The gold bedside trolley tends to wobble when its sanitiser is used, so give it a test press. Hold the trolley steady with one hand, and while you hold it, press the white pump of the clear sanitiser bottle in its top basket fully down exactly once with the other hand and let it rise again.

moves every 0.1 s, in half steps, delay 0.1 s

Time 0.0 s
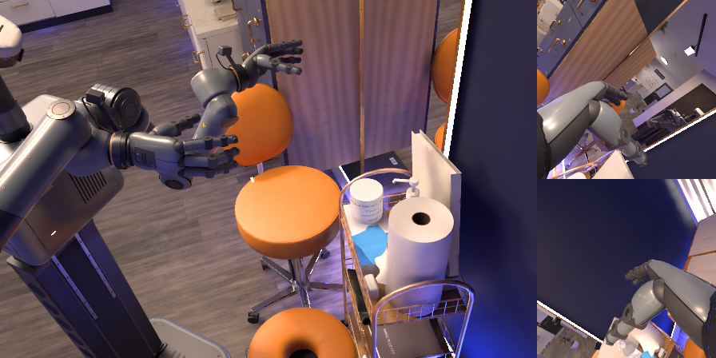C542 R458622411577520561562499421096t517487622i529606624m506607625r482607621e370616323 L495642505599509495496496400096t517513622i529394624m506393625r482393621e404715498

hold
Lt507496501i500497499m500499500
Lt537474501i501488494m500491498r500496499
Lt557444488i503473483m500475493r499487495
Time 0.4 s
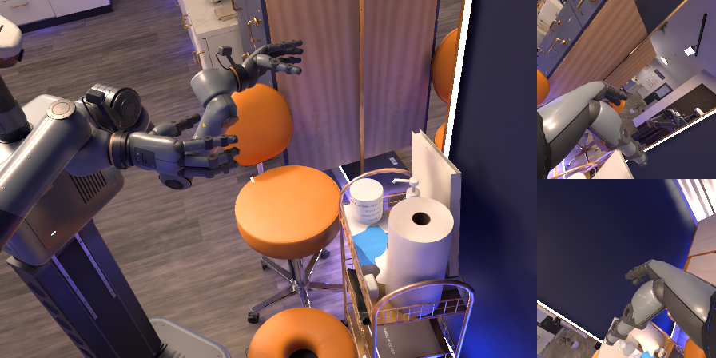C542 R458622411577520561562499421096t517487622i529606624m506607625r482607621e370616323 L495642505599509495496496400096t522510623i529392623m506392625r482393621e404715498

Lt549420467i504469477m500467487r497473485
Lt510414454i503477481m500471484r497471480
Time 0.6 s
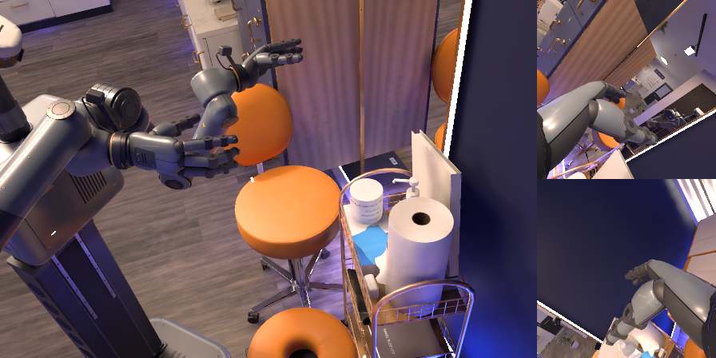C542 R458622411577520561562499421096t517487622i529606624m506607625r482607621e370616323 L495642505599509495496496400082t568474618i531377615m506374620r481383618e404715498

Lt482438464i501489489
Lt482472484i501495494m500490491r499491492
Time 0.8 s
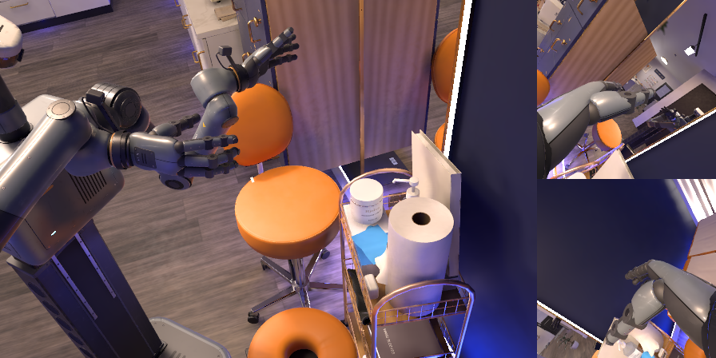C542 R458622411577520561562499421096t517487622i529606624m506607625r482607621e370616323 L495642505599509495496496400040t579416584i533364604m506355610r479363604e404715498

Lt490493498i500498498m500496496
Lt497508507i498520515m500522514r501510509
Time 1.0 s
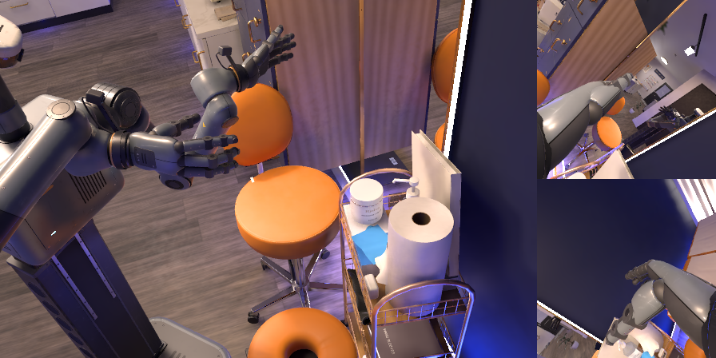C542 R458622411577520560562499421096t517487622i529606624m506607625r482607621e370616323 L495642505599509495496496400027t565401576i533363603m506351606r478359600e404715498

Lt491521512i494554526m500570518r505550521
Lt480534511i492576519m500597485r508589499
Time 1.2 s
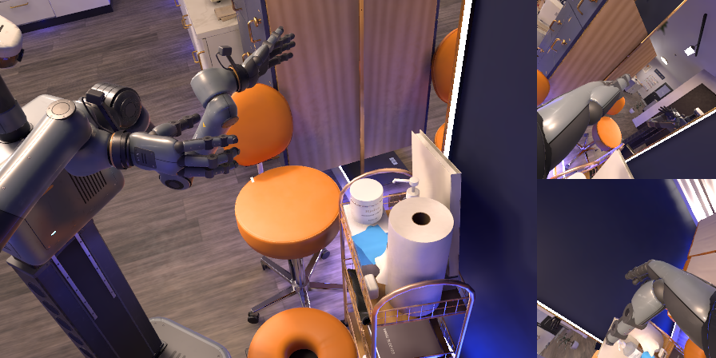C542 R458622411577520560562499421096t517487622i529606624m506607625r482607621e370616323 L495642505599509495496496400017t562405581i531376614m506366616r479366606e404715498

Lt469542501i494562505m500575457r507583460
Lt472534494r503546451
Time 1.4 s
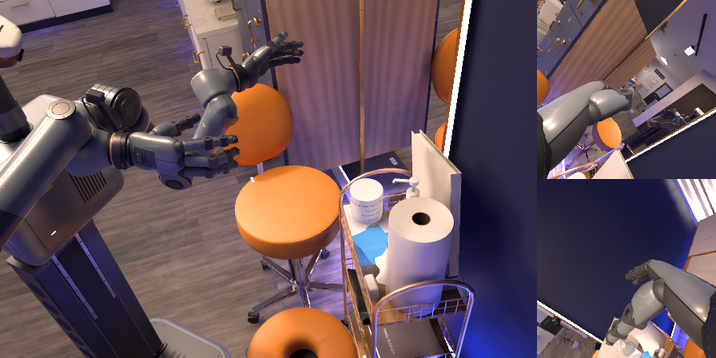C542 R458622411577520561562499421096t517487622i529606624m506607625r482607621e370616323 L495642505599509495496496400000t554420588i527414628m506424620r484414619e404715498

Lt483519494
Lt489510496i500502500m500502493
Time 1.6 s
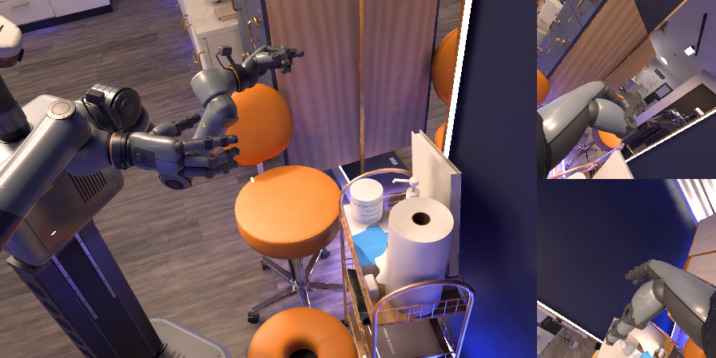C542 R458622411577520561562499421096t517487622i529606624m506607625r482607621e370616323 L495642505599509495496496400000t535449587i523454623m506456581r487459574e404715498

Lt490504495i500497501m500500495r500500495
R500502500 L500502500t491504496
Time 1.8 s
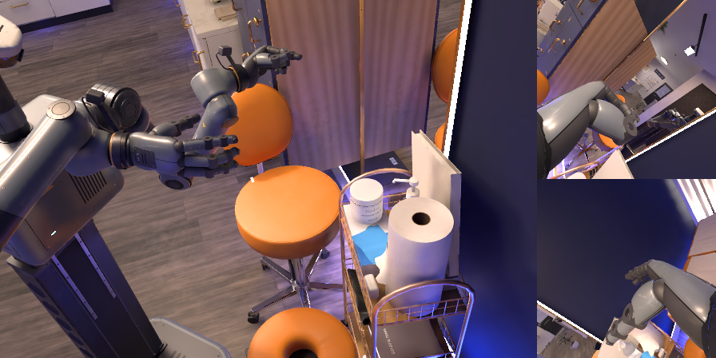C542 R458622411577520561562499421096t517487622i529606624m506607625r482607621e370616323 L495642505599509495496496400000t535452587i523458622m506457579r487460570e404715498

R500508500e500510500 L500508500t492502496i501492503e500510500
R500518500e500520500 L500518500t492503496e502520499
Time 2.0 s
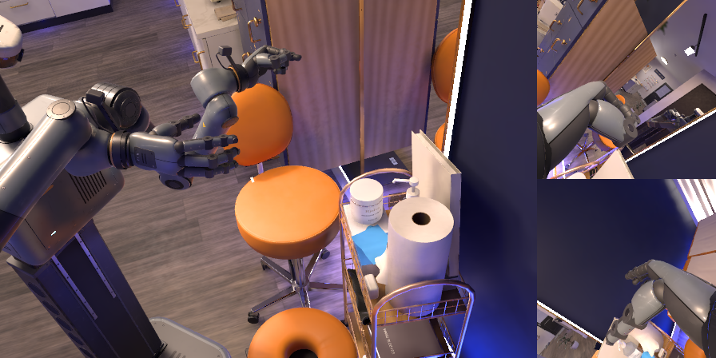C542 R458622411577520561562499421096t517487622i529606624m506607625r482607621e370616323 L495642505599509495496496400000t535454586i523461621m506456576r487460567e404715498

R500528500e500528500 L500528500t492503497i501490504e503528500
R500534500e500534500 L500534500t492503496e501536502
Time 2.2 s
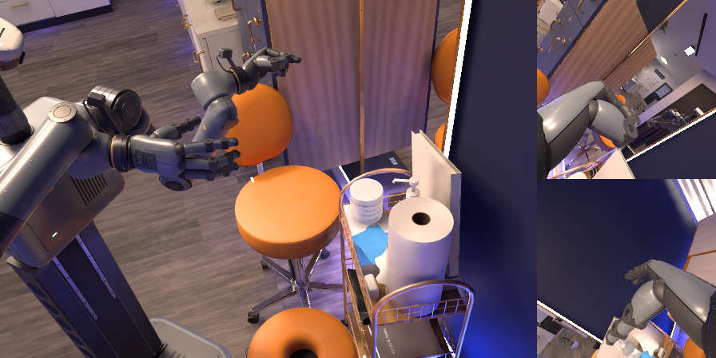C542 R458624411577520561562499421096t517487622i529606624m506607625r482607621e370619323 L495644505599509495496496400000t535455586i523461620m506456575r487460567e404717498

R500542500e500540500 L500542500i501489504e497540500
R500550500e502544499 L500550500t493503496e489544499
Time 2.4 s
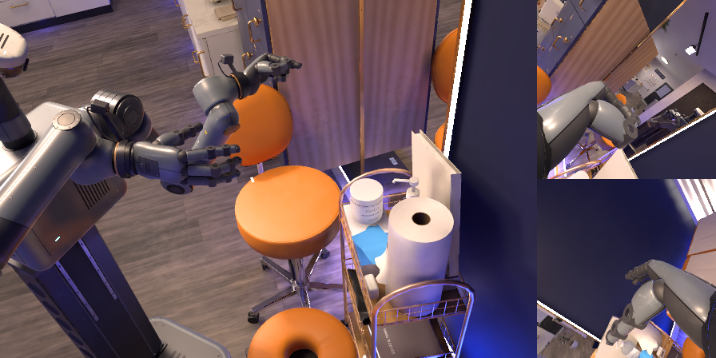C542 R458629411577520561562499421096t517487622i529606624m506607625r482607621e370625323 L495649505599509495496496400000t535455585i523462620m506456575r487460567e404723498

R500552500e502546499 L500552500t493503497i501488505e487544500
R500544500e500542500 L500544500t493503496i501487505e497542500
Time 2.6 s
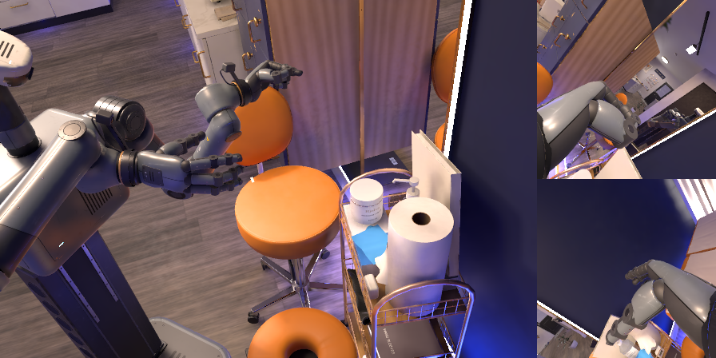C542 R458634411577520561562499421096t517487622i529606624m506607625r482607621e370627323 L495654505599509495496496400000t535456585i523462620m506456575r487460567e403726498

R500538500e500540500 L500538500t493504496i501488505e503540500
R500538500e500540500 L500538500t496501497e502540499
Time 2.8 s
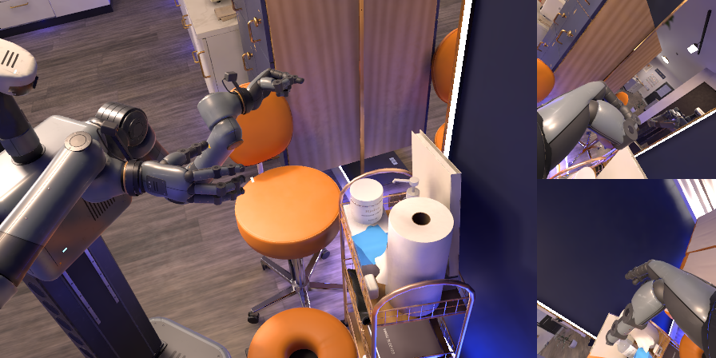C542 R458640411577520561562499421096t517487622i529606624m506607625r482607621e370634323 L495660505599509495496496400000t530459583i523453624m506456575r487460567e402733498

R500542500e500542500 L500540500t498500498i500499500e499540498
R497540500e500540500 L500538500t498499499e500540500
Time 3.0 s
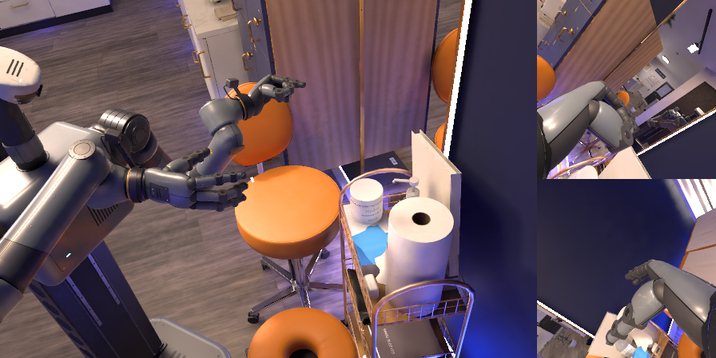C542 R458644411577520561562499421096t517487622i529606624m506607625r482607621e370639323 L495664505599509495496496400000t528459582i524451625m506456575r487460567e402737498

R497536500e500538500 L500536500t498498499e503538500
R500538500e500538500 L498540501t498498499i500501500e498540501
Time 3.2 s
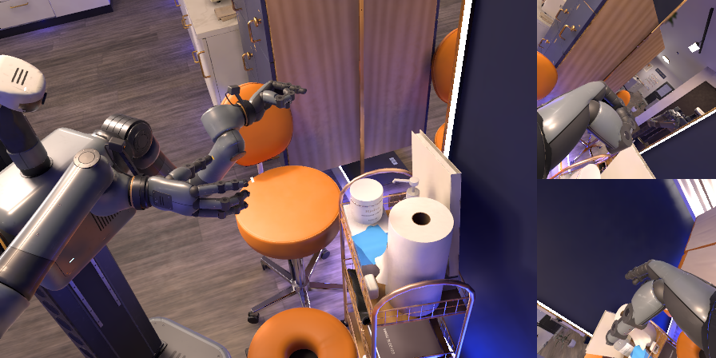C542 R458648411577520561562499421096t517487622i529606624m506607625r482607621e370641323 L495668505599509495496496400000t527459582i524452624m506456575r487460567e402739498

R500540500e500540500 L498540501t498498499i500503499e500540500
R500538500e500538500 L500536500i500501500e504540499
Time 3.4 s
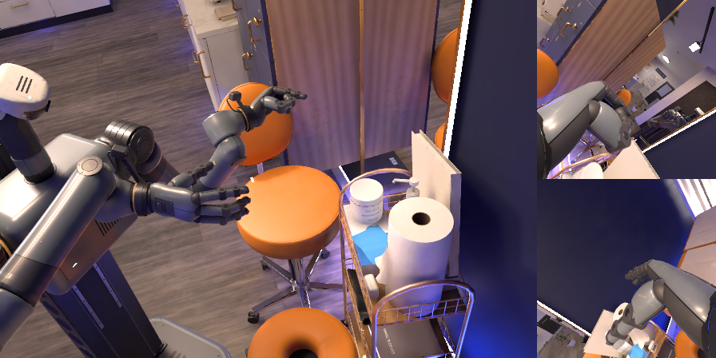C542 R458653411577520561562499421096t517487622i529606624m506607625r482607621e370648323 L495673505599509495496496400000t525457581i524452624m506456575r487460567e402746498

R500540500e500540500 L499538498e501540502
R500538500e500540500 L499540498e501540502
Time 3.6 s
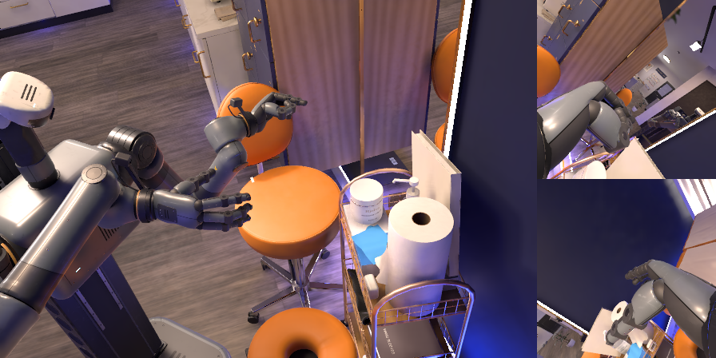C542 R458657411577520561562499421096t517487622i529606624m506607625r482607621e370652323 L495677505599509495496496400000t524457581i524453624m506456575r487460567e402750498

R500540500e500540500 L500540500t499499500i500501500e502540499
R500540500e500540500 L500540500e499540498
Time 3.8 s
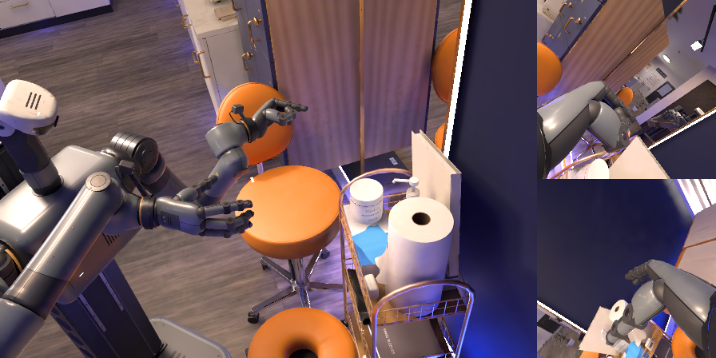C542 R458661411577520561562499421096t517487622i529606624m506607625r482607621e370654323 L495681505599509495496496400000t524457581i524452624m506456575r487460567e402752498

R500538500e500538500 L500538500e500540500
R500538500e500538500 L500538500e503540500
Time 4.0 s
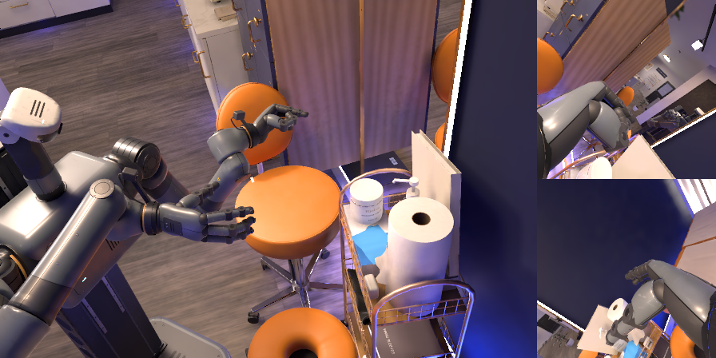C542 R458666411577520561562499421096t517487622i529606624m506607625r482607621e370661323 L495686505599509495496496400000t524456581i523453624m506456575r487460567e402759498

R500540500e500542500 L500540500e500540500
R500540500e500540500 L500540500e500540500
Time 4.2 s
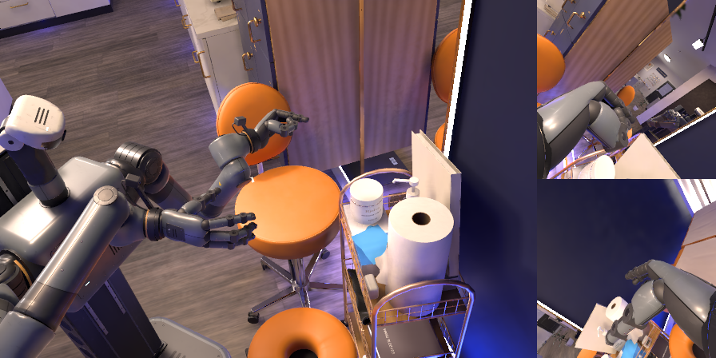C542 R458670411577520561562499421096t517487622i529606624m506607625r482607621e370663323 L495690505599509495496496400000t523456581i523453624m506456575r487460567e402761498

R500540500e500540500 L500540500e498540501
R500538500e500540500 L500538500e500540500
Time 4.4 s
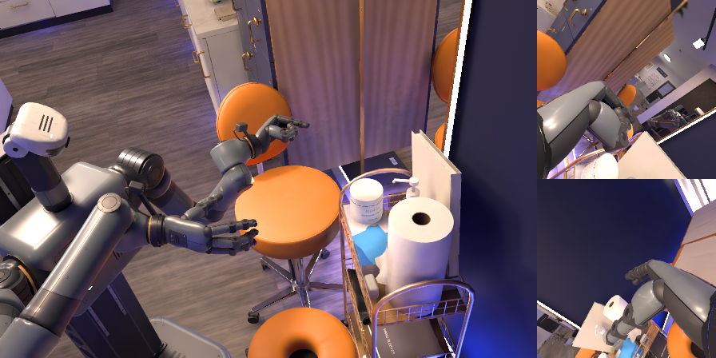C542 R458674411577520561562499421096t517487622i529606624m506607625r482607621e370668323 L495694505599509495496496400000t523456581i523453624m506456575r487460567e402766498

R498538501e500540500 L500538500e500540500
R498538501e500538500 L500538500e500540500
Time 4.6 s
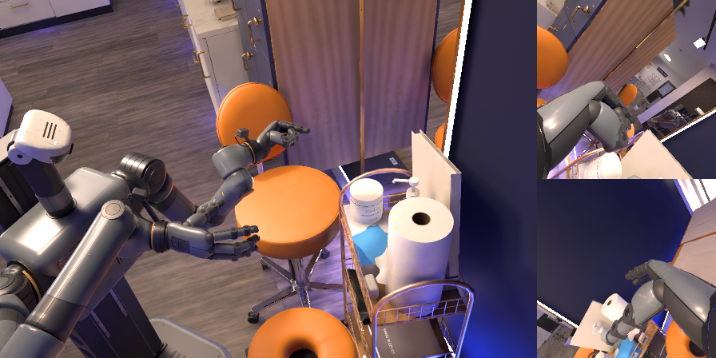C542 R458679411577520561562499421096t517487622i529606624m506607625r482607621e370672323 L495699505599509495496496400000t523456581i523453624m506456575r487460567e402770498

R500534500e498536501 L500536500e506538501
R500526500e497534500 L500526500e516536501
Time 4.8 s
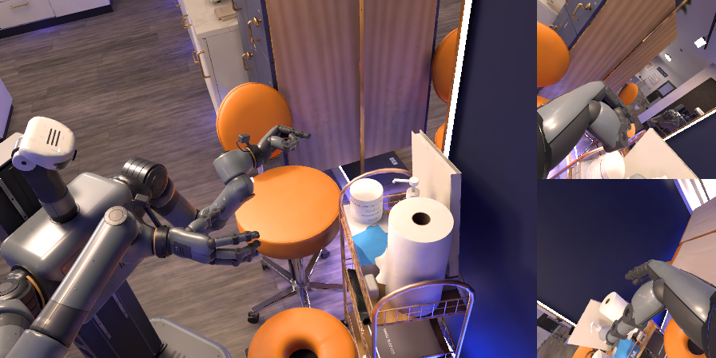C542 R458683411577520561562499421096t517487622i529606624m506607625r482607621e370676323 L495703505599509495496496400000t523456581i523453624m506456575r487460567e402774498

R500518500e497524500 L498516501e513524500
hold
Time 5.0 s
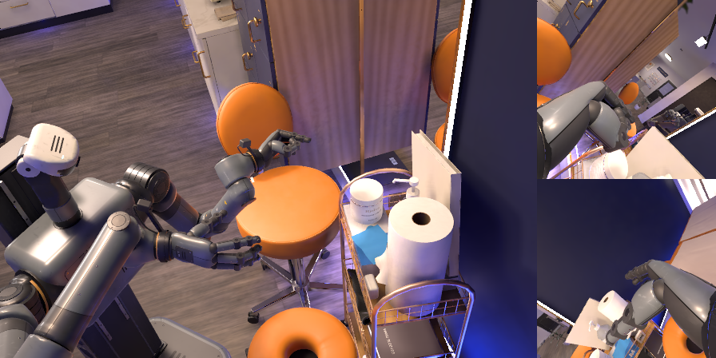C542 R458687411577520561562499422096t517487622i529606624m506607625r482607621e370681323 L495706505599509495496496400000t523456581i523453624m506456575r487460567e404780498

hold
R509516495500502503500t500501501i500499501m500498500r500498500 L511498491507502502500
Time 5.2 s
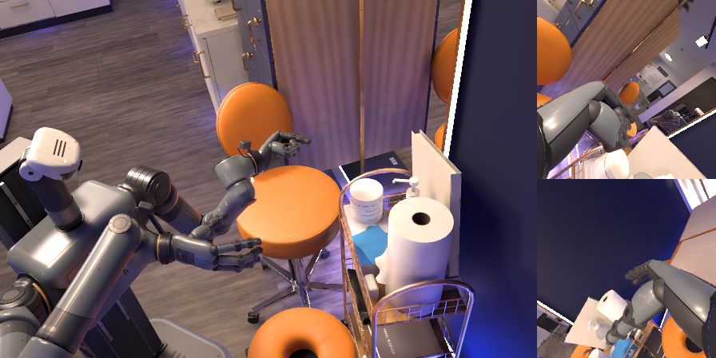C542 R458687411577520561562499421096t517487622i529606624m506607625r482607621e370681323 L495707505599509495496496400000t523456581i523453624m506456575r487460567e405780498

R523536490499504506500t500507502i499493501m500493500r501493500 L526496485513506507500
R537554486499506508500t500511501i499489501m500488500r501488500 L540494477520510512500
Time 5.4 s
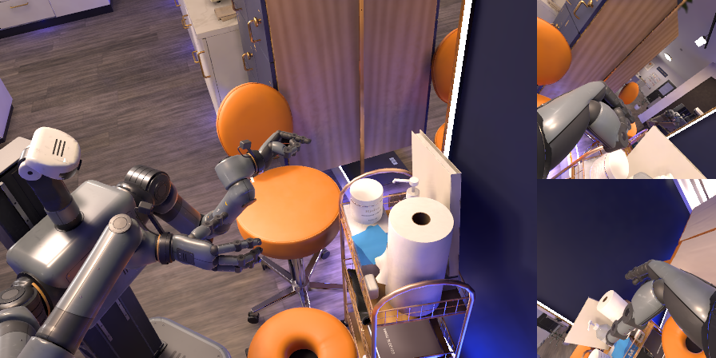C542 R460689411577521560561500421096t517489622i529604624m506606625r482605621e371683323 L496706504599511495495499400000t523456581i523453624m506456575r487460567e407779499

R546564484497508510500t500514501i499486500m500488500r501489500 L548492473527512515500e543480523
R549568485497508510500t500512500i499488500m500488500r501489500 L551490471529512515500e544476527
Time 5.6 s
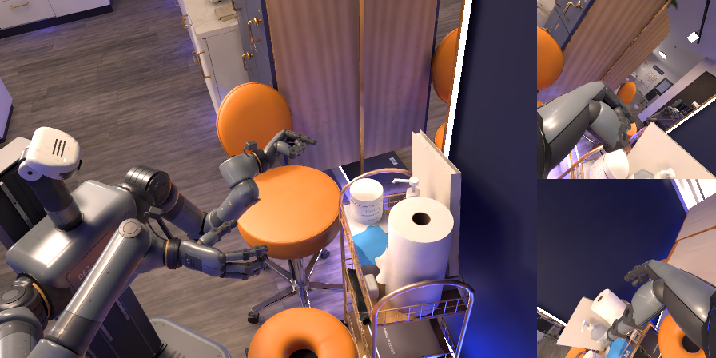C542 R463694409578523558560501420089t517494624i528598625m506600625r483599621e373684323 L500706502599515492492504400000t523456581i523453624m506456575r487460567e409778500

R547568486499508511500t500512500i499490500m500488500r501488500 L551490471529512515500e543474523
R549566488499508511500t500506500m500495500r500495500 L551492471528512516500e542474521
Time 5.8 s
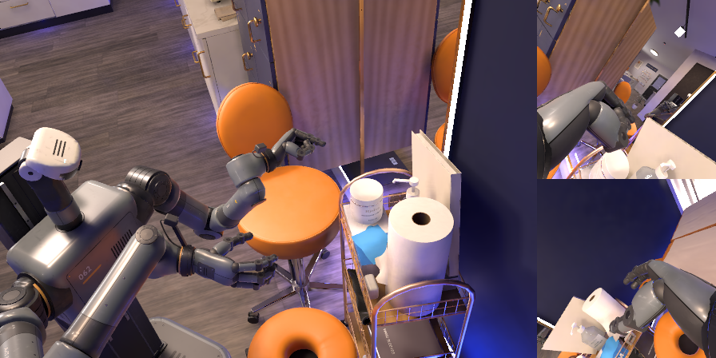C542 R469702408579527556557502418071t517503624i527589625m506592625r483592621e376687325 L506705499597522490487515402000t523456581i523453624m506456575r487460567e414775503

R550566486497508510500t500504500m500495500r500495500 L552496472527514515500e540472519
R551566488497508510500t500505500i500497500m500499500 L552496472527514515500e538472516
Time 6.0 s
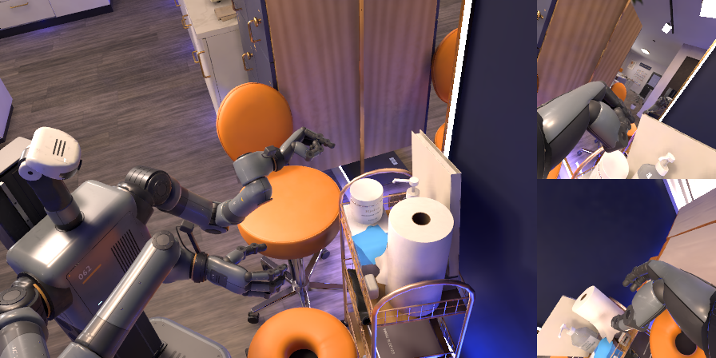C542 R474709406579531553555504416060t517509624i527584625m506586625r484586621e380690326 L511704496595529489481524405000t523456581i523453624m506456575r487460567e419772505

R554564491499508511500t500501500i500499500m500498500r500498500 L552496472527512515500e537468515
R554564494499508511500t500504500i500497500m500498500 L552498472528512514500
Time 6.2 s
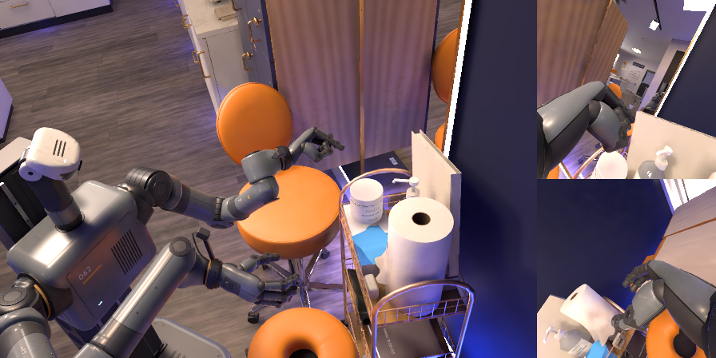C542 R481719405579535550551505414056t517511624i527582625m506584625r484584621e385694330 L519704492592538487473535410000t523456581i523453624m506456575r487460567e426767508

R554566494499508511500t500499500i500501500m500499500 L553500474529514515500
R555564496499508511500i500501500 L553502474528514516500
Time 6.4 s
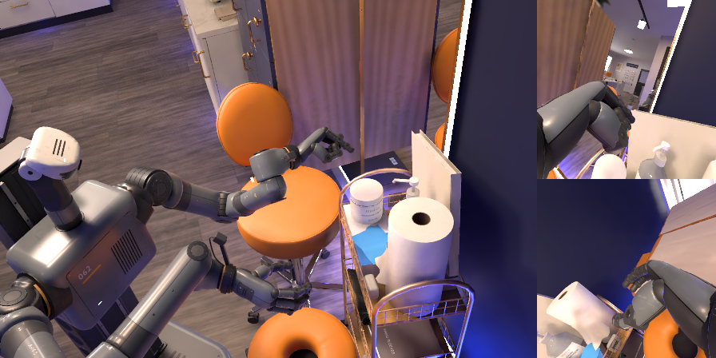C542 R486724404579538548549507413055t517512624i527582625m506584625r484584621e387696331 L523704490589543488469541414000t523456581i523453624m506456575r487460567e427765509

R556562497497508510500 L553506474527512515500
R557564499497508510500 L554508476527512515500e531464511
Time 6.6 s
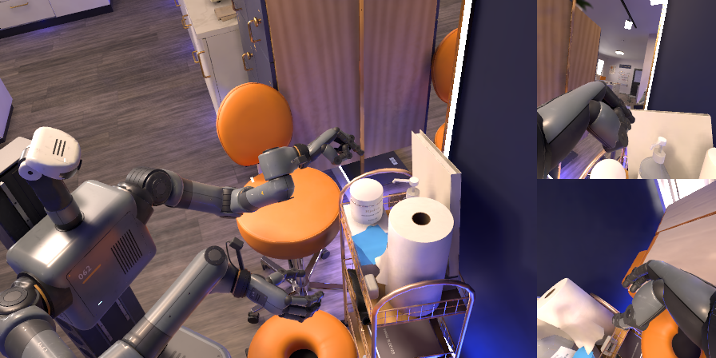C542 R494733404579543545546508411056t517511624i527583625m506583625r484584621e393700337 L531705487585552489460549422000t523456581i523453624m506456575r487460567e433759510

R557562502499508511500 L554508476528514514500
R558560503499508511500 L554510478528514514500
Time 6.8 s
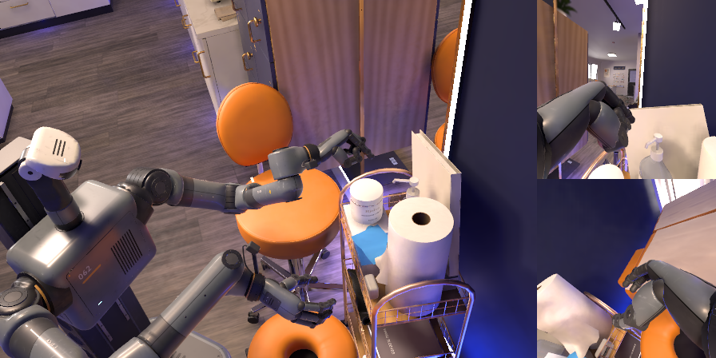C542 R500741404578546542543509410056t517511624i527583625m506583625r484584621e397704342 L537706484581558491454554430000t523456581i523453624m506456575r487460567e437755511

R556558504497508510500 L552512480527512515500
R551552506497508510500 L547512482523510513500
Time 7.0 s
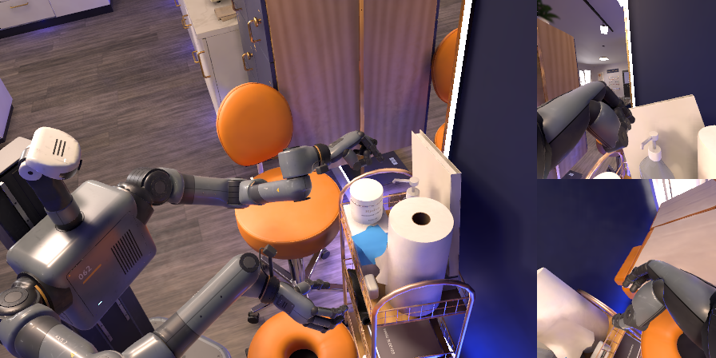C542 R505746404578549540540510409056t517511624i527583625m506583625r484584621e399705344 L541707483578562493449557436000t523456581i523453624m506456575r487460567e438753511

R543542507499506508500 L536512485520510510500
R534530504499504506500 L527510489516508508500
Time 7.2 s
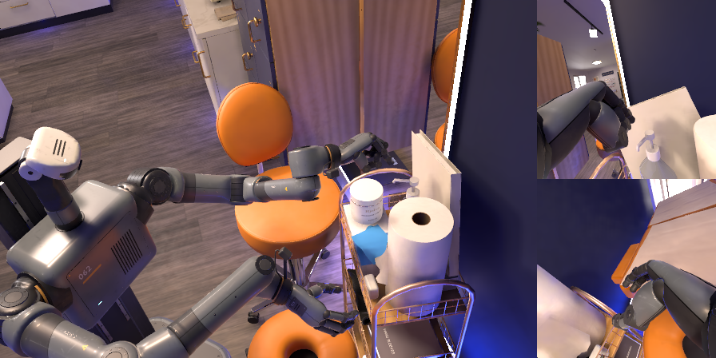C542 R512753405577553536537510408056t517511624i527583625m506583625r484584621e404709353 L548709480574568496442560445000t523456581i523453624m506456575r487460567e442749511

R522520503500504503500 L519506493509504505500
R511510501 L509504495505502504500
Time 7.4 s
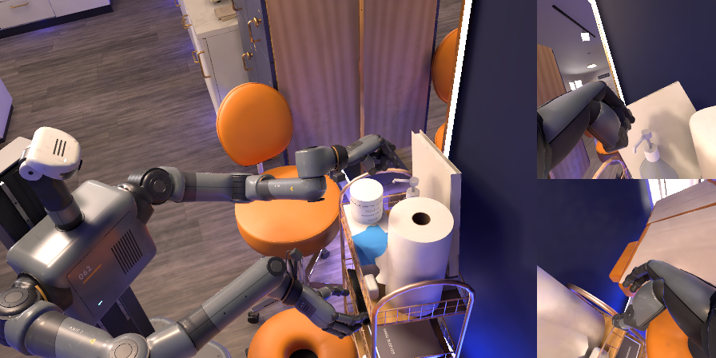C542 R515756406576554535536511407056t517511624i527583625m506583625r484584621e404710355 L550710480572570498439561449000t523456581i523453624m506456575r487460567e443748510

hold
hold
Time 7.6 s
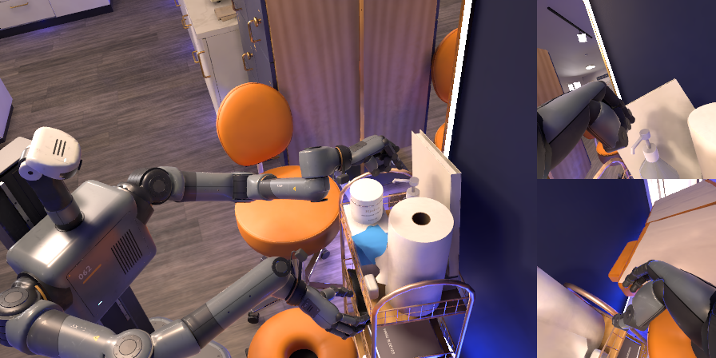C542 R516757406576555534534511407056t517511624i527583625m506583625r484584621e405711357 L551710479570571499438561451000t523456581i523453624m506456575r487460567e444747510

hold
hold
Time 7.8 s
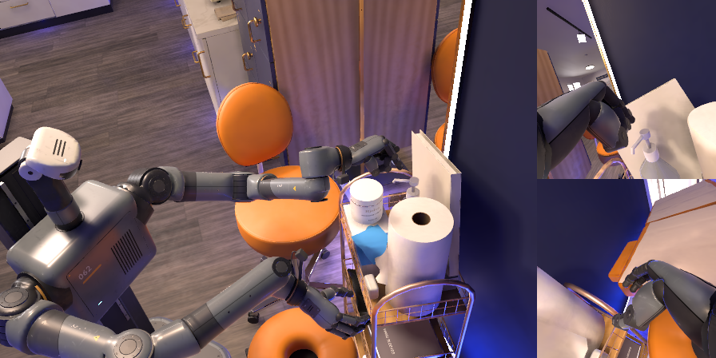C542 R516757406576554534535511407056t517511624i527583625m506583625r484584621e405711357 L551710479571571499438561451000t523456581i523453624m506456575r487460567e444747510

hold
R511514507t500505500i500495500m500495500r500495500e507498519 L504500499
R522526516e514496537 L512500499
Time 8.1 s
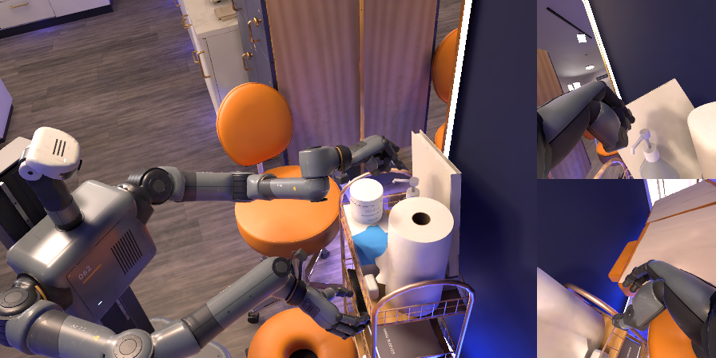C542 R516757406576554534534511407056t517511624i527583625m506583625r484584621e405711357 L551710479571571499438561451000t523456581i523453624m506456575r487460567e444747510

R529530521i500495500m500495500r500495500e516506546 L518502501
R533532520t500504500i500495500m500495500r500495500e514510555 L522504503e507494499
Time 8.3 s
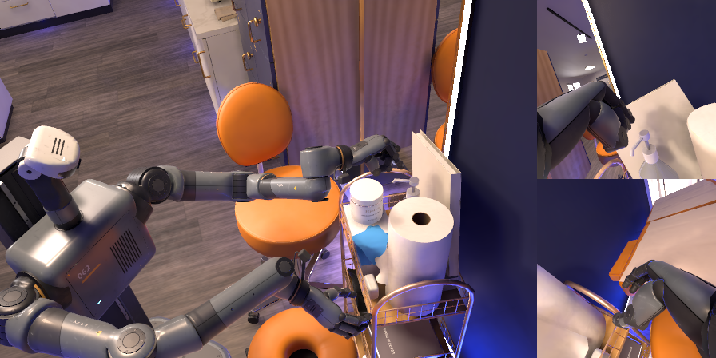C542 R518760407577554534535510407049t517514624i526579625m506580625r484580621e406710361 L552710479571571499438561451000t523456581i523453624m506456575r487460567e444746510

R536528517t500504500i500495500m500495500r500495500e514508560 L523504500
R535524516t500504500i500495500m500495500r500495500e512512564 L521506501499502498500
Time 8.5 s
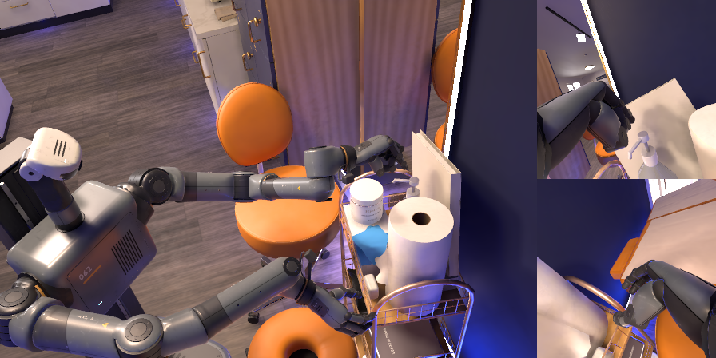C542 R522763410576554534535510407045t517516624i526577625m506577625r485577621e408712367 L555711479570571499438561451000t523456581i523453624m506456575r487460567e445746509

R527520512t500504500i500495500m500495500r500495500e506516551 L520510502
R516514508t500504500i500495500m500495500r500495500 L518512501
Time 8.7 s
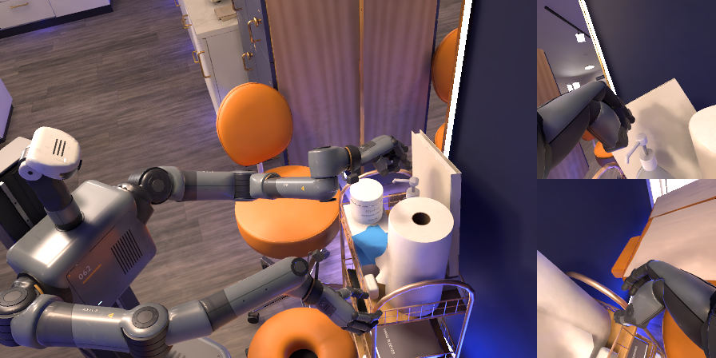C542 R527766412577554534535510407037t517519624i526573625m506573625r485573621e409714377 L558712480571571498438561451000t523456581i523453624m506456575r487460567e446745509

R507508502501500502500t500504500i500495500m500495500r500495500 L514516499
Rt500504500i500495500m500495500r500494500 L509518498
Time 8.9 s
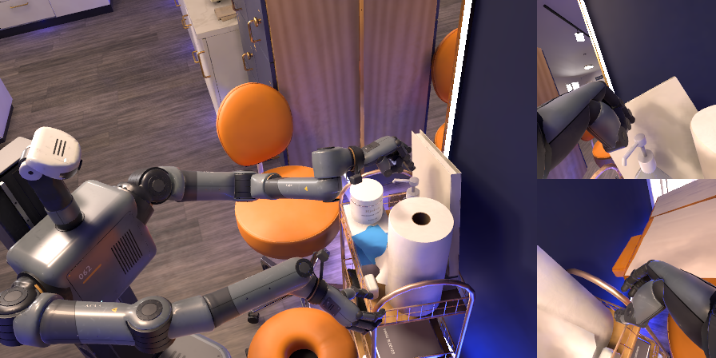C542 R528768413577554535535510407033t517521624i526570625m506570625r485571621e409714378 L560713480571571498438561451000t523456581i523453624m506456575r487460567e446745508

Rt500505500i500495500m500495500r500494500 L506518501
Rt500505500i499495500m500495500r501494500 L503516500
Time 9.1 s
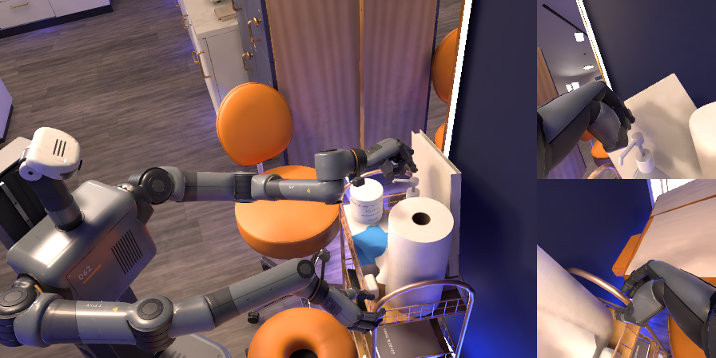C542 R528768413576555535535511407028t517523624i525567625m506567625r486567621e409715379 L561715480571571498438561451000t523456581i523453624m506456575r487460567e446746508

Rt500505500i499494500m500494500r501494500 L503514500
Rt500505500i500500499m500500499r501494500 L500510500
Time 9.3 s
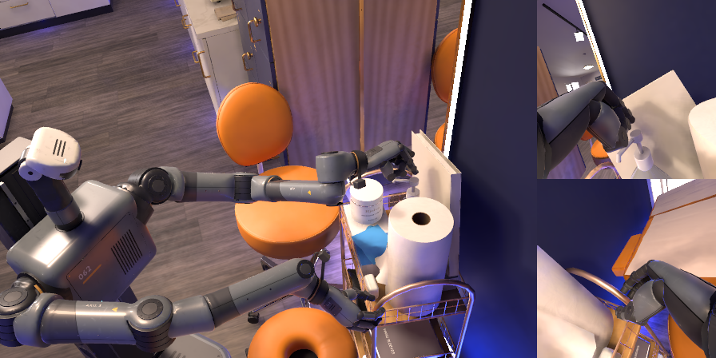C542 R528768412576555535535511407022t517526624i525565625m506565625r486563621e409715378 L561717480571570498438561451000t523456581i523453624m506456575r487460567e445746508

Rt500505500r501494500
Rt500505500i500501500r501494500
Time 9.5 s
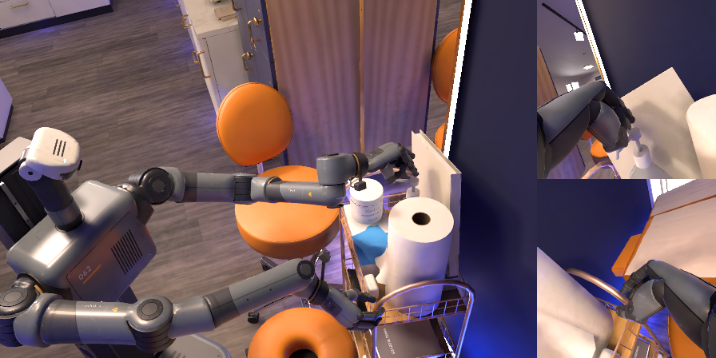C542 R528768412576555535535511407018t517530624i525564625m506564625r486559621e409715378 L562718480571570498438561451000t523456581i523453624m506456575r487460567e445747508

Rt499505500i500501500r500499499
Rt499505499r500499499
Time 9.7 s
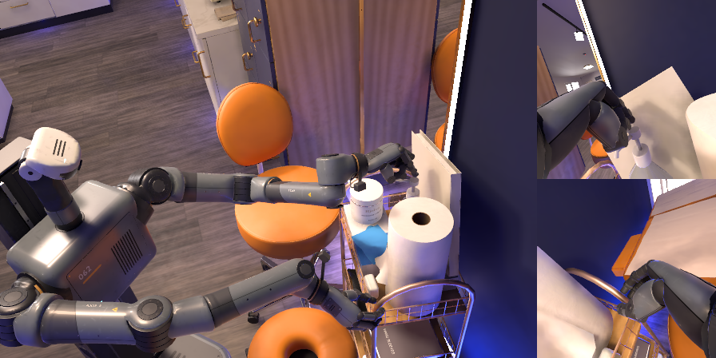C542 R528768412576555535534511407016t517532624i525565624m506565624r487558622e409715378 L561718480571570498438561451000t523456581i523453624m506456575r487460567e445747508

Rt500505500i500501500m500501501
Rt500505500
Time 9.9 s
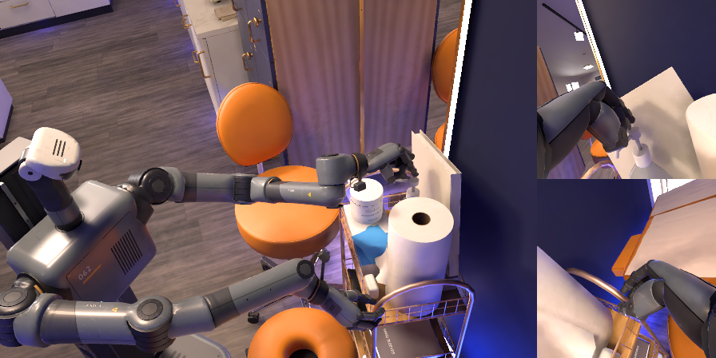C542 R528768412576555535535511407013t517535624i525565624m506565624r486558621e409715378 L561718480571570498438561451000t523456581i523453624m506456575r487460567e445747508

Rt501503499i500498500m500499500r500502500
Rt501505498i500497499
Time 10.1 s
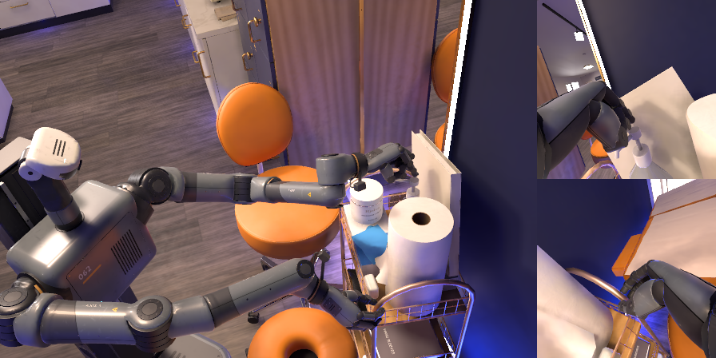C542 R528768413576555535535511407012t517537624i525566625m506565625r486559621e409715378 L561718480571570498438561451000t523456581i523453624m506456575r487460567e445747508

Rt501507498i500495499m500496499r500499499 L501504502
Rt501507498i500494499 L500512503
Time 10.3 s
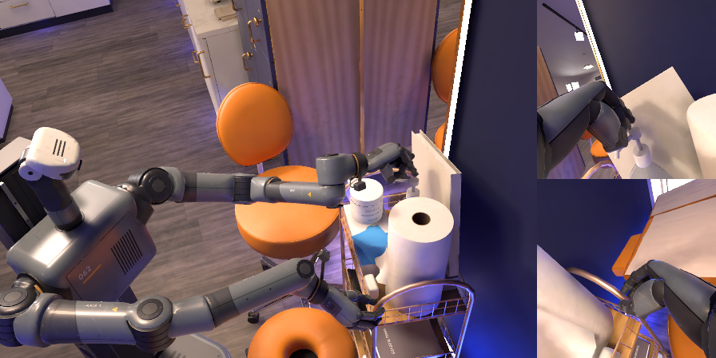C542 R528768413576555535535511407011t517538623i525565624m506565625r486559621e409715378 L561718480571570498438561451000t523456581i523453624m506456575r487460567e445747508

Rt501508498m500496499 L500520503501498502500
Rt501509497i500494499 L498524501
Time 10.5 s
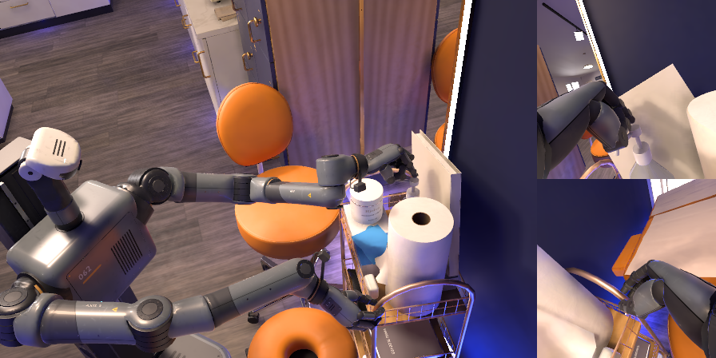C542 R528768413576555535535511407010t517538623i525564625m506564625r486558621e409715378 L561720480571571499438561451000t523456581i523453624m506456575r487460567e444748508

Rt501510496 L500526500500500500500
Rt501512496i499493498m500496499 L500524500
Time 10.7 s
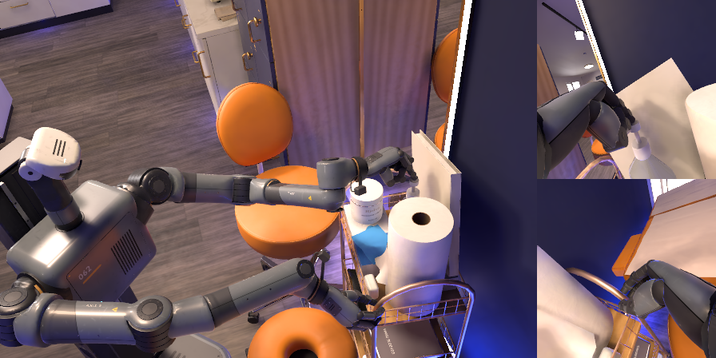C542 R528768413576555535535511407010t517538623i525564625m506564625r486558621e409715378 L561722480571571499438561451000t523456581i524452624m506456575r487460567e444748508

L500528500
Rt502513495i499491497m500495498r500499500 L503532500
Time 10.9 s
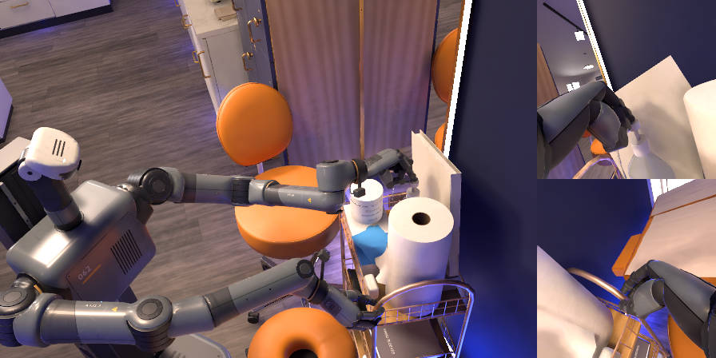C542 R528768413576555535535511407009t516539623i525564625m506564625r486558621e409715379 L561724480571570499438562451000t523456581i524451625m506456575r487460567e443749508

L504534502
Rt502515495i499490497m500494498r500499500 L504536502e492506506
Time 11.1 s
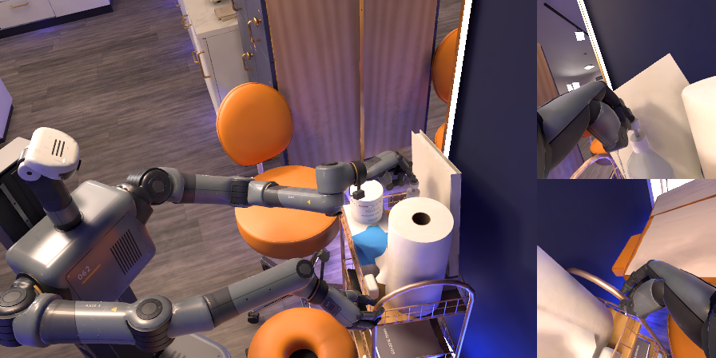C542 R528768413576555535535511407009t516539623i525564625m506564625r487557621e409715379 L561725480572570499439562451000t523456581i524449625m506456575r487460567e442751508

Rr500498500 L507534502
Rt502516494i499489497m500494498 L508532504i500505498
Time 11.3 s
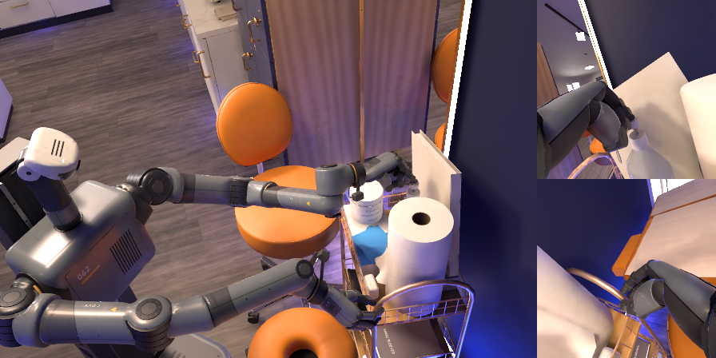C542 R528768412576554535535511407008t516540623i525564625m506563625r487556621e409715379 L560726480572569498439563451000t523456581i524447626m506456575r487460567e442751509

Rt503517493i499488496m500494498 Li499506498
Ri499488496m500494498 Li499508497
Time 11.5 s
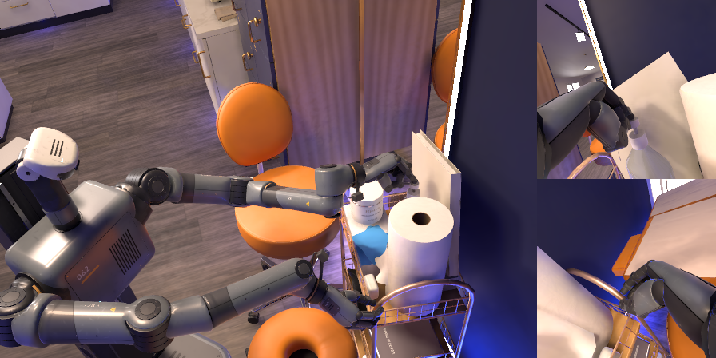C542 R528767412576554535535511407006t516541623i525564625m506562624r487555621e409715379 L560726480572569498439563451000t523456581i524445626m506456575r487460567e441751509

Rt502513495i499489496m500495498r500501500 L510530503i499511497
Rt501507498i499493498m500497499 Li499512496
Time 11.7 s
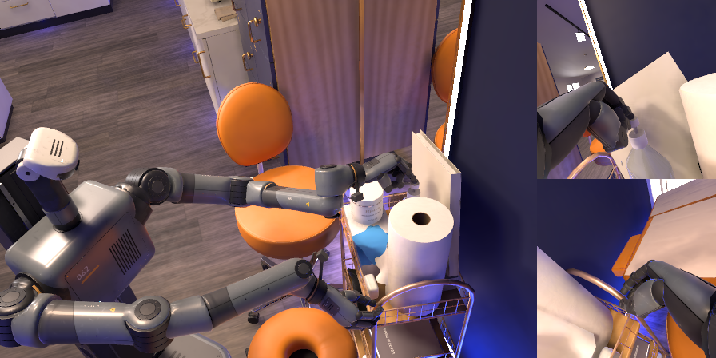C542 R527767412576554535534511407005t516541622i525563624m506562624r487555621e409715378 L560726480572569498439563451000t523456581i524445626m506456575r487460567e441751509

Rt501502500i500496499m500499500 Li499513496
hold
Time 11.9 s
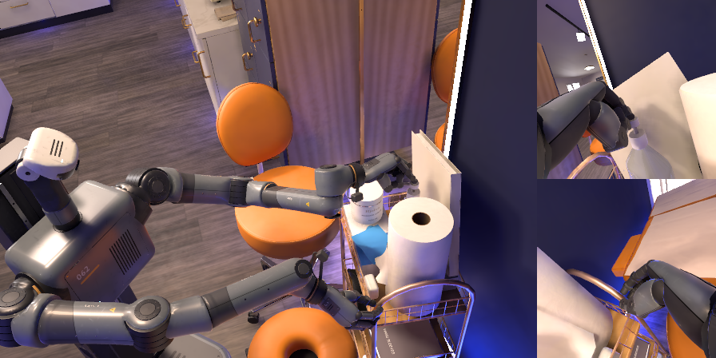C542 R527767412576554535534511407006t516540623i525563625m506562624r487556621e409715378 L560726480572569498439563451000t523456581i524446626m506456575r487460567e441751509

Li499513495
Rt501504499 Li499514495
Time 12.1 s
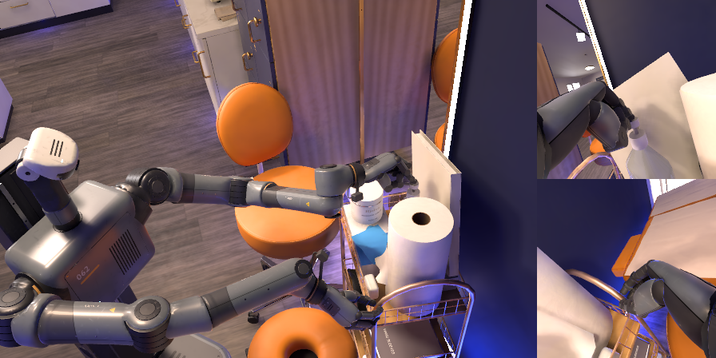C542 R527767412576554535534511407006t516540623i525563625m506562624r487556621e409714378 L560726480573569498439563451000t523456581i524447626m506456575r487460567e441751509

L510528503i499516494
L510514503i499516493
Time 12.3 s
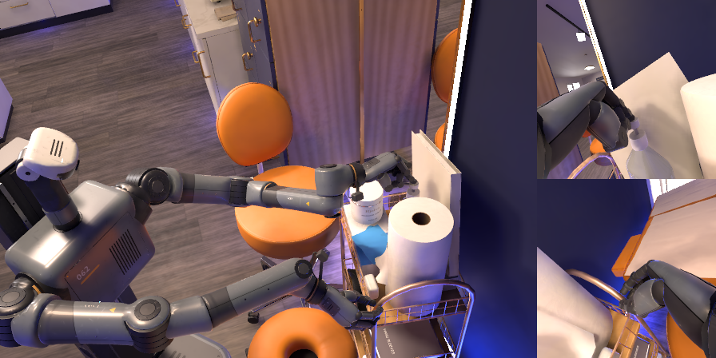C542 R527767412576554535534511407006t516540623i525563625m506562624r487556621e409714378 L560725480573569498439563451000t523456581i524449625m506456575r487460567e441751509

L508498501
L507486499i499515493
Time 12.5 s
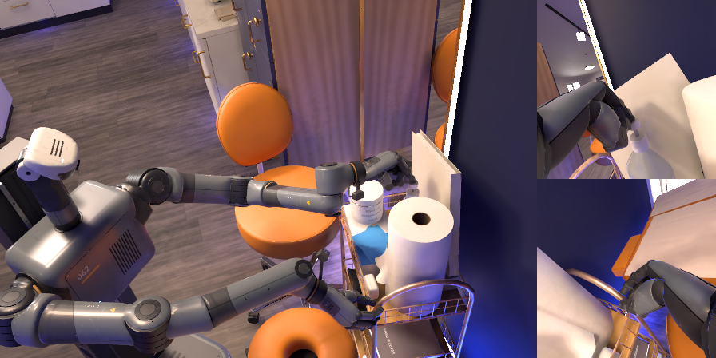C542 R527767412576555535534511407006t516540623i525563625m506562624r487556621e409714378 L561724480572569499439562451000t523456581i524452624m506456575r487460567e442750509

L506478498i499514493
L504470499i499512494
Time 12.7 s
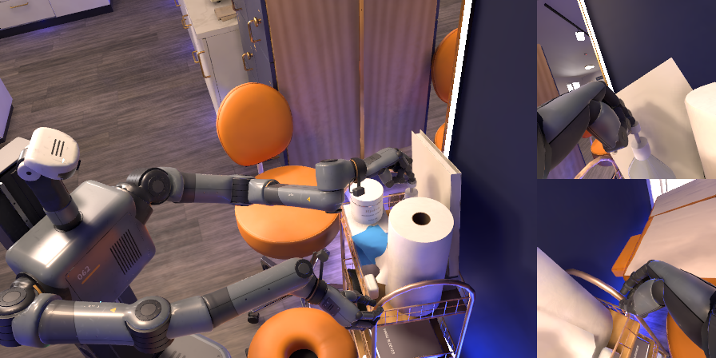C542 R528767412576555534534511407006t516540623i525563625m506562624r487556621e409714378 L561722480571570499438562451000t523456581i523458622m506456575r487460567e443749509

R505504504500500500500 L497462500
L488462501i500497502
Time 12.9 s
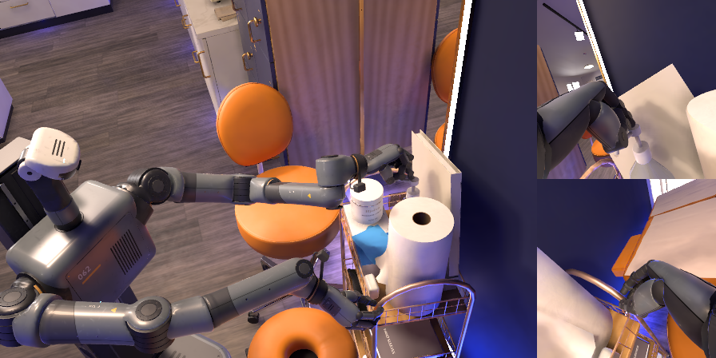C542 R528767412576555534534511407006t517540623i525563625m506562624r487556621e409714378 L561718480571571499438561451000t523457581i523462620m506456575r487460567e444748508

L486470501i500495502e503488510
L490484500i500496502
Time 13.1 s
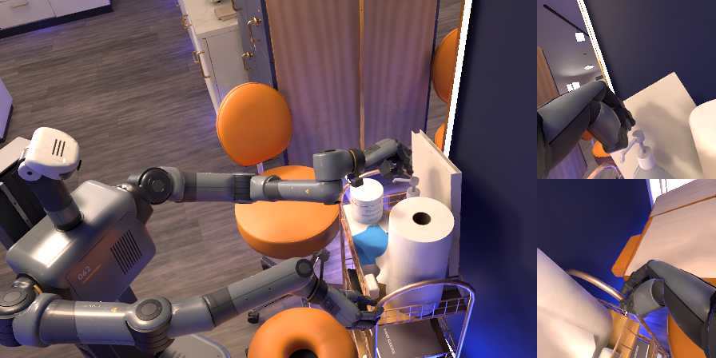C542 R528767412577555534534511407006t517540623i525563625m506562624r487556621e409714378 L559714480571571499438561451000t523457581i523457622m506456575r487460567e445746508

L497496500i500498501
hold
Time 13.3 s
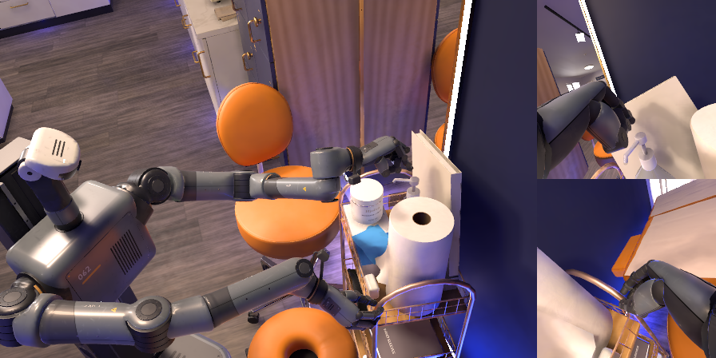C542 R528767412577555534534511407006t517540623i525563625m506562625r487556621e409714378 L558712480571571499438561451000t523457581i523454623m506456575r487460567e445745509

hold
hold
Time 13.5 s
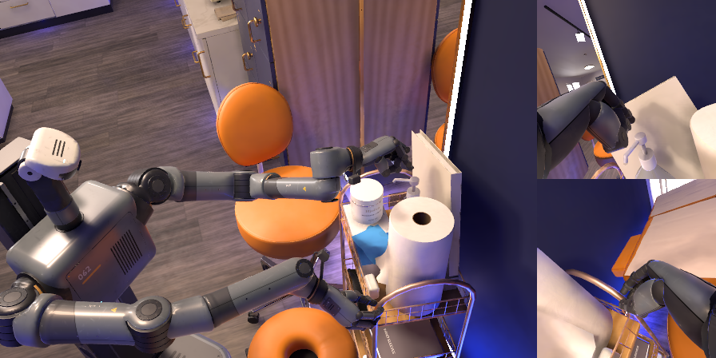C542 R528767412576555534534511407006t517540623i525563625m506562624r487556621e409714378 L558712480571571499438561451000t523456581i523453624m506456575r487460567e445745509

hold
L504504502
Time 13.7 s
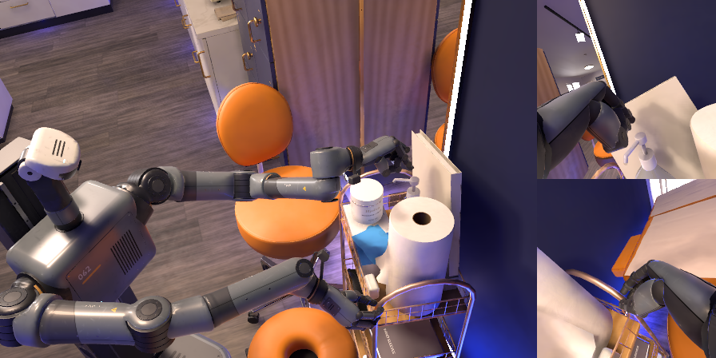C542 R528767412577555534534511407006t517540623i525563625m506562624r487556621e409714378 L558712480571571499438561451000t523456581i524453624m506456575r487460567e445745509

hold
hold
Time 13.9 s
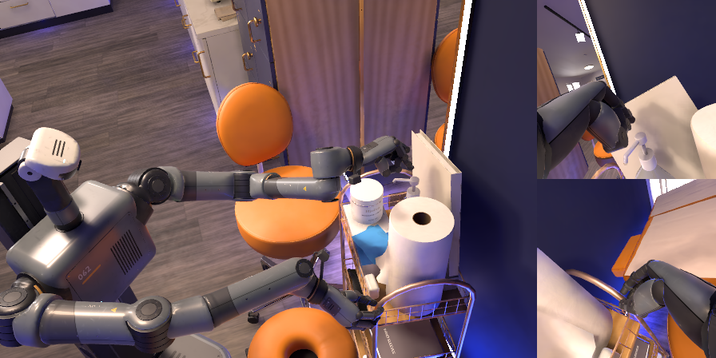C542 R528767412576555534534511407006t517540623i525563625m506562624r487556621e409714378 L558713480571571499438561451000t523456581i524453624m506456575r487460567e445745509

hold
Rt501503499 L488494501
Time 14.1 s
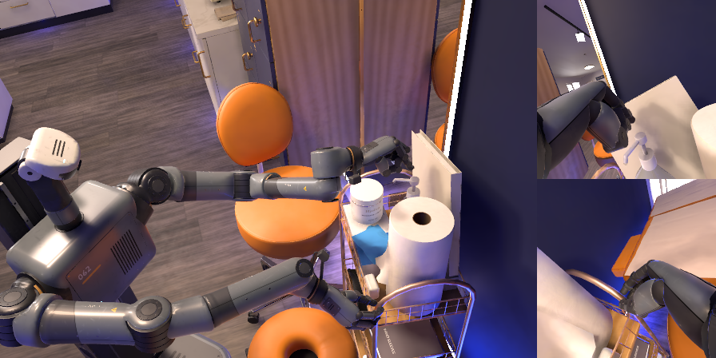C542 R528767412577555534534511407006t517540623i525563625m506562625r487556621e409714378 L558713480571571499438561451000t523456581i524453624m506456575r487460567e445745509

Rt500501500i500498500 L476486501
Rt500499500i500501500m500501500 L461478502
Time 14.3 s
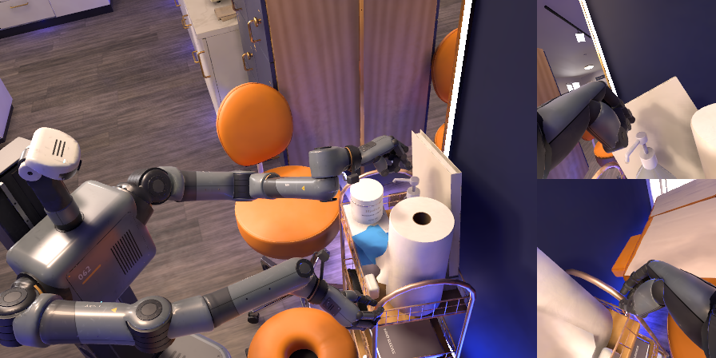C542 R528767412577555534534511407007t517540623i525563625m506562624r487556621e409714378 L556711480571571499438561451000t523456581i524453624m506456575r487460567e445746510

R501504502t500499500i500501500r500501500 L453472501
R492494499t500498500i500502500m500502500r500503500 L448470502
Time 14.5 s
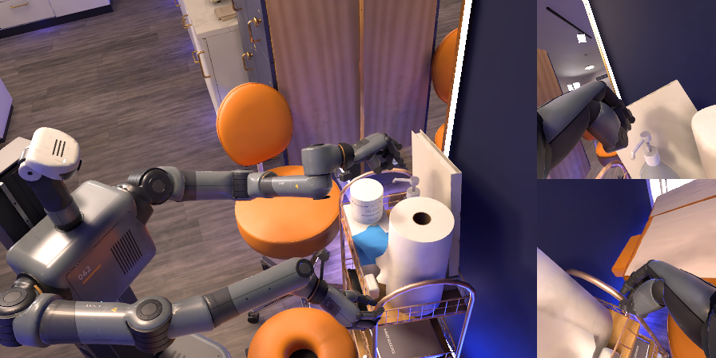C542 R528767412576555534534511407009t516539623i525564625m506563624r487557621e409714378 L550708481571571499438561451000t523456581i524453624m506456575r487460567e444746511

R478482492t500498500i500502500m500503500r500503500 L448468502
R455464481t500495500i500504500m500505500r500506500 L447468500
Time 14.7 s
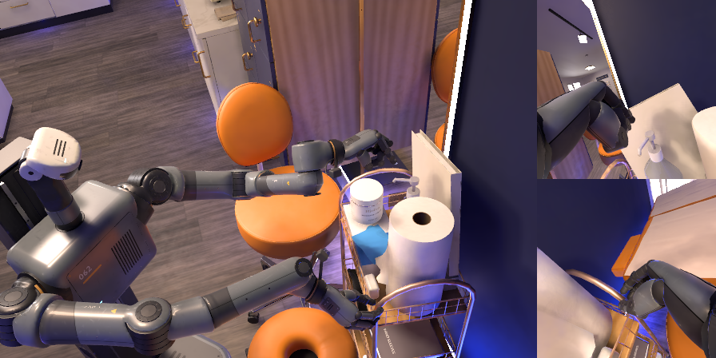C542 R526766412576555534534511407011t516537623i525565625m506564624r486559621e409712374 L545705481571571499438561451000t523456581i524453624m506456575r487460567e443747513

R438448472t500486500i501509500m500510500r499509500 L447468500e494496512
R431444470t500482500i501514500m500514500r499514500 L453470501e497494512
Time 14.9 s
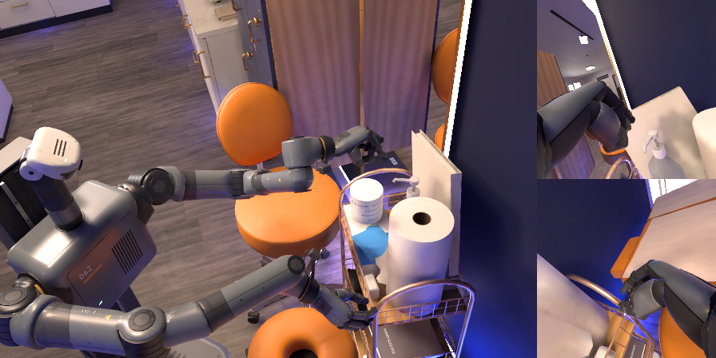C542 R519760409577554534534511407021t516532624i526570625m506569624r486563621e408707364 L539701481571571499438561451000t523456581i524453624m506456575r487460567e442746514

R434446473t500480500i502516500m500515500r499516501 L461476502
R444454477t500481500i502517500m500517500r498519500 L471484502
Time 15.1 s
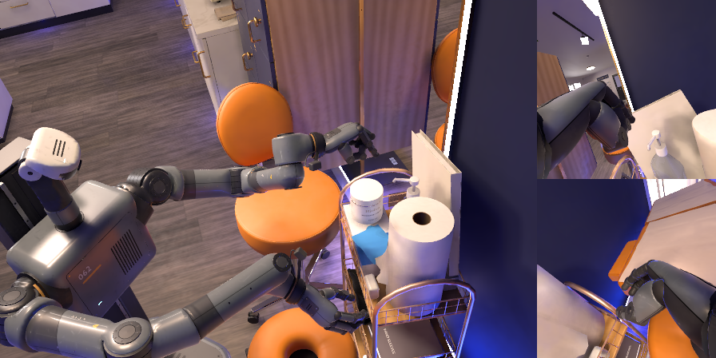C542 R512754405577554534534511407044t516520624i527580625m506579625r485574621e405702356 L534698481571571499438561451000t523456581i524453624m506456575r487460567e442746515

R458464482t500481500i502517500m500517500r499515501 L480488500
R478480492t500482500i502517500m500518500r498518500 L490494500
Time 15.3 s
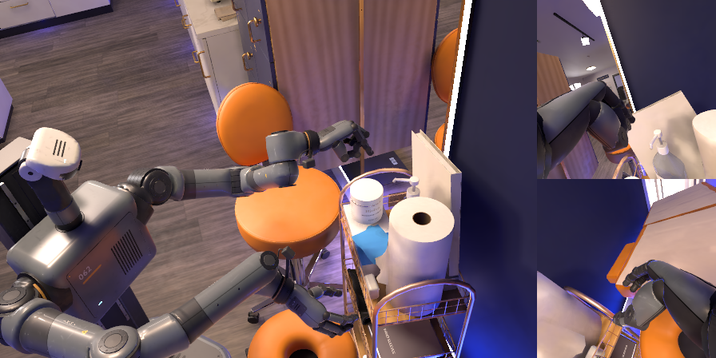C542 R508751403576554534534511407061t516511624i527589625m506587625r484583621e403700353 L532697481571571499438561451000t523456581i524453624m506456575r487460567e442746515

R493494498t501483499i501512499m500517500r498519500
Rt501486498i501507499r498517499
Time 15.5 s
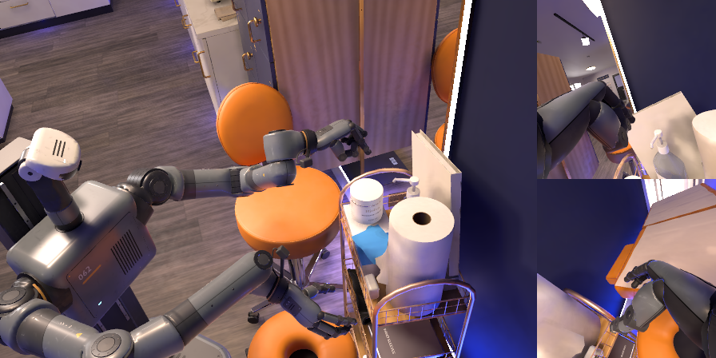C542 R506749403576555534534511407085t516499624i529601625m506599625r483594622e402698350 L531697481571571499438561451000t523456581i524453624m506456575r487460567e442746515

Ri500504499
hold
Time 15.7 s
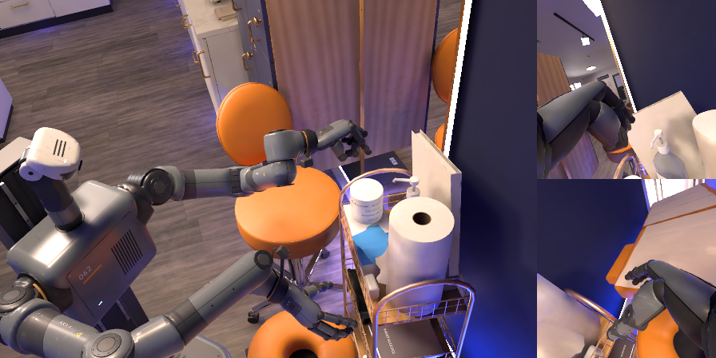C542 R506750403576555534534511407096t517490623i529605624m506606625r482605621e401698350 L532697481571571499438561451000t523456581i524453624m506456575r487460567e442746515

L499500498
Rt500499500 L499498498
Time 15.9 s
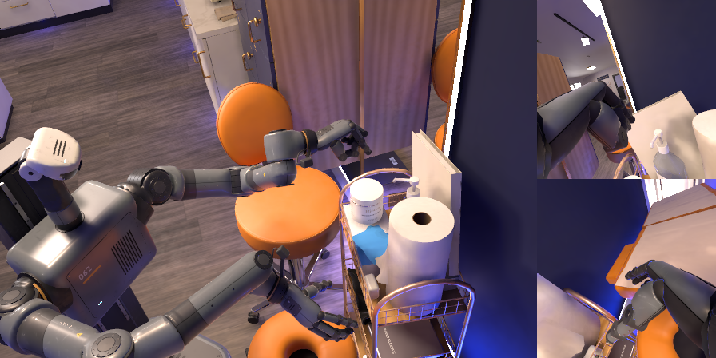C542 R506749403576555534534511407096t517488622i529606624m506607625r482607621e401698350 L531697481571571499438561451000t523456581i524453624m506456575r487460567e442746515

L498498497
hold
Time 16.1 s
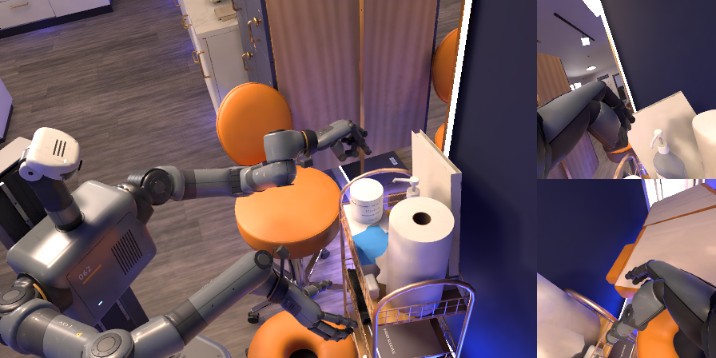C542 R506750403576555534534511407096t517487622i529606624m506607625r482607621e402698350 L531697481571571499438561451000t523456581i524453624m506456575r487460567e442746515

hold
hold
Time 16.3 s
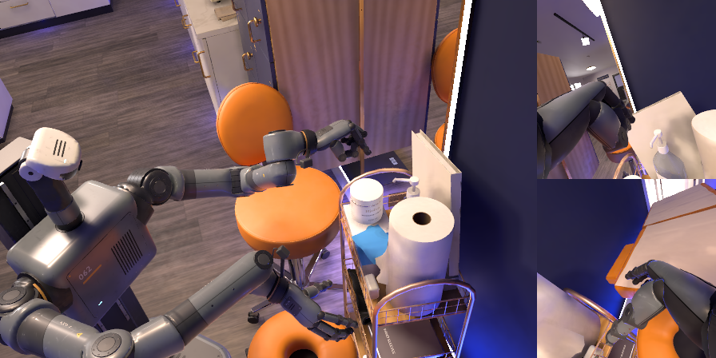C542 R506750403576555534534511407096t517487622i529606624m506607625r482607621e402698350 L531697480571571499438561451000t523456581i524453624m506456575r487460567e442746515

hold
hold
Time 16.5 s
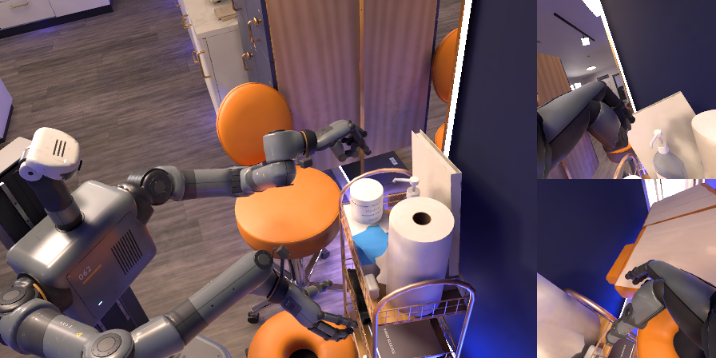C542 R506750403576555534534511407096t517487622i529606624m506607625r482607621e402698350 L531697480571571499438561451000t523456581i524453624m506456575r487460567e442746515

hold
hold
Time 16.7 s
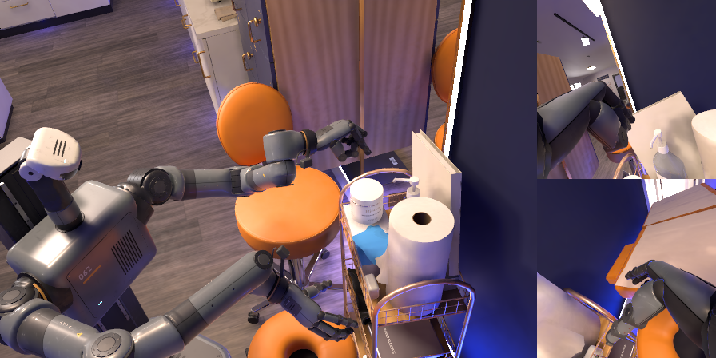C542 R506750403576555535534511407096t517487622i529606624m506607625r482607621e402698350 L531697480571571499438561451000t523456581i524453624m506456575r487460567e442746515

hold
hold
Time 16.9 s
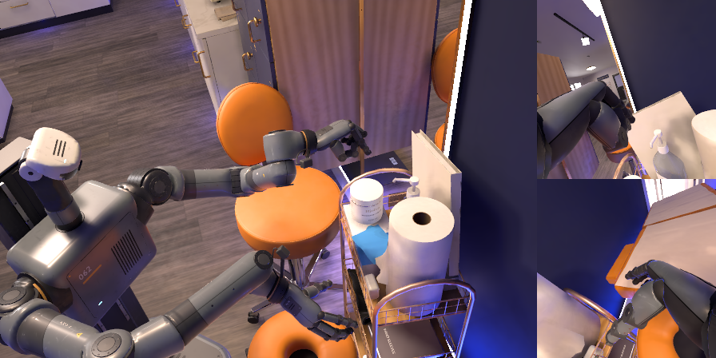C542 R506750403576555535534511407096t517487622i529606624m506607625r482607621e402698350 L531697480571571499438561451000t523456581i524453624m506456575r487460567e442746515

hold
hold
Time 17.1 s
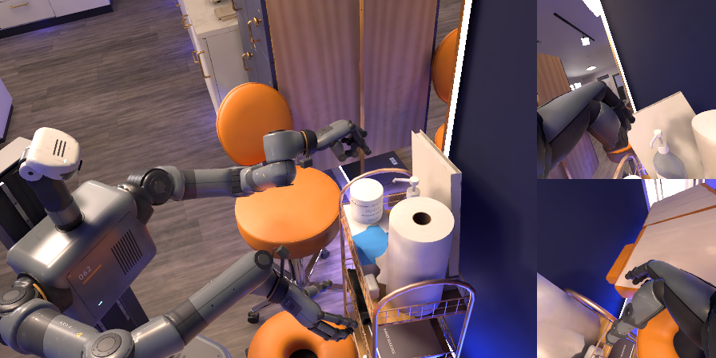C542 R506750403576555535534511407096t517487622i529606624m506607625r482607621e402698350 L531697480571571499438561451000t523456581i524453624m506456575r487460567e442746515

hold
hold
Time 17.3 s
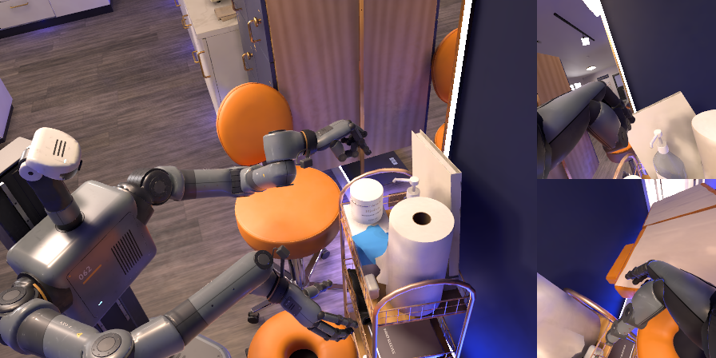C542 R506750403576555535534511407096t517487622i529606624m506607625r482607621e402698350 L531697480571571499438561451000t523456581i524453624m506456575r487460567e442746515

hold
hold
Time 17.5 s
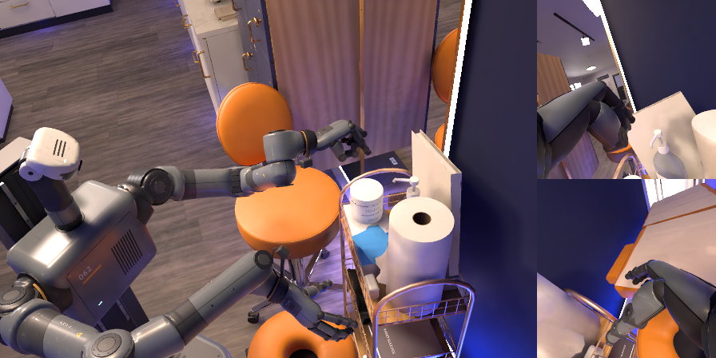C542 R506750403576555534534511407096t517487622i529606624m506607625r482607621e402698350 L531697480571571499438561451000t523456581i524453624m506456575r487460567e442746515

hold
hold
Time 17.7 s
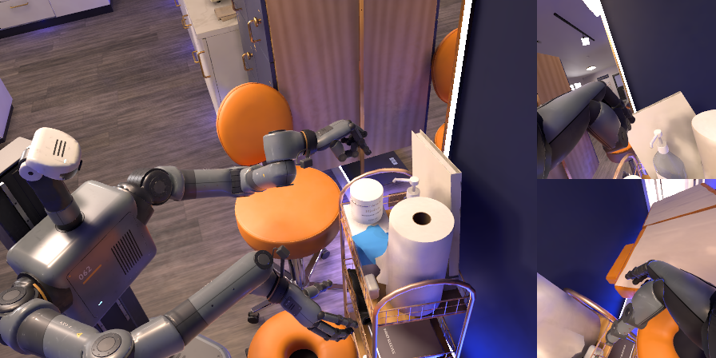C542 R506750403576555534534511407096t517487622i529606624m506607625r482607621e402698350 L531697480571571499438561451000t523456581i524453624m506456575r487460567e442746515

done
